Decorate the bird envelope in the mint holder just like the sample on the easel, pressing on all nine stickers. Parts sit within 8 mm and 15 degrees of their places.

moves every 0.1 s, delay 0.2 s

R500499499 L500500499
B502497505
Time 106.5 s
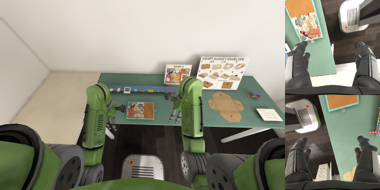C555 R551651325497600505523496597126t518426647i518574647m482574647r482426647e550616251 L461650314512599502475505403126t518574647i518426647m482426647r482574647e451616241

R500500499 B509490517
B518481533
B527472547
B534466558
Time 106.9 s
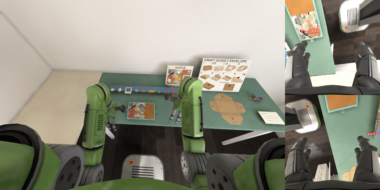C554 R552650326497600505523495597126t518426647i518574647m482574647r482426647e551616251 L462650315512599502475505403126t518574647i518426647m482426647r482574647e452616242

B539462566
B540460570
B539461569
B536464564
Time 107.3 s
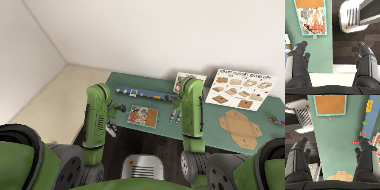C555 R551651326497600505523496597126t518426647i518574647m482574647r482426647e548616248 L461650314512599502475505403126t518574647i518426647m482426647r482574647e449616241

B530470554
B522477541
L497499497 B514485526
hold
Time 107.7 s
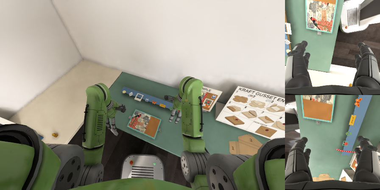C555 R550651325497600505523496597126t518426647i518574647m482574647r482426647e548616248 L460650313511599502475504403126t518574647i518426647m482426647r482574647e449616239

hold
hold
hold
hold
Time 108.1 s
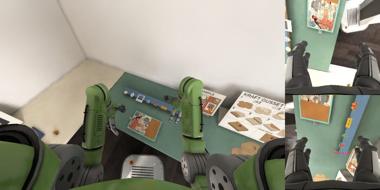C555 R551651325497600505523496597126t518426647i518574647m482574647r482426647e550616250 L461650313512599502475505403126t518574647i518426647m482426647r482574647e451616240

hold
hold
hold
hold
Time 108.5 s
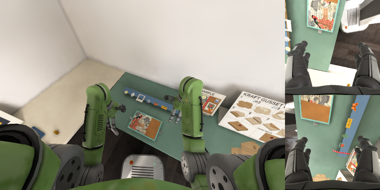C555 R551651325497600505523496597126t518426647i518574647m482574647r482426647e550616251 L461650314512599502475505403126t518574647i518426647m482426647r482574647e451616241

hold
hold
hold
hold
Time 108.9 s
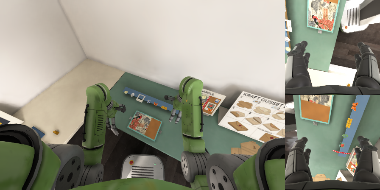C555 R551651325497600505523496597126t518426647i518574647m482574647r482426647e551616251 L461650314512599502475505403126t518574647i518426647m482426647r482574647e451616241

hold
hold
hold
hold
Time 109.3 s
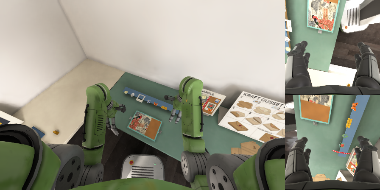C555 R551651325497600505523496597126t518426647i518574647m482574647r482426647e550616251 L461650314512599502475505403126t518574647i518426647m482426647r482574647e451616241

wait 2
R501508509 L504506502500502503500t500497500i500504500m500504500r500496500
R504517518499501500500 L507513506500505507500t500491500i500509500m500509500r500491500
R516521524499503500500 L510519510501508511500t500488500i500512500m500512500r500488500
R531520525500506500500 L511522513501511514500t500490500i500511500m500511500r500489500
R544514516500508500500 L510522515502512515500t500493500i500511500m500511500r500489500
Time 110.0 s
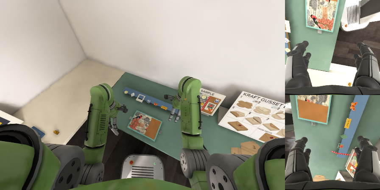C555 R552654329497600504523497597126t518426647i518574647m482574647r482426647e551618255 L462653315507600501471503404124t518570647i518431647m482431647r482570647e451617243

R552507505500510500500 L508519515504512515500t500494500i500511500m500511500r500489500
R554503494501510499500 L505515515505512515500t500495500i500511500m500511500r500489500
R554501488501511499500 L503512515505512515500t500494500i500511500m500511500r500489500
R552500483501511499500e512498498 L502510516506512514500t500493499i500511495m500511495r500489495
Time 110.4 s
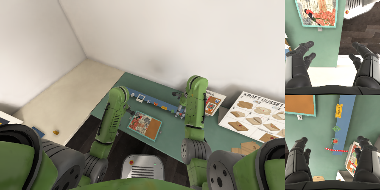C555 R569661336497600503534498594126t518426647i518574647m482574647r482426647e555621262 L466662321486599504455498411098t518558647i518445647m482445647r482555647e452622247

R551500481500511499500e512496496 L501509518506512514500t500492500i500511491m500511491r500489491
R549500477500510499500 L500507519505512514500t500491499i500512485m500512485r500488485
R548500474500510499500 L500504519505513514500t500491496i500512488m500512488r500488488
R545500470500510499500 L500502519506513514500t500491492i500504493m500504493r500496493
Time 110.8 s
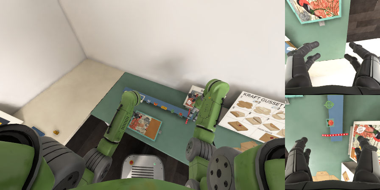C555 R592661330497600504549497587126t518426647i518574647m482574647r482426647e560621262 L466667330466593516441492420074t518550646i518460643m482460643r482540643e454625252

R544499467500511499500 L499501519506513514500t500491489i500504497m500504497r500496497
R541499464500511499500 L499499520505513513500t500488488i500502499m500502499r500498499
R539499462499510499500 L499497520505513513500t500490496i500506498m500506498r500494498
R536500459499510499500 L499496520505512514500t500492502i500516494m500516494r500484494
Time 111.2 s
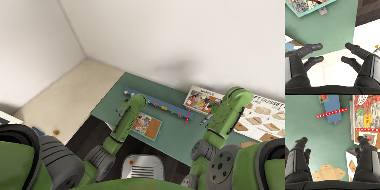C555 R612661318498600505562497579126t518426647i518574647m482574647r482426647e565621258 L465668339451582530429484431053t518538639i518469631m482469631r482531631e456627254

R534499458499511499500 L499496520505513514500t500505503i500500501m500500501r500500501
R531499455499511499500e506497489 L499494521504513514500t500502496i500496502m500496502r500504502
R528499455500510499500e505496489 L499493521504513515500t500500494e503506503
R522499460500508499500 L500492521504513515500
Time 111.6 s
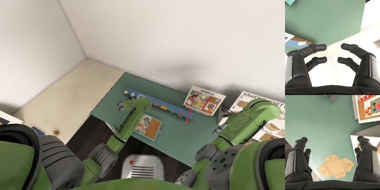C555 R628662301500600505573497568126t518426647i518574647m482574647r482426647e569621255 L465667349443569545422472444033t518529636i518480628m482480628r482520628e458629256

R516499469499507499500 L500493520503513514500
R508499482 L501492520503513514500
L501492520503512515500
L502491519503512515500
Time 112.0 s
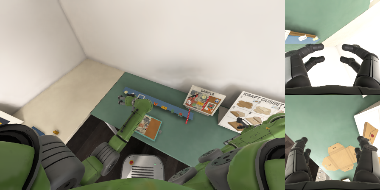C555 R639661285501600505581496558126t518426647i518574647m482574647r482426647e571619251 L465663359440553559420457457041t518529630i518472631m482472631r482528631e459631258

L502491519502513515500
L502491519501513515500
L502492518501512515500
L502492517501512515500
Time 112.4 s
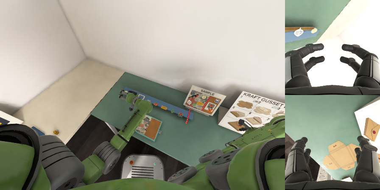C555 R639662283501600504582497557126t518426647i518574647m482574647r482426647e571620250 L467659368441538572425440470041t518529630i518472631m482472631r482528631e460632259

L503492517501512516500
L503492518501512516500
L503494517501511516500
L503495516500511515500
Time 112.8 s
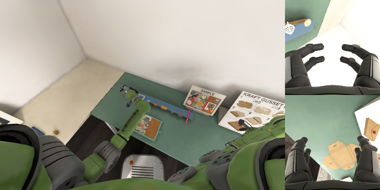C555 R639661283501600504582497557126t518426647i518574647m482574647r482426647e571620250 L468655377448524582437424482041t518529630i518472631m482472631r482528631e460633260

L503494516500512516500
L502495515500512516500
L503496514499511516500
L503496514499511516500
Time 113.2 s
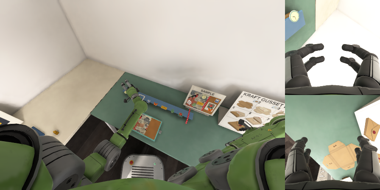C555 R639661283501600504582497557126t518426647i518574647m482574647r482426647e571620250 L470652385458513590455411491041t518529630i518472631m482472631r482528631e460634261

L502498514499511516500
L501499513499511516500
L501499512499511516500
L501499511499511515500
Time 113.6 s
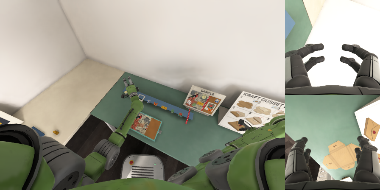C555 R639661283501600504582497557126t518426647i518574647m482574647r482426647e571620250 L472651391471505595477403498041t518529630i518472631m482472631r482528631e459634262

L501500511498511515500
L500500510498511516500
L499501509498512516500
L499502508498512515500
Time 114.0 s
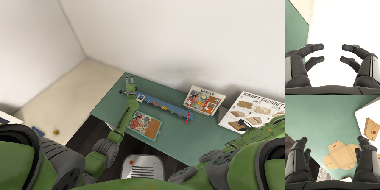C555 R639661283501600504582497557126t518426647i518574647m482574647r482426647e571620250 L474651397486503599501400503041t518529630i518472631m482472631r482528631e457634264

L499501507498512515500
L499501506498512515500
L498502504498512516500
L498501503498511515500
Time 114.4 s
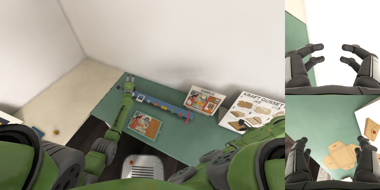C555 R639661283501600504582497557126t518426647i518574647m482574647r482426647e571620250 L474652401502504600525403503041t518529630i518472631m482472631r482528631e456634265

L499501502498512515500
L499501501497512515500
Re500499500 L500502500497512515500e496497505
L500502498497512515500
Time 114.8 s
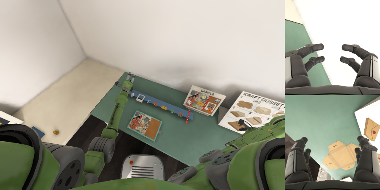C555 R639661283501600504582497557126t518426647i518574647m482574647r482426647e571620250 L474653403518510598547412500041t518529630i518472631m482472631r482528631e454632266

L500501498497512515500
L502501497497512515500
R499499499 L503503495497512515500
L503503494496512515500
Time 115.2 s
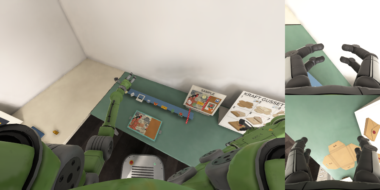C555 R639661283501600504582497557126t518426647i518574647m482574647r482426647e571619250 L475653403532520593565425494041t518529630i518472631m482472631r482528631e452630268

L503503493496512515500
L504504492496511515500
L504505492496510516500
L504506491496510516500
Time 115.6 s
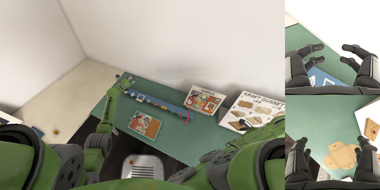C555 R639661283501600504582497557126t518426647i518574647m482574647r482426647e571619250 L477656400541533585579441484041t518529630i518472631m482472631r482528631e451627270

L503506491496510516500
L503506491495510516500
L503505491495510517500
L503507490496509517500
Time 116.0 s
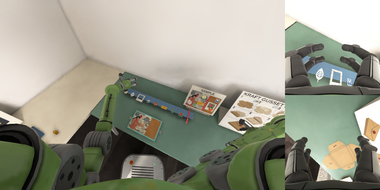C555 R639661283501600504582497557126t518426647i518574647m482574647r482426647e571619250 L479659397544548576588460475041t518529630i518472631m482472631r482528631e451624272

L502507490496508517500
L501506490496508517500
L501505491496508517500
L500504492497506514500
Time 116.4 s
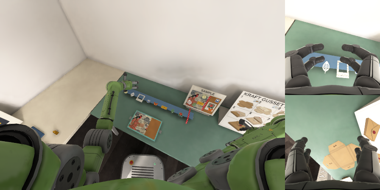C555 R639661283501600504582497557126t518426647i518574647m482574647r482426647e571619250 L480663393539563567591481465041t518529630i518472631m482472631r482528631e452622273

L500502494498504511500
L499502496498502506500
L499500498499501502500
hold
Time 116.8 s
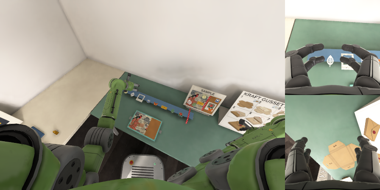C555 R639661283501600504582497557126t518426647i518574647m482574647r482426647e571619250 L481665389530573561590499457041t518529630i518472631m482472631r482528631e454620274

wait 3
R499499499 L499499499
R499498498
hold
R499499499
L499499499
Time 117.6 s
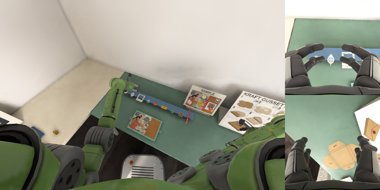C555 R639660283501600504582497557126t518426647i518574647m482574647r482426647e571618250 L480665389530575560590500456041t518529630i518472631m482472631r482528631e454620275

hold
R499502499 L499501499
R499508499e499509500 L499508499e500509500
R499516499e500518500 L499517499e500518500
R499520499e500522500 L499521499e500523500
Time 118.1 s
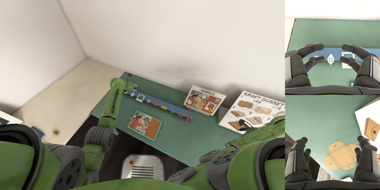C555 R639661283501600504582497557126t518426647i518574647m482574647r482426647e570618250 L480665389530575560590500456041t518529630i518472631m482472631r482528631e454619275

R499518499e500520500 L500519499e500521500
R499513499e500514500 L500513499e500513500
Le500505501
hold
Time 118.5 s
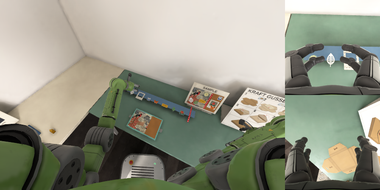C555 R639661283501600504582497557126t518426647i518574647m482574647r482426647e570618250 L481665389530575560590500456041t518529630i518472631m482472631r482528631e454619275

hold
hold
hold
L497506499499500501500t500499500i500501500m500501500r500499500
L496513499
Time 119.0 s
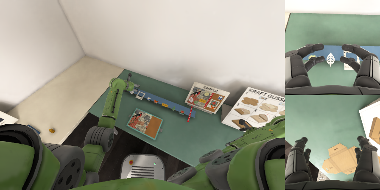C555 R639661283501600504582497557126t518426647i518574647m482574647r482426647e570619250 L481665389530575560590500456041t518529630i518472631m482472631r482528631e454620275

L495518499499500500500
L496521500499500500500
L497518499
L498512499
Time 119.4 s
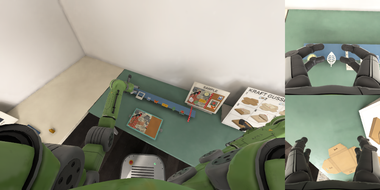C555 R639661283501600504582497557126t518426647i518574647m482574647r482426647e570619250 L479670389529576559590500456039t518528630i518473631m482473631r482527631e454621275

L499506499500500500500
hold
hold
hold
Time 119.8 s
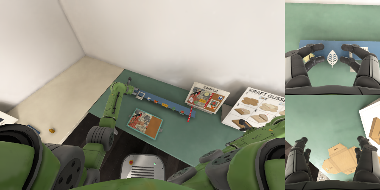C555 R639661283501600504582497557126t518426647i518574647m482574647r482426647e570619250 L479676389529576558590500456039t518528630i518473631m482473631r482527631e454622276

L499503499t500495500i500505500m500505500r500495500
L500507499499500500500t500490500
L500506499i500505500m500505500r500495500
Lt500498500i500505500m500505500r500495500
L499502499t500501500i500505500m500505500r500495500
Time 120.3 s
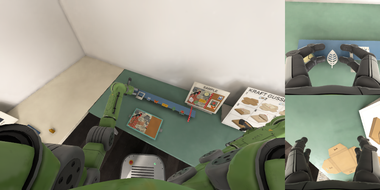C555 R639661283501600504582497557126t518426647i518574647m482574647r482426647e570619250 L479678389529577558590500456031t518523630i518476631m482476630r482524631e454622276

Lt500500501
Lt500498500m500500501r500500501
Lt500501499i500502499m500502499r500497499
Lt500499498i500505497m500506497r500494497
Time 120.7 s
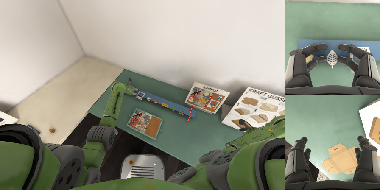C555 R639661283501600504582497557126t518426647i518574647m482574647r482426647e570619250 L479678389529577557590500456022t518520631i518482631m482479631r482521631e454622277

Lt500498498i500507496m500509496r500491496
hold
L499501499
L499498499i500501500
L499495497
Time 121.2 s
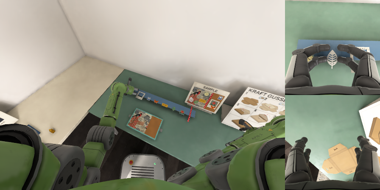C555 R639661283501600504582497557126t518426647i518574647m482574647r482426647e570619250 L479678389529577557590500456014t518518629i518488627m482479630r482521630e454622277

L500492491500498500500
L500491482499496501500
L501492467498494501500
L502494456498492501500
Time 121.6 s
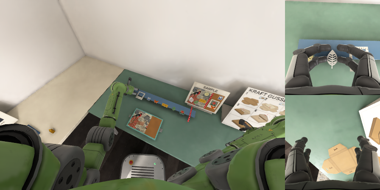C555 R639661283501600504582497557126t518426647i518574647m482574647r482426647e570619250 L479676388528577557590500457012t518517628i518489627m482479630r482521630e454622275

L502497451497491501500
L501499451497491501500
L501501451496490501500
L502503451496490501500
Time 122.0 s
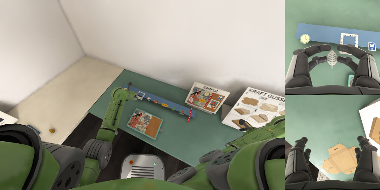C555 R639661283501600504582497557126t518426647i518574647m482574647r482426647e570619250 L480674371520579557594500467012t518517628i518489627m482479630r482521630e453622259

L502505451496491501500
L502506451497491501500
L501508451497490500500
L501510453496491500500
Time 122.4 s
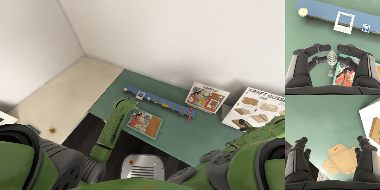C555 R639661283501600504582497557126t518426647i518574647m482574647r482426647e571619250 L480675350511582555598500480012t518517628i518489627m482479630r482521630e450620242

L500513459496492500500
L500515468497494500500
L500514479498496500500
L500512489
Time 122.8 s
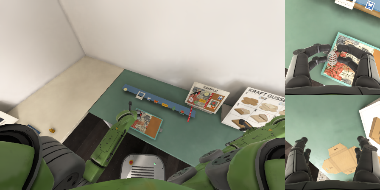C555 R639661283501600504582497557126t518426647i518574647m482574647r482426647e571619251 L481679331503585553600500494012t518517628i518489627m482479630r482521630e443617230

L500508496500499500500
hold
hold
hold
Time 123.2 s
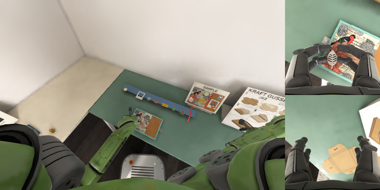C555 R639661283501600504582497557126t518426647i518574647m482574647r482426647e571619250 L481684325501586552600500498012t518517628i518489627m482479630r482521630e440619228

Re500499500 L500504500t500501500i500498501m500507497r500493497e500506501
Re500498500 L500507500t500506502i500492503m500501499r500499499e501509501
L500505500t500511503i500485503m500494500r500506500
Lt500511503i500484502m500491500r500509500
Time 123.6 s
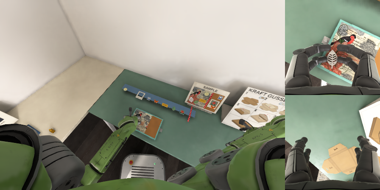C555 R639660283501600504582497557126t518426647i518574647m482574647r482426647e570618251 L481685325501586552600500498014t518518628i518488628m482479630r482521630e440620228

Lm500491501r500510501
Lm500493501r500508501
Lt500501500m500495501r500506501
Lt500500499m500496501r500505501
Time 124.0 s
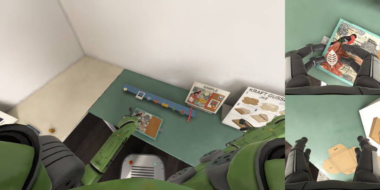C555 R639660283501600504582497557126t518426647i518574647m482574647r482426647e570618250 L481685325501586552600500498041t518529632i518472630m482472630r482528630e440621228

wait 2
Lr500502501
L499497500r500501501
L500492500r500500501
L506491500500500499500m500501500r500498500
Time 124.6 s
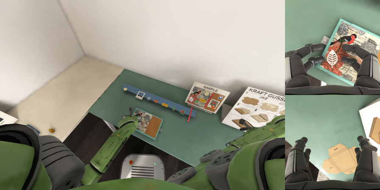C555 R639660283501600504582497557126t518426647i518574647m482574647r482426647e570618251 L481685325501586551600500498043t518530631i518471630m482469630r482532630e440621228

L516496499500500496500m500502500r500497500
L518503500500500496500
L509509500
L502509499
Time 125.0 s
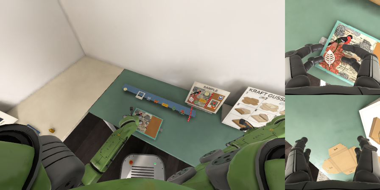C555 R639660283501600504582497557126t518426647i518574647m482574647r482426647e570618250 L485683325503586551600498498043t518530631i518471630m482469631r482531631e440620229

L499505499500500499500
L499504499m500501501
hold
hold
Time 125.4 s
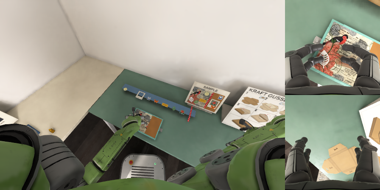C555 R639660283501600504582497557126t518426647i518574647m482574647r482426647e570618251 L487685326504586552600496498043t518530631i518471630m482469630r482530631e440621231

L501495502500501499500t500495500i500505500m500504501r500494499
Re500499500 L504485507501502500500e503506502
L511476520503505500500m500505501
L518475531503508500500t500501500i500501500m500501500r500499500
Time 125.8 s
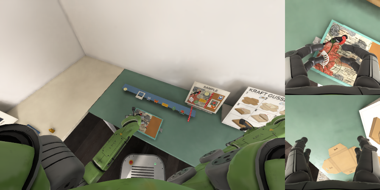C555 R639660283501600504582497557126t518426647i518574647m482574647r482426647e570617250 L488683326505586551600496497039t518527631i518473630m482471630r482527631e441621231

L522478539504510500500t500499499i500503499m500504499r500496499
L524485542505511500500t500498500i500501501m500502500r500499501
L525490543505511500500t500499499i500503499m500504499r500497499
L525493544505512500500t500499500i500500501m500501500r500501500
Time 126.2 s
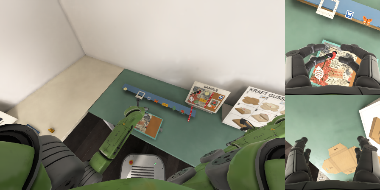C555 R639659283501600504582497557126t518426647i518574647m482574647r482426647e570616250 L496673340511583555599497484033t518525630i518476630m482475630r482523630e447623239

L525496543505512499500r500501500
L524499542506512499500
L521503538505510499500
L517506531504509499500
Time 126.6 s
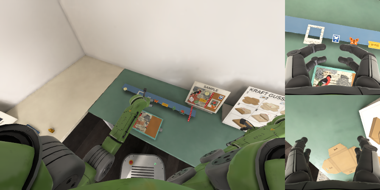C555 R639659283501600504582497557126t518426647i518574647m482574647r482426647e570616250 L507671359521579557595499468031t518524630i518477631m482477630r482523630e456625254

L511508521503506499500
L506508511502504499500
L503505504
L500502500
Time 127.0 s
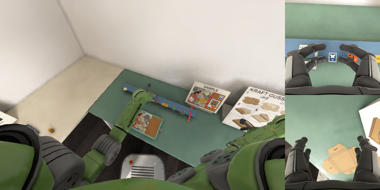C555 R639659283501600504582497557126t518426647i518574647m482574647r482426647e570616250 L514674371528576558590500457031t518524630i518476631m482477630r482524630e461625265

hold
hold
L499504499t500497500i500503500m500502500r500498500e500494500
L500507498t500492500i500505500m500504500r500492500e500495500
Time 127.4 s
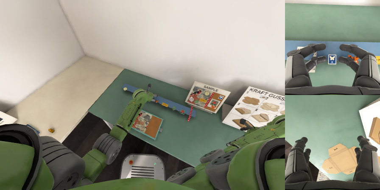C555 R639659283501600504582497557126t518426647i518574647m482574647r482426647e570616250 L515674372529576558590500456031t518524630i518476631m482477630r482524630e462626267

L500505498t500495500i500505500m500504500r500495500
Li500505500m500504501r500495501
Lt500499501i500505500m500504501r500496501
Li500505500m500504501r500496501
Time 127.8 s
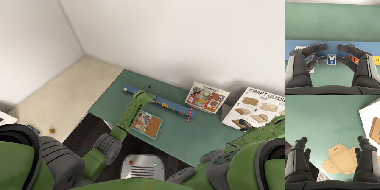C555 R639660283501600504582497557126t518426647i518574647m482574647r482426647e570617250 L515677372529576559590500456021t518518630i518481631m482480630r482518630e462626267

Lt500497500m500500501r500497500
Lt500501499i500501499m500501499r500499499
Lt500499498i500503498m500504498r500495498
Lt500498498i500506497m500508497r500492497
Lt500496498i500507497m500509497r500491496
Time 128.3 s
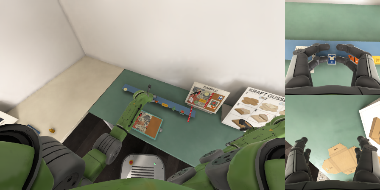C555 R639660283501600504582497557126t518426647i518574647m482574647r482426647e570617250 L515677372529576559590500456014t518516631i518486631m482482631r482516631e462626267

Lm500509497
L498499499m500509496
L499496498i500501499
L502492491m500509496
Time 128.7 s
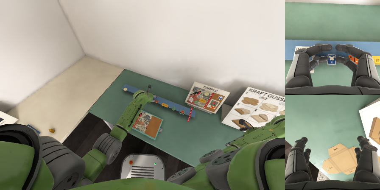C555 R639660283501600504582497557126t518426647i518574647m482574647r482426647e570617250 L515677372529576559590500456005t518513628i518492627m482482630r482516631e462626267

R499499499 L506489481
L511492465499500501500
L516495453
L518499449499500501500
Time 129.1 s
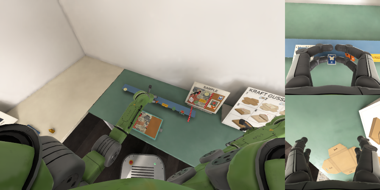C555 R639660283501600504582497557126t518426647i518574647m482574647r482426647e570617250 L517675368529576558590500456004t518513628i518493627m482482631r482516631e461625263

L519502449498500500500
L519506449498500500500
L518510450498500501500i500499501
L515513457
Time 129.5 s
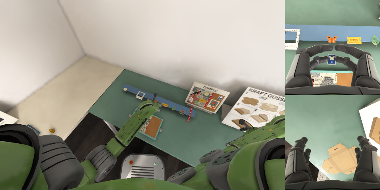C555 R639660283501600504582497557126t518426647i518574647m482574647r482426647e570617250 L524674348528577557590500456004t518513628i518493627m482482631r482516631e457625253

L511515466
L507516478
L503515489499501500500
L501509496
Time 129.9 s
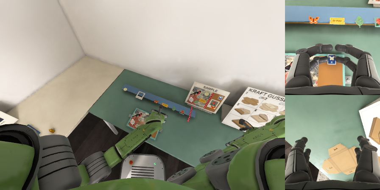C555 R639660283501600504582497557126t518426647i518574647m482574647r482426647e570617250 L531679329527578556590501456004t518513628i518493627m482482631r482516631e453626248

hold
hold
hold
L500503499t500502500i500498500m500507496r500493496
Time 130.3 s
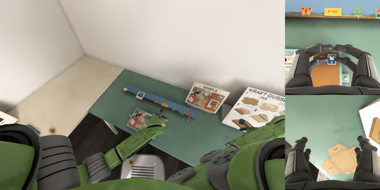C555 R639660283501600504582497557126t518426647i518574647m482574647r482426647e570617250 L533684327527579555590500456004t518513628i518493627m482482631r482516631e453627247

L501506499t500506501i500492502m500502498r500500498
L501504499t500511503i500485503m500495500r500507500
L500501499t500511502i500484503m500493500r500510500
Lt500507502m500492501
Lr500507501
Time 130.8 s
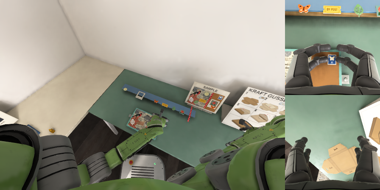C555 R639660283501600504582497557126t518426647i518574647m482574647r482426647e570617250 L533685327527579555590500456017t518519629i518486629m482482630r482517630e453627248

Lt500501500m500496501
Lr500501500
Lr500499500
hold
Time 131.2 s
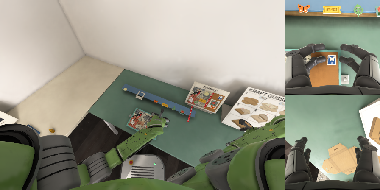C555 R639660283501600504582497557126t518426647i518574647m482574647r482426647e570617250 L533685326527579555590500456035t518526631i518475631m482475630r482527631e453627248

hold
L498494499
L497490500
L490492503501500502500m500501500
L484498505502500504500
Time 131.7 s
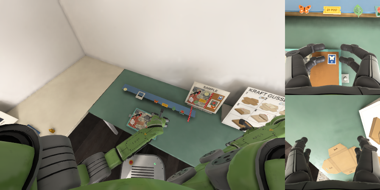C555 R639660283501600504582497557126t518426647i518574647m482574647r482426647e570617250 L533684326527579555590500456035t518526631i518475631m482473631r482525631e453627248

L488505504502500503500
L495510501
L498508500
hold
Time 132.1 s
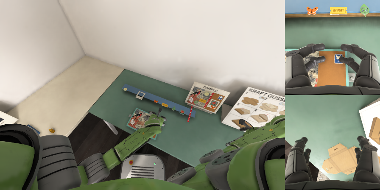C555 R639660283501600504582497557126t518426647i518574647m482574647r482426647e570617250 L529684328524579557589505456035t518526631i518475631m482474631r482525631e452627247

Lr500501501
L498503499500500501500
Lr500501502
Lr500502502
hold
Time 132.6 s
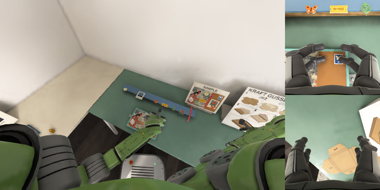C555 R639660283501600504582497557126t518426647i518574647m482574647r482426647e570617250 L529685328524579557590505456035t518526631i518475631m482474631r482525629e452627247

Lr500502503
L498504499
Lr500503503
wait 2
L501495500t500495500i500505500m500505500r500497502
L507486501r500496501
L523478504501500499500i500505500m500505500r500495500
L537475506t500497500i500505500m500505500r500494500
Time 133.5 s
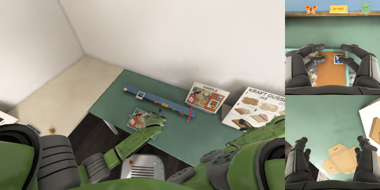C555 R639660283501600504582497557126t518426647i518574647m482574647r482426647e570617250 L529685328524579556590505456034t518525631i518475631m482475631r482525631e452627247

L545479506500500499500i500505500m500505500r500495500
L548485507500500499500t500498500
L549489507500500498500t500497500i500502500
L549492507t500500499i500503499m500503499r500497499
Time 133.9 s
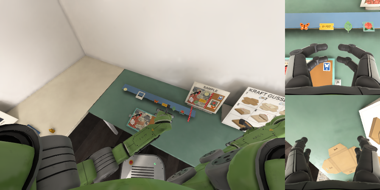C555 R639660283501600504582497557126t518426647i518574647m482574647r482426647e570617250 L543676331524578557590504456022t518520631i518482631m482481631r482518631e463625253

L550494507501500498500t500497498i500506497m500506497r500494497
L549496507501500498500t500500499i500501500m500501500r500499500
L549499507500501497500t500498501i500498501m500498501r500502501
L548501507
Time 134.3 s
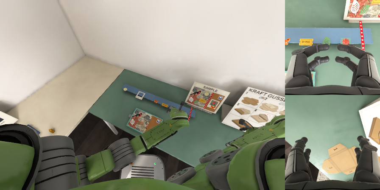C555 R639660283501600504582497557126t518426647i518574647m482574647r482426647e570617250 L565672334525578558590503457016t518518630i518486630m482485630r482514630e481621262

L543503506t500499501
L535505505500500498500r500501500
L524508503
L513508501
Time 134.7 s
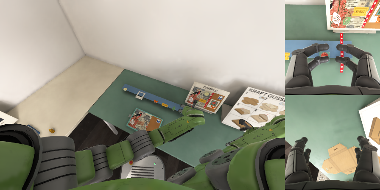C555 R639660283501600504582497557126t518426647i518574647m482574647r482426647e569617250 L585673337527577557590501456016t518516631i518484630m482484631r482516631e499614269

L504505500
L500501499
hold
hold
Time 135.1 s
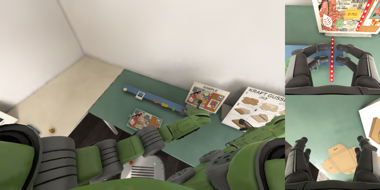C555 R639660283501600504582497557126t518426647i518574647m482574647r482426647e569617250 L593676339528577557590500456016t518516631i518484631m482484631r482516631e506611271

L499504500501501499500t500497500i500503500m500503500r500497500
L499507500t500495500i500505500m500505500r500495500
L498505499t500495500i500505500m500505500r500495500
Lt500496500i500505500m500505500r500495500
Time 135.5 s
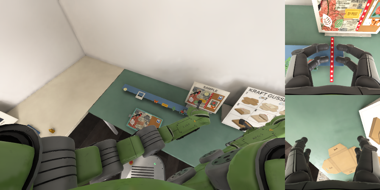C555 R639660283501600504582497557126t518426647i518574647m482574647r482426647e569617250 L593677339529577558590500456016t518516631i518484631m482484631r482516631e506611271

Lt500497500i500505500m500505500r500495500
L498502499t500497500i500505500m500505500r500495500
Lt500496500i500505500m500499500r500500501
Lt500496500i500504500m500499500r500500499
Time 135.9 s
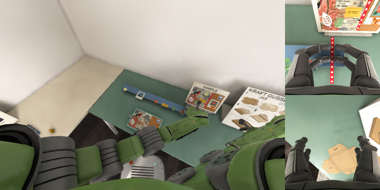C555 R639660283501600504582497557126t518426647i518574647m482574647r482426647e570617250 L593677339529576558590500455004t518510631i518490631m482489630r482510630e506612271

Lt500498500i500501500m500501500r500499500
Lt500500498i500503497m500505498r500496498
Lt500500498i500503497
Li500503498
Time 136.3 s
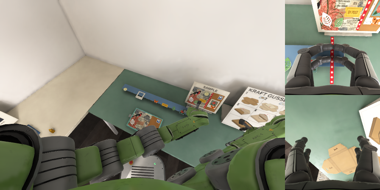C555 R639660283501600504582497557126t518426647i518574647m482574647r482426647e570617250 L593677339529576558590500455000t518507631i518493631m482489630r482510630e506612271

L498499499
L498495499
L497486499m500504498
L494477498
L483470495
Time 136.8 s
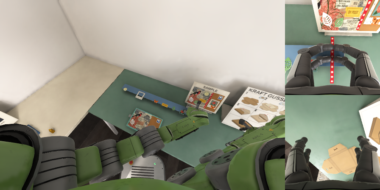C555 R639660283501600504582497557126t518426647i518574647m482574647r482426647e569617250 L593677339529576558590500455000t518508630i518495630m482490631r482510631e506612271

L471466493
L460470491499500500500
L454479490499500501500
L451487490499499501500
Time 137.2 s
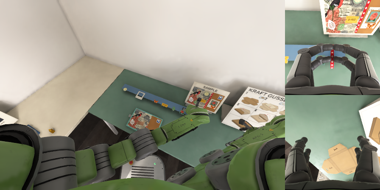C555 R638660283501600504582497557126t518426647i518574647m482574647r482426647e569617250 L586665337529576558589499455000t518508630i518495630m482489631r482510631e497613268

L450492489499499501500
L449498489499499502500
L449502489499500502500
L449505489498500501500
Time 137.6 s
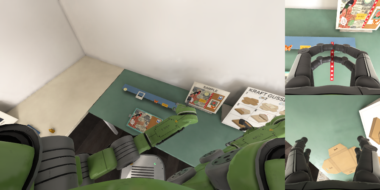C555 R639660283501600504582497557126t518426647i518574647m482574647r482426647e570617250 L566659333529577556589499455000t518508630i518495630m482489631r482510631e480617261

L448508489
L449512489499499501500
L451516489
L453520490499500501500
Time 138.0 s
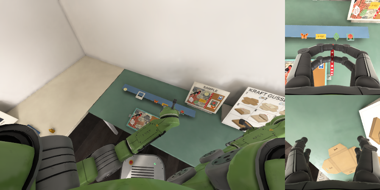C555 R639660283501600504582497557126t518426647i518574647m482574647r482426647e570617250 L545660328529579555589499455000t518508630i518495630m482489631r482510631e462620253

L455523490499500501500
L461526491499499501500
L468528493
L478527495
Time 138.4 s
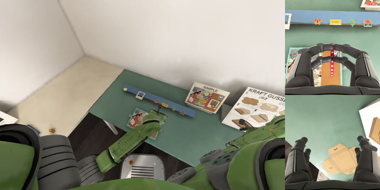C555 R639660283501600504582497557126t518426647i518574647m482574647r482426647e570617250 L525668324528580554589499455000t518508630i518495630m482489631r482510631e447622243

L485525497500500501500
L492521498
L496516498
L498509499
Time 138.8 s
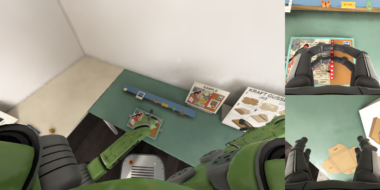C555 R639660283501600504582497557126t518426647i518574647m482574647r482426647e570617250 L515680322527580553590500456000t518508630i518495630m482489631r482510631e441623237

hold
hold
hold
hold
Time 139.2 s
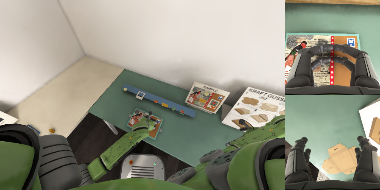C555 R639660283501600504582497557126t518426647i518574647m482574647r482426647e570617250 L514685321526580553590500456000t518508630i518495630m482489631r482510631e441624237

L499501499
L498503499t500502500i500497500m500500499r500499499
Lt500507501i500491501m500496500r500504500
Lt500509502i500488501m500493500r500507500
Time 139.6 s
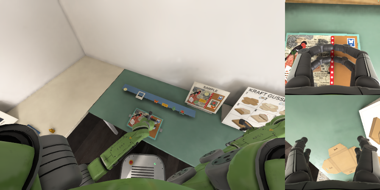C555 R639660283501600504582497557126t518426647i518574647m482574647r482426647e570617250 L514685321526580553590500456000t518508630i518495630m482489631r482510631e441624237

Lt500507500r500508500
Li500495500m500495501r500507501
Lm500496501r500505501
hold
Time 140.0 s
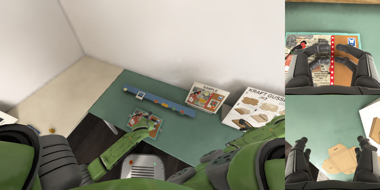C555 R639660283501600504582497557126t518426647i518574647m482574647r482426647e570617250 L514685321526580553590500456016t518516631i518484631m482485630r482515630e441624237

hold
hold
L500494501
L500488505
L503489520502500501500m500501500r500499500
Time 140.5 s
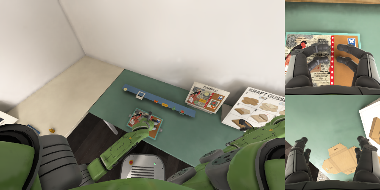C555 R639660283501600504582497557126t518426647i518574647m482574647r482426647e570617250 L514685321526581553590500456019t518517630i518483631m482482631r482519630e441624237

L507495534504500502500r500498500
L507500535504500502500
L505503528503500502500
L502507515502500501500
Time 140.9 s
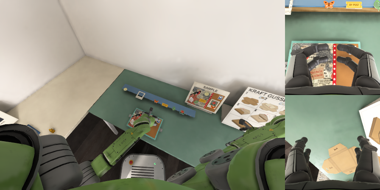C555 R639660283501600504582496557126t518426647i518574647m482574647r482426647e570617251 L516682330525580555590503456019t518517630i518483631m482482631r482519631e446625241

L500509504
L499506499
L498502497
L495502492499500501500
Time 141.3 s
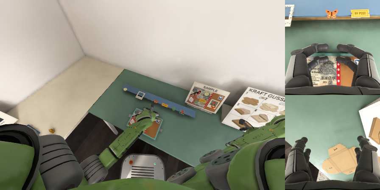C555 R639660283501600504582497557126t518426647i518574647m482574647r482426647e570617250 L517685337524578557589505456019t518517630i518483631m482482631r482518631e450627245

L493502487497500502500
L492502485496500502500
L491502485497500501500
L491502484497500502500
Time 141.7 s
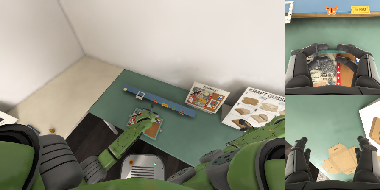C555 R639660283501600504582497557126t518426647i518574647m482574647r482426647e570617250 L516685335523580556589505456019t518517630i518483631m482482631r482517630e449627244

L491502483496500502500r500501501
L491502483496500502500
L491502485497500502500
L491502484497500502500
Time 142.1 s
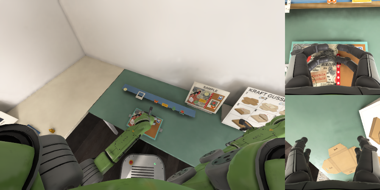C555 R639660283501600504582497557126t518426647i518574647m482574647r482426647e570617250 L513685329521583552589505456019t518517630i518483631m482482631r482517630e446625241

L491502483497500502500r500502501
L490503482496500502500
L490504483496500502500
L491503484497500502500r500503502
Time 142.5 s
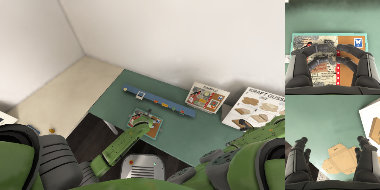C555 R639660283501600504582497557126t518426647i518574647m482574647r482426647e570617250 L510685323519585549590505456018t518517630i518483631m482482631r482516630e443623238

L492502485497500502500
L492502485496500502500r500502502
L491502485496500502500
L491502484497500502500
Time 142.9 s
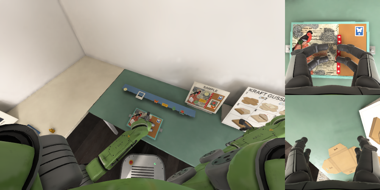C555 R639660283501600504582497557126t518426647i518574647m482574647r482426647e570617250 L507686316517588544589505456018t518517630i518483631m482482631r482518630e440622236

L492502485497500502500
L494502490
Lr500502502
L498501498
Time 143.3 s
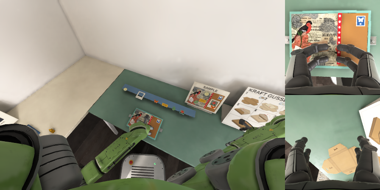C555 R639660283501600504582497557126t518426647i518574647m482574647r482426647e570617250 L504686310515591540589505455018t518517630i518483631m482482631r482517630e438620234

hold
L499500499t500502500i500497500m500498500r500504502
L497494503t500508501i500492500m500492500r500511502
Re500499500 L494486510501500500500t500511501i500489500m500489500r500516501e502505498
L489480524502500498500t500509500r500511499
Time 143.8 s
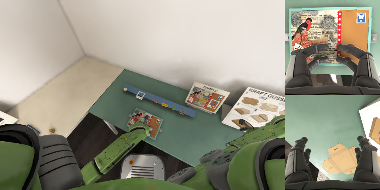C555 R639660283501600504582497557126t518426647i518574647m482574647r482426647e570617250 L503686309514591539589505455019t518518630i518482631m482482631r482518631e437620234

L482478538503500497500r500503499
L479481546504500497500r500498499
L478487548505500498500
L477490549505500497500
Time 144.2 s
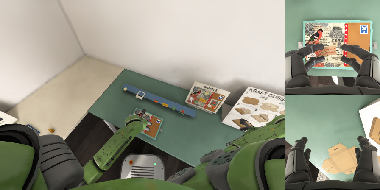C555 R639659283501600504582497557126t518426647i518574647m482574647r482426647e570616250 L499678319517590541589504455040t518528631i518472631m482472631r482531631e441620233

L477492549505500497500
L476494549505500497500
L476495550505499497500
L477496550504499497500
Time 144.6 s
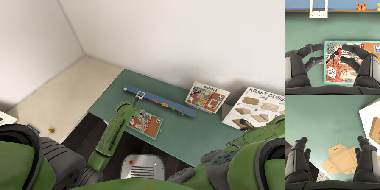C555 R639660283501600504582497557126t518426647i518574647m482574647r482426647e570616250 L489673341521586547589503455041t518529630i518472631m482471631r482529631e449622239

L478498549504500497500
L477498550505500497500
L477500549505499497500
L477501549505499497500
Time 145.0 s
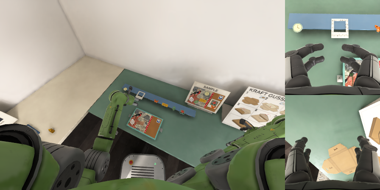C555 R639660283501600504582497557126t518426647i518574647m482574647r482426647e570616250 L479672363525582551590501455041t518529630i518471631m482471631r482529631e452624254

L478502548505500497500
L480503543504500498500
L483505536504500498500
L488507525503499498500
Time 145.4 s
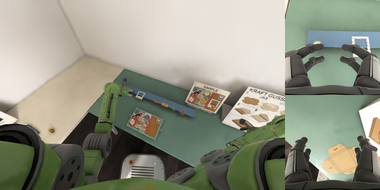C555 R639660283501600504582497557126t518426647i518574647m482574647r482426647e570616250 L469672384528577557590500456041t518529630i518471631m482471631r482529631e451624271

L493507515
L498505506
L500502501501500500500
hold
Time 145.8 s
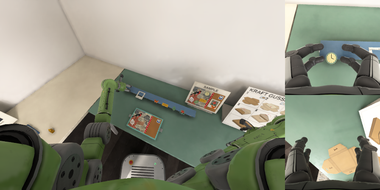C555 R639659283501600504582497557126t518426647i518574647m482574647r482426647e570616250 L464675396530575559590499456041t518529630i518471631m482471631r482529631e449623282

hold
hold
hold
L500503498t500494500i500505500m500505500r500495500e500495500
L500506497e500496500
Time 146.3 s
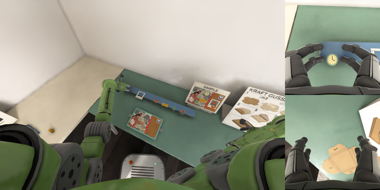C555 R639660283501600504582497557126t518426647i518574647m482574647r482426647e570616250 L464675397530574560590500456041t518529630i518471631m482471631r482529631e449623282

Li500505500m500505500r500495500
Lt500498500i500505500m500505500r500495500
Lt500499500i500505500m500505500r500495500
Lt500498500m500505500r500495500
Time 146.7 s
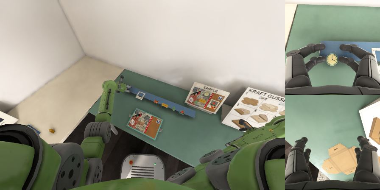C555 R639661283501600504582497557126t518426647i518574647m482574647r482426647e570617250 L464677397530574560590500456032t518523630i518476631m482475631r482525631e449623282

Lt500497500m500500501r500497500
Lt500497500m500499500r500499500
Lt500500499i500503498m500504498r500496498
Lt500499498i500506497m500507497r500493497
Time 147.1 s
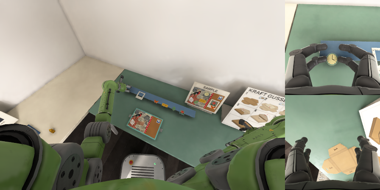C555 R639661283501600504582497557126t518426647i518574647m482574647r482426647e570617250 L464677397530574560590500456025t518521631i518480631m482478631r482521631e449623282

L499502499t500498498i500508496m500510496r500491496
hold
L499499499i500503499
L500496497
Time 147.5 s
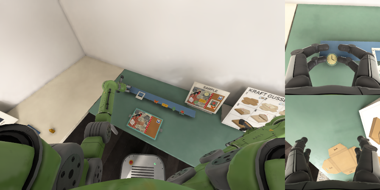C555 R639661283501600504582497557126t518426647i518574647m482574647r482426647e570617250 L464677397530574560590500456018t518519629i518486628m482478630r482521630e449623282

L504492492
L511490485500500500500
L519492473t500501502i500493504m500504500r500498500
L526495464499500500500
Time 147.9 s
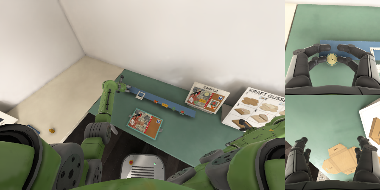C555 R639661283501600504582497557126t518426647i518574647m482574647r482426647e570617250 L465676395530574560590500456013t518518628i518488627m482478630r482521631e450623280

L530497460i500494503m500505500r500497500
L530498460499500501500m500505499
L530500461498500501500m500505499r500496499
L530501461m500506498r500495498
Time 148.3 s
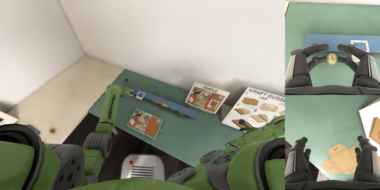C555 R639661283501600504582497557126t518426647i518574647m482574647r482426647e570617250 L475674382529575559590500456020t518519630i518482631m482479631r482521632e452625267

L530502460
L530503459499501500500r500494497
L529504460498501500500m500506497r500493497
L529505460498500500500m500507497
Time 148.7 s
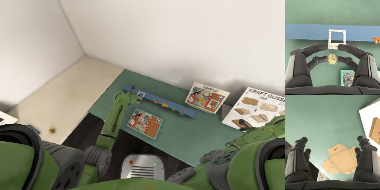C555 R639661283501600504582497557126t518426647i518574647m482574647r482426647e570617250 L488674365528576558590500457021t518519630i518482631m482479632r482522632e453625253

L529507461r500492496
L528510462499500500500
L525512467m500508496r500491496
L520513473499501500500r500491495
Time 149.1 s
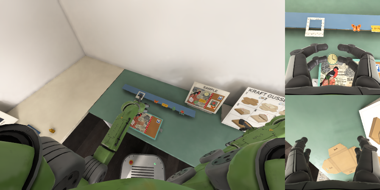C555 R639661283501600504582497557126t518426647i518574647m482574647r482426647e570617250 L501677348527578557590500457021t518519630i518482631m482479632r482522632e450624243

L512513482m500509496r500490495
L506511491499500500500m500509495
L502507496m500510495r500490495
Lr500489495
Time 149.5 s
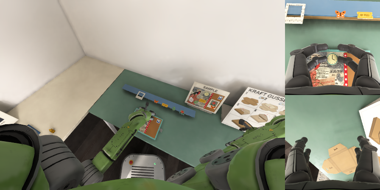C555 R639661283501600504582497557126t518426647i518574647m482574647r482426647e570617250 L510682337527578556590500456021t518519630i518482631m482479632r482521631e447625240

hold
Lm500511494r500488494
Lt500503500i500496500m500508494r500492494
L500503499t500509500i500491500m500502495r500498495
L500506499t500511501i500489500m500498496r500502496
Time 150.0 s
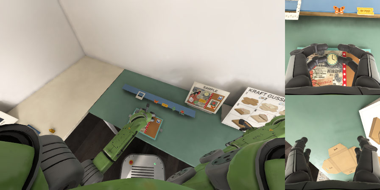C555 R639661283501600504582497557126t518426647i518574647m482574647r482426647e570617250 L511684336527579555590500457021t518519630i518482631m482479632r482521631e447625240

Lt500508500i500491500m500496496r500504497
Lt500504501m500495499r500505499
Lt500501500m500494502r500507502
L499500499m500495503r500506503
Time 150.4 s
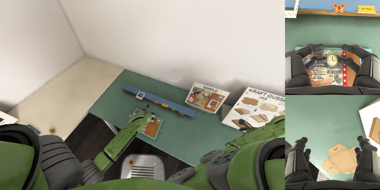C555 R639661283501600504582497557126t518426647i518574647m482574647r482426647e570617250 L511686336527579555590500457042t518529631i518472631m482477627r482523627e447625241

Lm500496503r500504503
hold
hold
Lm500498501r500501501
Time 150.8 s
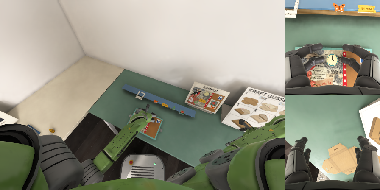C555 R639661283501600504582497557126t518426647i518574647m482574647r482426647e570617250 L511686336527579555590500457045t518530631i518469631m482471630r482529630e447625241

hold
hold
L500495499m500498501r500502501
L502490498500500499500
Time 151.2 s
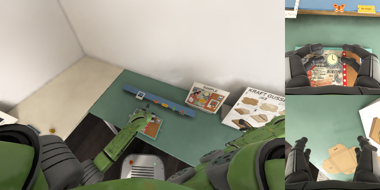C555 R639661283501600504582497557126t518426647i518574647m482574647r482426647e570617250 L511686336527579555590500457045t518530631i518469631m482470630r482530630e447625241

L510492494499500497500r500501500
L517498489498500496500m500501500r500499500
L513505491
L505510496
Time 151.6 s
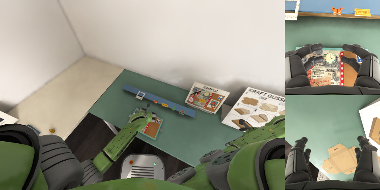C555 R639661283501600504582497557126t518426647i518574647m482574647r482426647e570617250 L513683334528579555590498457045t518530631i518469631m482469631r482531631e447625241

L500508499
hold
hold
L498495501t500493500i500506500m500505501r500494500
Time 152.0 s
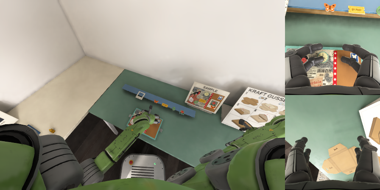C555 R639661283501600504582497557126t518426647i518574647m482574647r482426647e570617250 L517685332530579554590496457045t518530631i518469631m482470630r482530631e447625242

L497486506t500488500i500511500m500511501r500488500
L494477518t500488500i500512500m500512501r500488500
L490475529501500500500t500492500i500507500m500507500r500494500
L489478538501500501500i500505500m500506500r500495500
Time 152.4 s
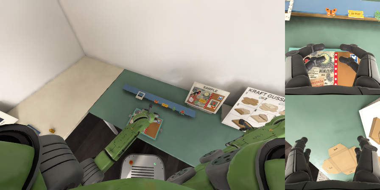C555 R639661283501600504582497557126t518426647i518574647m482574647r482426647e570617250 L516681334530579554590496456030t518522631i518476631m482476631r482523631e447625242

L487484542t500506499i500503498m500503498r500496498
L487489544501500501500t500503498i500507497m500507497r500492497
L487493544t500499500i500502500m500501500r500499500
L487497544501500501500t500498500i500501500m500501500r500499500
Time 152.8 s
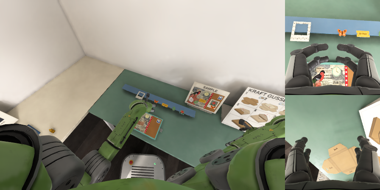C555 R639661283501600504582497557126t518426647i518574647m482574647r482426647e570617250 L511673351529579554590497456021t518520631i518483630m482483630r482516630e453624249

L486500542t500496499i500503499m500504499r500497499
L488503537501500501500t500499500i500500501m500499500r500501500
L490505530t500498501i500499501m500498501r500502501
L493507520
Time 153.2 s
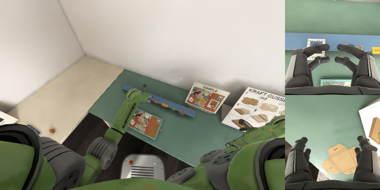C555 R639661283501600504582497557126t518426647i518574647m482574647r482426647e570617250 L506673370529579555590498456015t518517630i518486629m482487629r482513629e458623262

L495508511
L498505504501500501500
hold
hold
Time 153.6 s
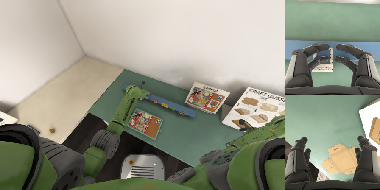C555 R639661283501600504582497557126t518426647i518574647m482574647r482426647e570617250 L503676378528579555590499456015t518516631i518485630m482484630r482515630e460623270

hold
L499504499t500497500i500502500m500503500r500497500
L499507499t500495500i500505500m500505500r500495500
L499505499t500495500
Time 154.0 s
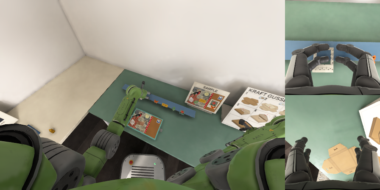C555 R639661283501600504582497557126t518426647i518574647m482574647r482426647e570617250 L504676378527579556590500456015t518516631i518485630m482484630r482516630e460623271

Lt500496500i500505500m500505500r500495500
Lt500496499i500505500m500505500r500495500
Lt500496499i500505500
Lt500496500i500505500m500499500r500500501
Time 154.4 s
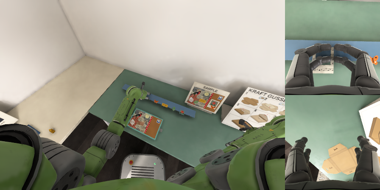C555 R639661283501600504582497557126t518426647i518574647m482574647r482426647e570617250 L504678378527579556590500456004t518510631i518490630m482490630r482510630e460624271

Lt500497500
Lt500501500i500501499m500503499r500498499
Lt500500498i500503497m500504498r500496498
L499501499i500503498
Lt500498499i500503498m500505498r500495498
L499498499t500499499i500502499m500504498r500496498
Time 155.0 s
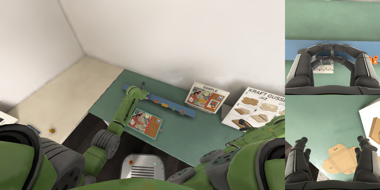C555 R639661283501600504582497557126t518426647i518574647m482574647r482426647e570617250 L504678378527579555590500456000t518508630i518494630m482490630r482509630e460624271

L500495498t500499500
L503491491m500504498
L506490481499500500500
L511493466
L515495455498500501500
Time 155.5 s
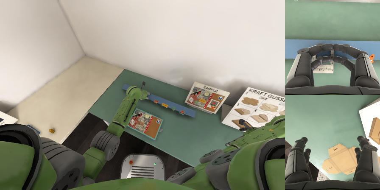C555 R639661283501600504582497557126t518426647i518574647m482574647r482426647e570617250 L505676375527579555590500456000t518508630i518494630m482490631r482509631e460623269

L517497450498500501500
L518498449498500501500e491502471
L518501449497500501500
L517503450
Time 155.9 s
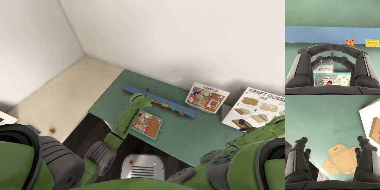C555 R639661283501600504582497557126t518426647i518574647m482574647r482426647e570617250 L511674357526580553590500456000t518508630i518494630m482490631r482509631e457623258

L517504450498500500500
L517505449497500501500
L518507450
L517510451498500501500
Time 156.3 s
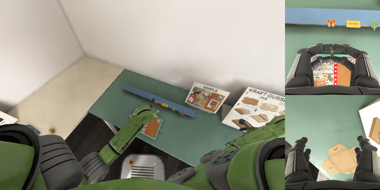C555 R639660283501600504582497557126t518426647i518574647m482574647r482426647e570617250 L519675335525582551590500457000t518508630i518494630m482490631r482509631e452623247

L515512458498500501500
L512514466498501500500
L507515478498501500500
L503513488
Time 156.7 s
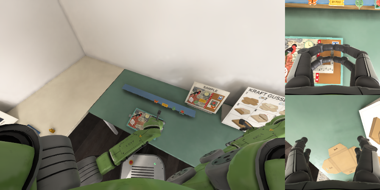C555 R639660283501600504582497557126t518426647i518574647m482574647r482426647e570617250 L526679316523584549590500457000t518508630i518494630m482490631r482509631e447622244

L501507495
hold
hold
hold
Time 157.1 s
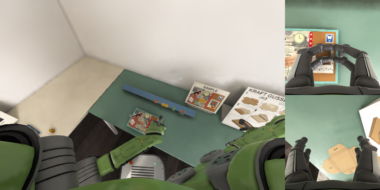C555 R639660283501600504582497557126t518426647i518574647m482574647r482426647e570617250 L528684311523585548590500456000t518508630i518494630m482490631r482509631e446623243

L499504500t500500499i500500499m500503498r500497498
L499507500t500504500i500496500m500499499r500502499
L499505500t500508501i500491501m500495500r500506500
Lt500508501i500490501m500493500r500508500
L499500499m500494501
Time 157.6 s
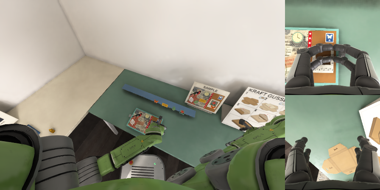C555 R639660283501600504582497557126t518426647i518574647m482574647r482426647e570617250 L528686311524585548590500456001t518510630i518492630m482490630r482510630e447623244

Lm500495501r500506501
Lt500501500
Lm500497501
hold
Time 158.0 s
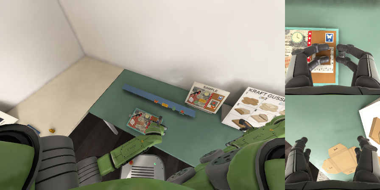C555 R639660283501600504582497557126t518426647i518574647m482574647r482426647e570617250 L528686311524585548590500456017t518516631i518484631m482484630r482517630e447624244

hold
L499495500m500498501
L495490498
L482492493m500500501r500499500
L470500489m500501500
L477507492
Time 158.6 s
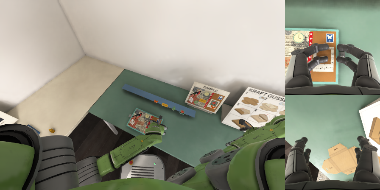C555 R639660283501600504582497557126t518426647i518574647m482574647r482426647e570617250 L527684311524585548590500456018t518517631i518483631m482481631r482519631e446623243

L491511496m500501499r500499500
L499508499
Lm500501500
hold
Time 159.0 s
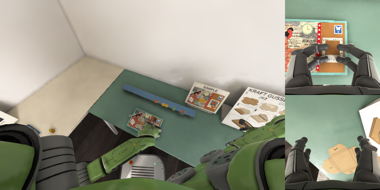C555 R639660283501600504582497557126t518426647i518574647m482574647r482426647e570617251 L520686309524584548590499456018t518517631i518483631m482482630r482517630e439622239

Lm500501501
L498503500t500503500i500496500m500497502r500504502
L501495501t500509500i500491500m500490502r500511502
L507486504t500512501i500488500m500485502r500517502
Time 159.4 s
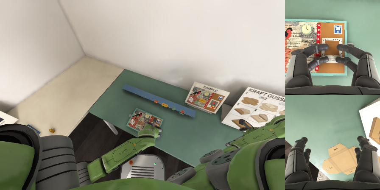C555 R639660283501600504582497557126t518426647i518574647m482574647r482426647e570617250 L520686308524585548590500456018t518517631i518483631m482483629r482516630e439622239

L521477512502500499500t500509500m500488500r500513500
L533475519503500498500m500495500r500505500
L541479523503500498500m500500499r500499499
L544484524503500498500
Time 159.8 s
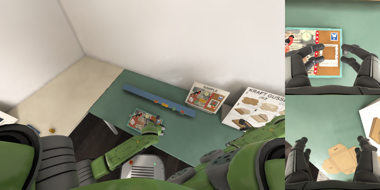C555 R639660283501600504582497557126t518426647i518574647m482574647r482426647e570617250 L526679312524584549590500456041t518529631i518472631m482470631r482531631e443622241

L545489524504500498500
L545492525504500498500
L544494525504500498500
L545496525504500498500
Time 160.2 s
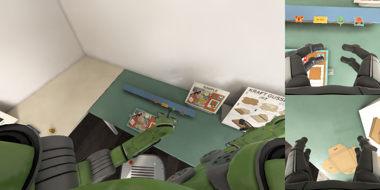C555 R639660283501600504582497557126t518426647i518574647m482574647r482426647e570617250 L545673323526581553590500456043t518529631i518471631m482471630r482529631e459622250

L545499524504500498500
L544501523503500497500
L539503521503500497500
L532505517503501498500
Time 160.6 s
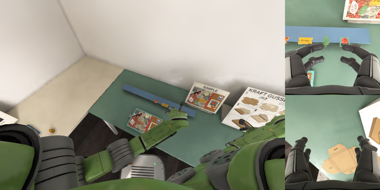C555 R639660283501600504582497557126t518426647i518574647m482574647r482426647e570617250 L565672334527577557590500457043t518529631i518471631m482471630r482529631e477621260

L522507511
L512507506502500499500
L504505502501500499500
hold
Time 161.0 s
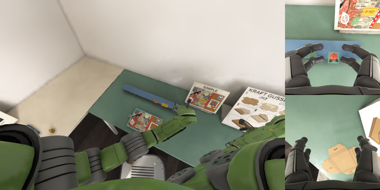C555 R639661283501600504582497557126t518426647i518574647m482574647r482426647e569617250 L577675341529575560590500457043t518529631i518471631m482471630r482529631e490618267

L499500499
Le498510499
Le499509499
hold
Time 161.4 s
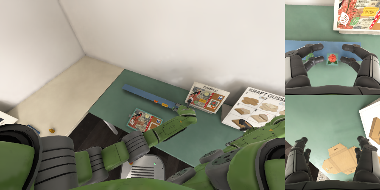C555 R639660283501600504582497557126t518426647i518574647m482574647r482426647e569617250 L578676341529575560590500456043t518529631i518471631m482471630r482529631e492618268

hold
hold
hold
L499504499t500494500i500505500m500505500r500494500e501495501
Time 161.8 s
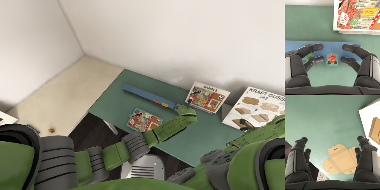C555 R639659283501600504582497557126t518426647i518574647m482574647r482426647e570616250 L578675341529575560590500456043t518529631i518471631m482471630r482529631e492620268

L499507499m500510500r500490500
Li500505500m500505500r500495500
L499501499t500498500i500505500m500505500r500495500
L499501499500501500500t500499500i500505500m500503500r500497500
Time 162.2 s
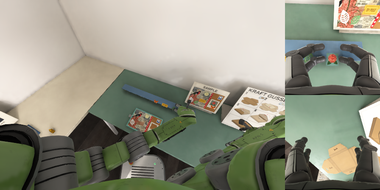C555 R639661283501600504582497557126t518426647i518574647m482574647r482426647e569617250 L578677341529574560590500456034t518524631i518475631m482476630r482523630e492619268

Lt500498500
Lt500497500i500503500m500500501r500501500
Lt500500499i500502499m500502499r500498499
Lt500499499i500504498m500505498r500494498
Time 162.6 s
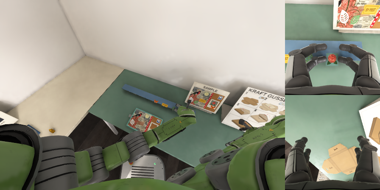C555 R639661283501600504582497557126t518426647i518574647m482574647r482426647e570617250 L578677342530574560590500456027t518522631i518480631m482478631r482522631e492620268

Lt500497498i500507497m500509497r500491497
Li500506497m500509496r500490496
hold
L498498499
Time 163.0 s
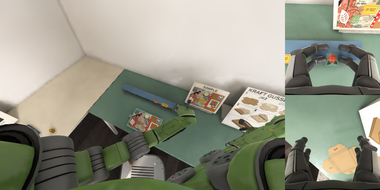C555 R639661283501600504582497557126t518426647i518574647m482574647r482426647e570617250 L578677341530575560590500456019t518520629i518485628m482477630r482522630e492620268

L497495499
L491491496
L481490491499500500500
L467493484498500501500
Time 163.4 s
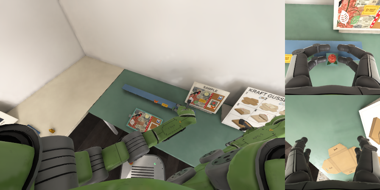C555 R639661283501600504582497557126t518426647i518574647m482574647r482426647e569617250 L577676341530575560590500456015t518518629i518487627m482478630r482522631e491620268

L455495479497500502500
L449498476496499502500
L449500476496499502500
L449503477496500502500
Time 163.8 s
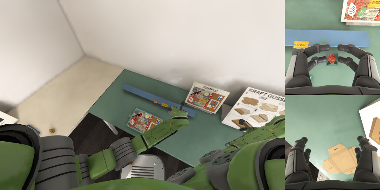C555 R639661283501600504582497557126t518426647i518574647m482574647r482426647e569617250 L562674334529577557590500456015t518518629i518487627m482477630r482522631e479622262

L450505477496500502500
L450508477497500502500
L452511477497499502500
L458514480497499502500
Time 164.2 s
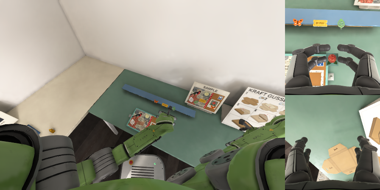C555 R639661283501600504582497557126t518426647i518574647m482574647r482426647e570617250 L541675324527581552590499456015t518518629i518487627m482478630r482522631e461624252

L466515484497500502500
L477515490
L488514494
L495509498
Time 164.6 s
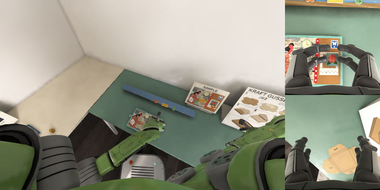C555 R639661283501600504582497557126t518426647i518574647m482574647r482426647e570617250 L525681316525584549590499456015t518518629i518487627m482477630r482522631e447624243

L498503499
hold
hold
L499502500r500491496
L499505501t500503501i500496502m500505498r500495498
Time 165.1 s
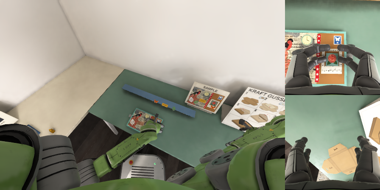C555 R639661283501600504582497557126t518426647i518574647m482574647r482426647e570617250 L523685315525584549590499456015t518518629i518487627m482478630r482522631e444624241

Lt500509501i500488503m500497499r500503499
Lt500512502i500483503m500492500r500508500
Li500486502m500491500r500510500
Li500491501m500492501
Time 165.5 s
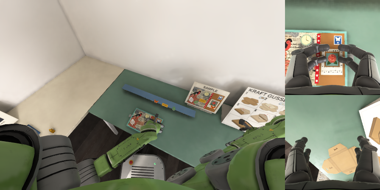C555 R639661283501600504582497557126t518426647i518574647m482574647r482426647e570617250 L523686316525584549590499456022t518521629i518483629m482477630r482522630e444625242

L499501499m500494501r500506501
Lr500504501
hold
Lr500503501
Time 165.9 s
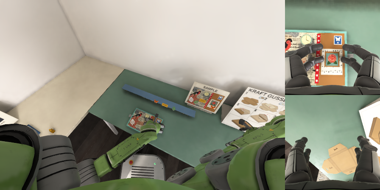C555 R639661283501600504582497557126t518426647i518574647m482574647r482426647e570617250 L523686316525584549590499456045t518531631i518470631m482470630r482531630e444625242

Lm500498502
L498498500r500502501
L498493500
L493491503501500501500r500499500
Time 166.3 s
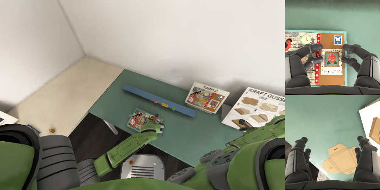C555 R639661283501600504582497557126t518426647i518574647m482574647r482426647e570617250 L523685316525584549590499456046t518531631i518469631m482468630r482532630e444625242

L484495508502500503500m500501500r500498500
L482503508502500504500m500502499
L490509504
L497509500
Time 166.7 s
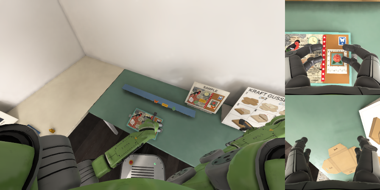C555 R639661283501600504582497557126t518426647i518574647m482574647r482426647e570617250 L518684318522584550590503456046t518531631i518469631m482467632r482532631e443624240

Lr500499500
hold
hold
L501494501t500495500i500503500m500503500r500498501
L506485504t500494500i500505500m500505500r500496501
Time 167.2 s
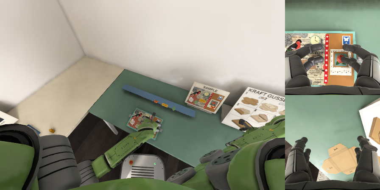C555 R639661283501600504582497557126t518426647i518574647m482574647r482426647e570617250 L517686319521584551590504456046t518531631i518469631m482469631r482531630e443624240

L519476512502500499500i500505500m500505500r500495500
L530474520503500498500t500501500i500501500m500501500r500499500
L538478525503500497500t500499499i500503499m500503499r500497499
L541484526503500497500t500501500i500502500m500502500r500498500
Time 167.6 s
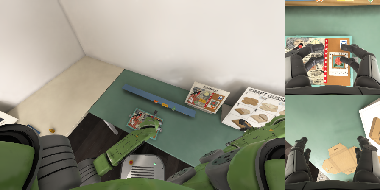C555 R639660283501600504582497557126t518426647i518574647m482574647r482426647e570617250 L521680321522583551590504456037t518525631i518473631m482472631r482527631e446624243

L542490527503500497500t500500499m500502499
L542493527504500497500t500498499i500505498m500505498r500495498
L543496527504500496500t500499500i500501500m500501500r500499500
L541499526503500496500t500498500i500504499m500504500r500496499
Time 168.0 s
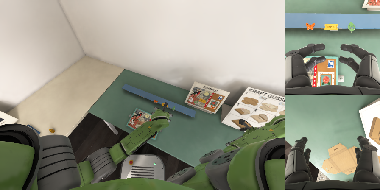C555 R639661283501600504582497557126t518426647i518574647m482574647r482426647e570617250 L539673333524580555590503456035t518526630i518475630m482475630r482525630e461624253

L537502524503500497500t500500501i500498501m500499501r500502501
L530505519503500497500i500498501
L520508512m500498501
L511509507
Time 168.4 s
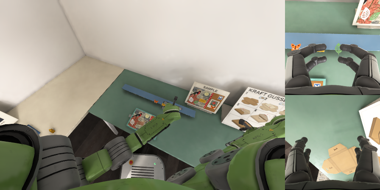C555 R639661283501600504582497557126t518426647i518574647m482574647r482426647e570617250 L556672344527576559590501457030t518524630i518478630m482478630r482522630e476622263

L504505503501501499500
L500501500
hold
L499500499
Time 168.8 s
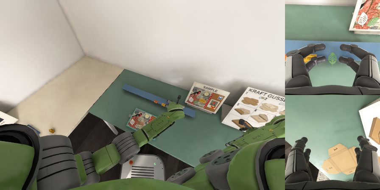C555 R639661283501600504582497557126t518426647i518574647m482574647r482426647e569617250 L563675349529575560590500457033t518525631i518476630m482476631r482525630e481622267

Lt500496500i500503500m500503500r500498500
L499504499t500494500i500505500m500505500r500492500
L499508498501501499500m500505500r500490500
L499506498t500497500i500505500m500505500r500495500
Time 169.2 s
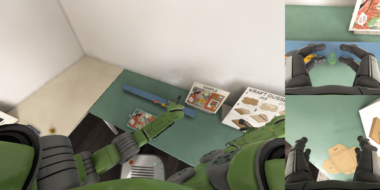C555 R639661283501600504582497557126t518426647i518574647m482574647r482426647e570617250 L563676349529575560590500456030t518523631i518477630m482477631r482524630e481622267

L499502498t500498500i500505500m500505500r500496500
Lt500498500i500505500r500501500
Lt500497500m500500501
Lt500501499i500501499m500502499r500498499
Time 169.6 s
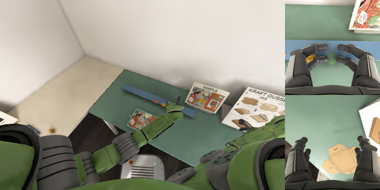C555 R639661283501600504582497557126t518426647i518574647m482574647r482426647e570617250 L563677348530574560590500455019t518518631i518483630m482482631r482517631e481623267

Lt500499498i500503498m500505498r500494498
Lt500498498i500506497m500508497r500491497
Lt500496498i500506497m500509496r500491496
Lr500491496
Lt500499499
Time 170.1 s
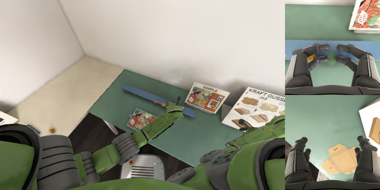C555 R639661283501600504582497557126t518426647i518574647m482574647r482426647e570617250 L563677348530574560589500455013t518516629i518487629m482482630r482517630e481623267

L498499499
L497496498
L491492495500502500500
L483490492500505500500
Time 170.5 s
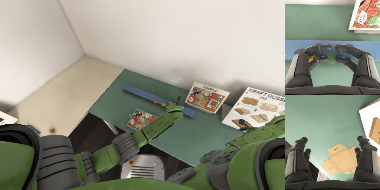C555 R639661283501600504582497557126t518426647i518574647m482574647r482426647e570617250 L563677348530574560589500455007t518514628i518491627m482482630r482517631e481623267

L469493486499509501500
L459495482498511501500
L454497480498512501500
L453499480498513502500
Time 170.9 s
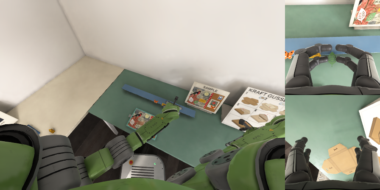C555 R639661283501600504582497557126t518426647i518574647m482574647r482426647e569617250 L556674345534575557586500449007t518514628i518491627m482482630r482517631e472624262

L454500480498513502500
L455501480498513502500
L454503480498513502500
L454504480499513502500
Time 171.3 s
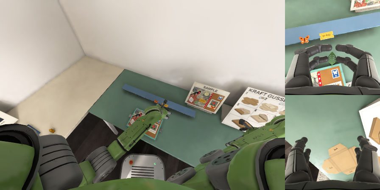C555 R639660283501600504582497557126t518426647i518574647m482574647r482426647e570617250 L537674336542577548575500434007t518514628i518491627m482482630r482517631e456625251

L454505479499513502500
L454506479498513502500
L455509480498513502500
L456511481499512502500
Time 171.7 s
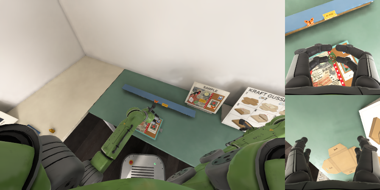C555 R639661283501600504582497557126t518426647i518574647m482574647r482426647e570617250 L518675327549579538561500421007t518514628i518491627m482482630r482517631e446623238

L462513483499510502500
L469514485499509502500
L479514490499506501500
L489512495
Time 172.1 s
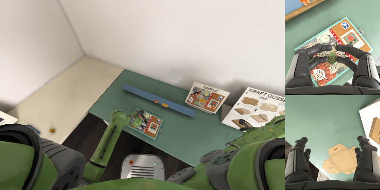C555 R639661283501600504582497557126t518426647i518574647m482574647r482426647e570617250 L500680319552581528546500411007t518514628i518491627m482482630r482517631e446622228

L495508498500501501500
hold
hold
hold
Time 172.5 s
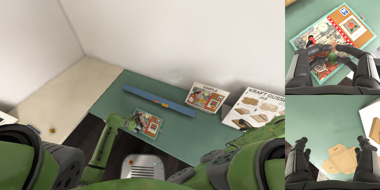C555 R639661283501600504582497557126t518426647i518574647m482574647r482426647e570617250 L494684316553581524541500409007t518514628i518491627m482482630r482517631e448622226

L499503500t500501501i500498501m500508497r500492497
L499505501t500506502i500492502m500501498r500499498
Lt500511503i500485504m500494500r500506500
Lt500511503i500484503m500492500r500509500
Li500489502m500492501r500510501
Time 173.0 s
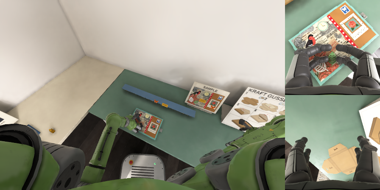C555 R639661283501600504582497557126t518426647i518574647m482574647r482426647e570617250 L494686317553582524541501409010t518515629i518489627m482482630r482518631e448623227

L499501499t500503500m500493501r500509501
L499501499r500507501
Lm500496501
hold
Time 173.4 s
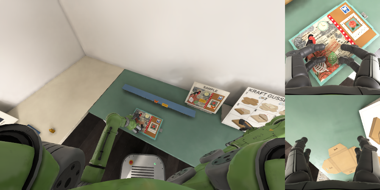C555 R639661283501600504582497557126t518426647i518574647m482574647r482426647e570617250 L494686317552582524541501409036t518526631i518474631m482475630r482525630e448623227

hold
L499495500e500503499
Re500500500 L498491501e500506500
L496493509502500500500m500501500r500498500
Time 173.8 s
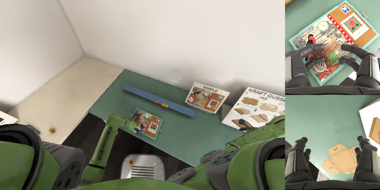C555 R639660283501600504582497557126t518426647i518574647m482574647r482426647e570617250 L494686317552582524541501409037t518527631i518474631m482472630r482529630e448623227

L494499516504500501500m500502500r500497500
L495506512r500497500
L498510504r500498500
L499507500
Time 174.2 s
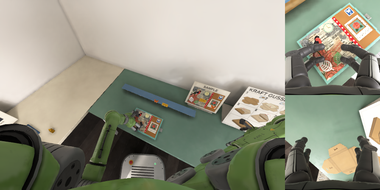C555 R639660283501600504582497557126t518426647i518574647m482574647r482426647e570616250 L492683321552581527541504409037t518527631i518474631m482472631r482528631e448624228

hold
hold
Lr500499502
L499503499t500498500i500502500m500502500r500498502
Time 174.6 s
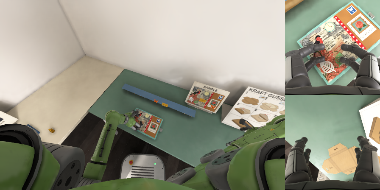C555 R639660283501600504582497557126t518426647i518574647m482574647r482426647e570616251 L492685322552581527541504409037t518527631i518474631m482473631r482527629e448625230

L501495502501502500500t500499499i500503499m500503499r500498501
Re500499500 L505485506501505500500t500497499i500506498m500507498r500495500e501505509
L516477516500510499500t500495498i500509497m500509497r500492497e503506527
L525476524499516499500t500495498i500508497m500508497r500492497e506502545
L529480529499519499500t500501501i500496502m500496501r500502501e509499554
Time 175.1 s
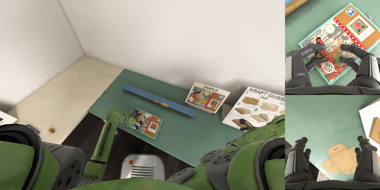C555 R639659283501600504582497557126t518426647i518574647m482574647r482426647e570615250 L493681323552581525538505408032t518525630i518477630m482476630r482525630e449625231

L529486530499519499500e512498556
L530491529499519499500
L529493529499519499500
L529495529499518499500m500499501
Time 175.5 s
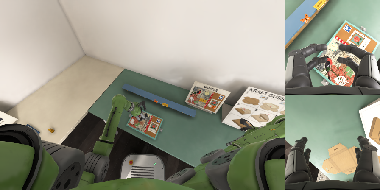C555 R639659283501600504582497557126t518426647i518574647m482574647r482426647e570615250 L505673334558581510513503401029t518523630i518478630m482478629r482522630e452625252

L529496529500518499500
L529498529500519499500
L528500529500518499500
L525502526500516499500
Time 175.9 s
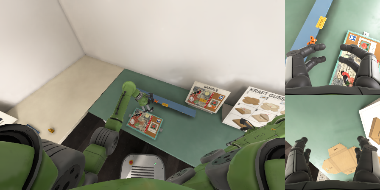C555 R639659283501600504582497557126t518426647i518574647m482574647r482426647e570615250 L518671346559580492485501401033t518524631i518476631m482475631r482524630e460621277

L520504521500513500500
L514505515500509500500
L509506509501505500500
L503504504501502500500
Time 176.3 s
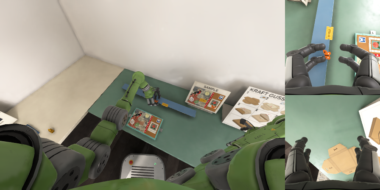C555 R639659283501600504582497557126t518426647i518574647m482574647r482426647e570615249 L529673356556580476461499408033t518524631i518476631m482475631r482524630e469612298

hold
hold
hold
L499503498501500500500t500497500i500503500m500503500r500498500e500495501
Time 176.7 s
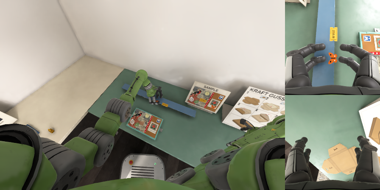C555 R639659283501600504582497557126t518426647i518574647m482574647r482426647e570615249 L532675359554580473456499410033t518524631i518476631m482475631r482524630e472609304

Re500497500 L499507497t500495500i500505500m500505500r500495500e500498500
L499505497501501500500t500495500i500505500m500505500
Li500505500m500505500r500495500
Lt500498500i500505500m500505500r500495500
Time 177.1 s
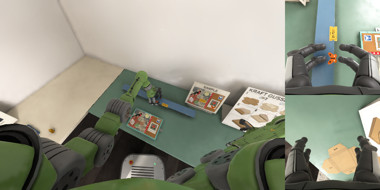C555 R639660283501600504582497557126t518426647i518574647m482574647r482426647e570615250 L532677358554580474456500410028t518522631i518478631m482477630r482523630e472610304

L498502498t500498500i500505500m500504501
Lt500497500m500504501r500501500
Lt500497500r500501500
Lt500500499i500502498m500502499r500496498
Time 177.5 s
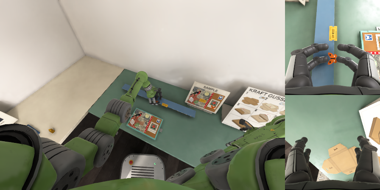C555 R639660283501600504582497557126t518426647i518574647m482574647r482426647e570615250 L532678359554580474456501410019t518518631i518484631m482482630r482518631e472610304

Lt500499498i500505497m500504498r500492497
Lt500498498i500507496m500507497r500489496
L498501498
L499498498
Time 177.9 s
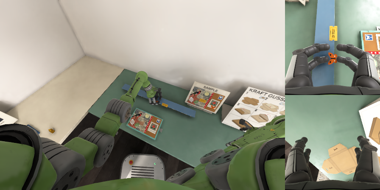C555 R639660283501600504582497557126t518426647i518574647m482574647r482426647e569615250 L532678359554580474456501410014t518516630i518487629m482483629r482519631e472610304

L498494497
L498491490r500491495
L496489481
L493492465500500499500
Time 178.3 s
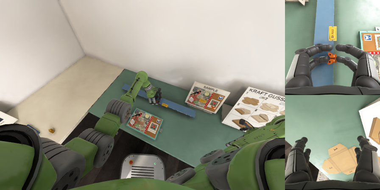C555 R639660283501600504582497557126t518426647i518574647m482574647r482426647e570615249 L532677358554580474456500410006t518514629i518492627m482482630r482518631e472610303

L491494452
L491497446t500501502i500493504m500504500r500497500
Re501499501 L491499447e485516453
L490503447498501499500m500505500r500496500
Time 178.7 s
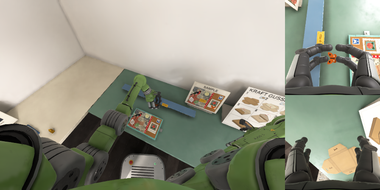C555 R639660282501600504582497557126t518426647i518574647m482574647r482426647e569615249 L529673345554580475456501410006t518514628i518492627m482482631r482517631e467615288

L491505447m500505499
L491507448m500506498r500495498
L491509449r500494497
L492512455m500506497
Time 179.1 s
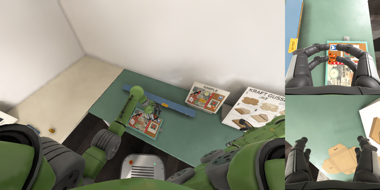C555 R639660283501600504582497557126t518426647i518574647m482574647r482426647e570615250 L526674322555579474456501410013t518515630i518486630m482483632r482518632e461621268

L493514463m500507496r500493496
L495514476
L497513488499500499500m500508496r500492496
L499508496
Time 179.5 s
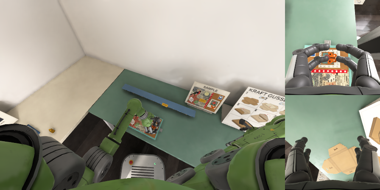C555 R639660283501600504582497557126t518426647i518574647m482574647r482426647e570615250 L523679304555579474456501410013t518515630i518486630m482483632r482518632e454623252

L499503499m500509495r500491495
L499500499
Lr500490494
Lm500510494
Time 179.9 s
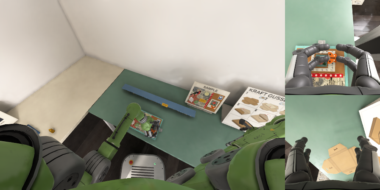C555 R639660283501600504582497557126t518426647i518574647m482574647r482426647e570615250 L522683300556579473456500410013t518515630i518486630m482483632r482518632e453625249

L499500499t500503500i500496500m500507494r500493494
L498503500t500509500i500491500m500501495r500499495
L498506500t500511500i500489500m500497495r500503495
L499505500t500508501i500491500m500495497r500504497
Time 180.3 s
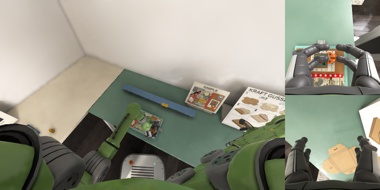C555 R639660283501600504582497557126t518426647i518574647m482574647r482426647e570615250 L522683300555579473456500410015t518515630i518485631m482482631r482518631e453625249

Lt500504500m500494499r500506499
L499500499m500494503r500506503
Lm500495503r500505503
Lm500497503r500503503
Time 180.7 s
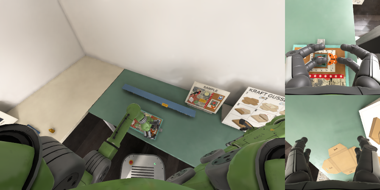C555 R639660283501600504582497557126t518426647i518574647m482574647r482426647e570615250 L522685301555579473456500410036t518526631i518474631m482478627r482521627e453625249

hold
hold
hold
L499494500
L500489501501500500500
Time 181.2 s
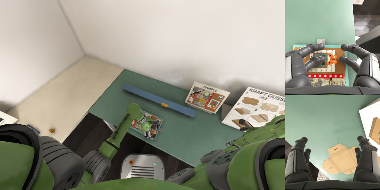C555 R639660283501600504582497557126t518426647i518574647m482574647r482426647e570615250 L522685301555579473456500410037t518527631i518473631m482474630r482526630e453625249

L504492508503500499500
L507499514504500498500
L505507510503500498500
L501510504
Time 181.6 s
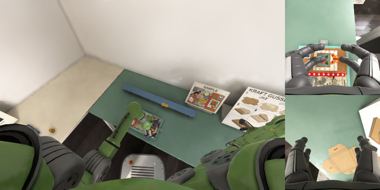C555 R639660283501600504582497557126t518426647i518574647m482574647r482426647e570615250 L523682303556579475456503410037t518527631i518473631m482474631r482526630e453624250

L499507500
hold
hold
L498503499
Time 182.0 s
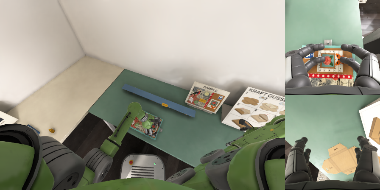C555 R639660283501600504582497557126t518426647i518574647m482574647r482426647e570615250 L524684305557579477456505410037t518527631i518473631m482474631r482527630e454626252

L498502499t500497500i500503500m500503500r500498501
L499494502i500502499m500502499
L502485507t500495499i500506498m500506498r500495499
L508477519t500494498i500508497m500508497r500492497
L513475530499500500500t500495498
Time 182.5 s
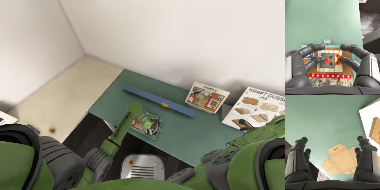C555 R639660283501600504582497557126t518426647i518574647m482574647r482426647e570615250 L524684305557579477456505410034t518525631i518475630m482475630r482525630e454625252

L517479539t500503500i500499501m500499501r500501501
L518485543499500501500t500504502i500495503m500495503r500504503
L519490544499500501500
L519493545m500497501
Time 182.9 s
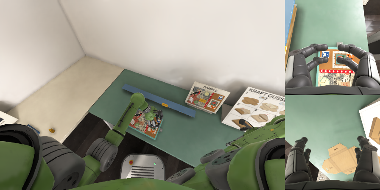C555 R639660283501600504582497557126t518426647i518574647m482574647r482426647e570615250 L530674317557579476456504410022t518520629i518481628m482482628r482519628e460622264

L518496544500500500500i500499500
L518499543500499501500
L516503538500499501500
L513505531
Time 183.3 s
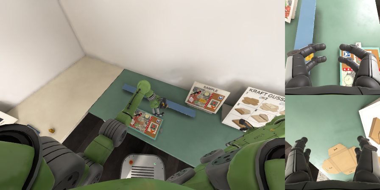C555 R639660283501600504582497557126t518426647i518574647m482574647r482426647e569615250 L538672336556579473455501411031t518523631i518477631m482477631r482523631e469616284

L509508521
L505508512501499500500
L501506504
hold
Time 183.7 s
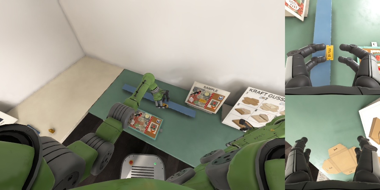C555 R639660283501600504582497557126t518426647i518574647m482574647r482426647e569615249 L544674350555579473456500410031t518523631i518476631m482477631r482523631e476610299

hold
L499499499500500500500
hold
hold
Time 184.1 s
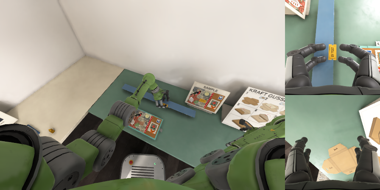C555 R639660283501600504582497557126t518426647i518574647m482574647r482426647e569615250 L545675352555579473456500410031t518523631i518476631m482477631r482523631e477610300

L499504498t500496500i500503500m500503500r500497500
L499508497t500494500i500505500m500505500r500495500
L499506497r500495500
L499502498i500505500m500505500r500495500
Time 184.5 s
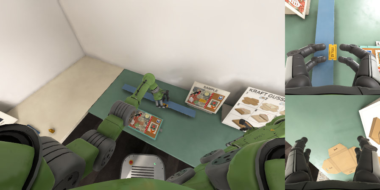C555 R639660283501600504582497557126t518426647i518574647m482574647r482426647e569615249 L544676352555579473456500410030t518523631i518477631m482477631r482523631e477610300

Lt500498500i500505500m500504501r500495500
Lt500498500i500505500m500504501r500496500
Lt500497500m500499501r500499500
Lt500501500i500501500m500501500r500498499
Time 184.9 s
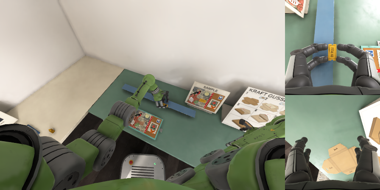C555 R639660283501600504582497557126t518426647i518574647m482574647r482426647e569615250 L545677352555579473456501410019t518517631i518483631m482482630r482517631e477610300

Lt500500498i500503498m500504498r500494497
Lt500498497i500506496m500508497r500491495
Lt500496497i500506496
hold
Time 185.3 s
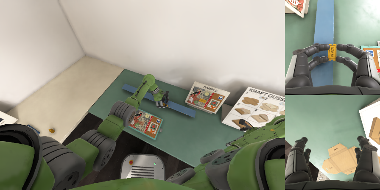C555 R639660283501600504582497557126t518426647i518574647m482574647r482426647e569615250 L545677352555579473456501410013t518516630i518487630m482482630r482517631e477610300

L499499498t500499500
L499497498i500501500
L499496498r500491495
L499495498m500509496
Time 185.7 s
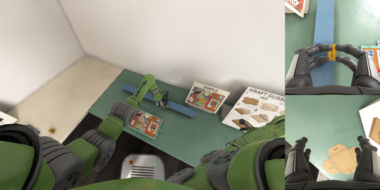C555 R639660283501600504582497557126t518426647i518574647m482574647r482426647e569615250 L545677351555579473456500410005t518513628i518492626m482482630r482516631e477610300

L499495498
L498495498
L492493494
L485490488
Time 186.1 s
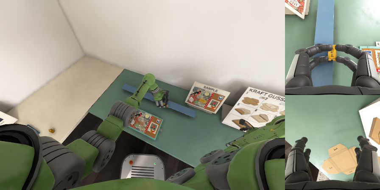C555 R639660283501600504582497557126t518426647i518574647m482574647r482426647e569615250 L545676351555579473456500410005t518513628i518492627m482482630r482516631e477610300

L474491479e482512475
L464493471e476517467
L459497467
L458500467
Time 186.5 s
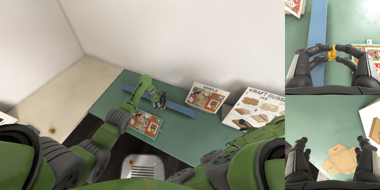C555 R639661283501600504582497557126t518426647i518574647m482574647r482426647e569615249 L536673345555579474456501410005t518513628i518492627m482482630r482516631e472614293

L459503468
L460506468499501500500
L460510468
L461512469
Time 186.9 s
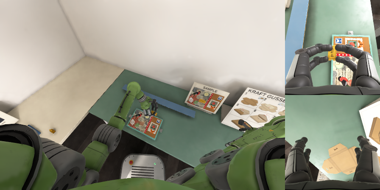C555 R639662283501600504582497557126t518426647i518574647m482574647r482426647e570616250 L519674331556579474457501410005t518513628i518492627m482482630r482516631e462620276

L467515473
L474518479
L483518487
L491515493
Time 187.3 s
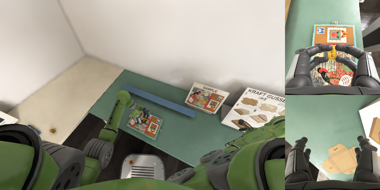C555 R639662283501600504582497557126t518426647i518574647m482574647r482426647e570616250 L505680319555579474456501410005t518513628i518492627m482482630r482516631e455623262

L496509497
hold
hold
hold
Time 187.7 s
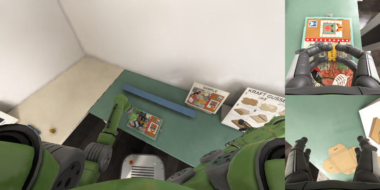C555 R639662283501600504582497557126t518426647i518574647m482574647r482426647e570616250 L501685317555579473456500410005t518513628i518492627m482482630r482516631e453625258

L500502499t500501500i500498501m500507497r500493496
L500505499t500506501i500492502m500501498r500499498
L499505499t500511503i500485504m500495500r500507500
Lt500511502i500484503m500492500r500509500
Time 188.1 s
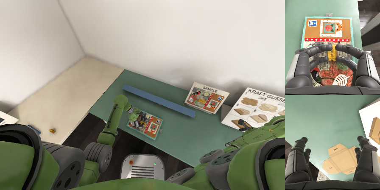C555 R639662283501600504582497557126t518426647i518574647m482574647r482426647e570616250 L501686317555579473456500410006t518514628i518491627m482482630r482516631e453625259

L499500499i500489502m500492501r500510501
Lm500493501r500509501
Lm500495501r500507501
Lm500496501
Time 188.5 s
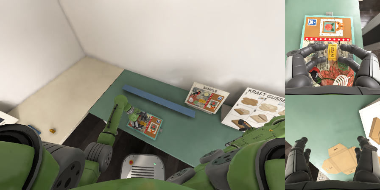C555 R639662283501600504582497557126t518426647i518574647m482574647r482426647e570616250 L501687317555579473456500410033t518525631i518476630m482476630r482523630e453625259

Lr500504501
hold
L499499498r500502501
L500494498m500498501r500501501
L502489495m500499501r500500501
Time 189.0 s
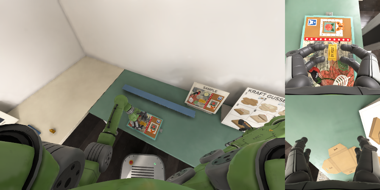C555 R639662283501600504582497557126t518426647i518574647m482574647r482426647e570616250 L501686317555579473456500410035t518526631i518475630m482473630r482528630e453625259

L510491483497500501500m500502500r500497500
L518498472495500502500
L514506479
L504510492m500502500
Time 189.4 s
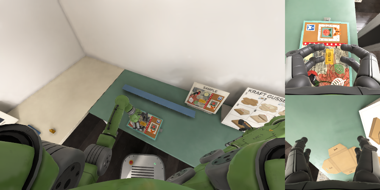C555 R639662283501600504582497557126t518426647i518574647m482574647r482426647e570616250 L505684312554579471456497410035t518526631i518475630m482472631r482528631e453624256

L500507499m500501500
L498503500r500499500
L493502501
L488502504
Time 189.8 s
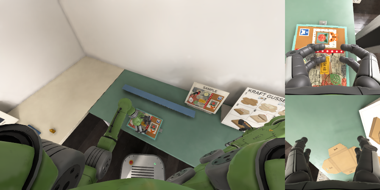C555 R639662283501600504582497557126t518426647i518574647m482574647r482426647e569616250 L507686309554579470456496410035t518526631i518475630m482475630r482526631e453625254

L486502505
L486502505
L486502505m500498502
L487502505
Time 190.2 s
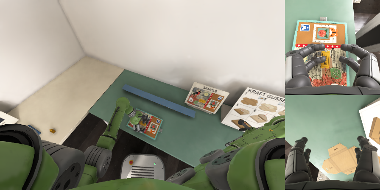C555 R639662283501600504582497557126t518426647i518574647m482574647r482426647e569616250 L503686311554579470456496410035t518526631i518475630m482476630r482526631e453625255

L491502503m500497502
L495502500
hold
Lm500497503
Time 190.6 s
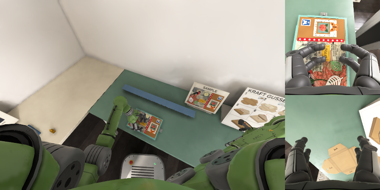C555 R639662283501600504582497557126t518426647i518574647m482574647r482426647e570616250 L499686313554579470456496410035t518526631i518475630m482476630r482526631e453624257

Lt500501500i500499500m500496503r500501500
L499495499t500506500i500493500m500489503r500507500
L500485498t500510505i500488508m500480510r500512507
L503470498499497499500t500513512i500487513m500478515r500512513
L506457496500494499500t500512513m500489511r500509511e498492489
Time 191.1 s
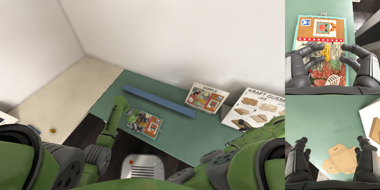C555 R639662283501600504582497557126t518426647i518574647m482574647r482426647e570616250 L499685312553579470456495410042t518529631i518472631m482469633r482529631e453624256

L510451494501491499500t500507509i500493507m500499505r500507507e498497484
L514451492501488498500r500504503e497501481
Re500500500 L517458491501485497500i500498502m500503500r500502502e496501479
L520467491501484497500
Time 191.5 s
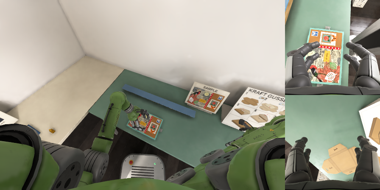C555 R639661283501600504582497557126t518426647i518574647m482574647r482426647e570615250 L503666311557579477466497406068t518542645i518458644m482455645r482542644e452620251

L518478491501485498500
L514488493501488498500
L508495495501492498500
L503498498
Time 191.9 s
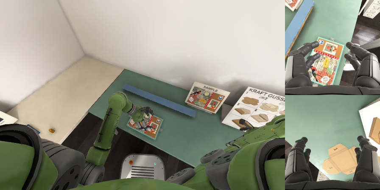C555 R639660283501600504582497557126t518426647i518574647m482574647r482426647e570615250 L511652308563577492488500401069t518542645i518457645m482456645r482543645e450619242

hold
hold
hold
L499500499
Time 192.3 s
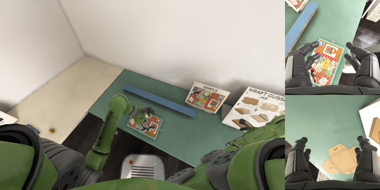C555 R639660283501600504582497557126t518426647i518574647m482574647r482426647e570615250 L513652308564577495493500400069t518542645i518457645m482456645r482543645e449619239

hold
L499501499
L499501499
hold
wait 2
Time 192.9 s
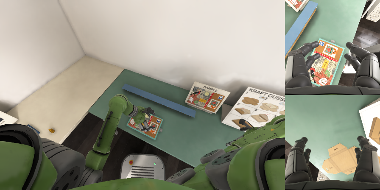C555 R639660283501600504582497557126t518426647i518574647m482574647r482426647e570615250 L513652308564576495492500400069t518542645i518457645m482456645r482543645e449620239

hold
hold
hold
hold
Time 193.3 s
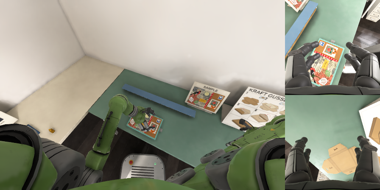C555 R639660283501600504582497557126t518426647i518574647m482574647r482426647e570615250 L513652308564576495492500400069t518542645i518457645m482456645r482543645e449620239

hold
hold
hold
hold
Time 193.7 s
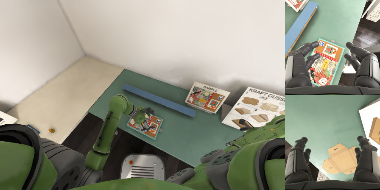C555 R639660283501600504582497557126t518426647i518574647m482574647r482426647e570615250 L513652308564576495492500400069t518542645i518457645m482456645r482543645e449620239

done
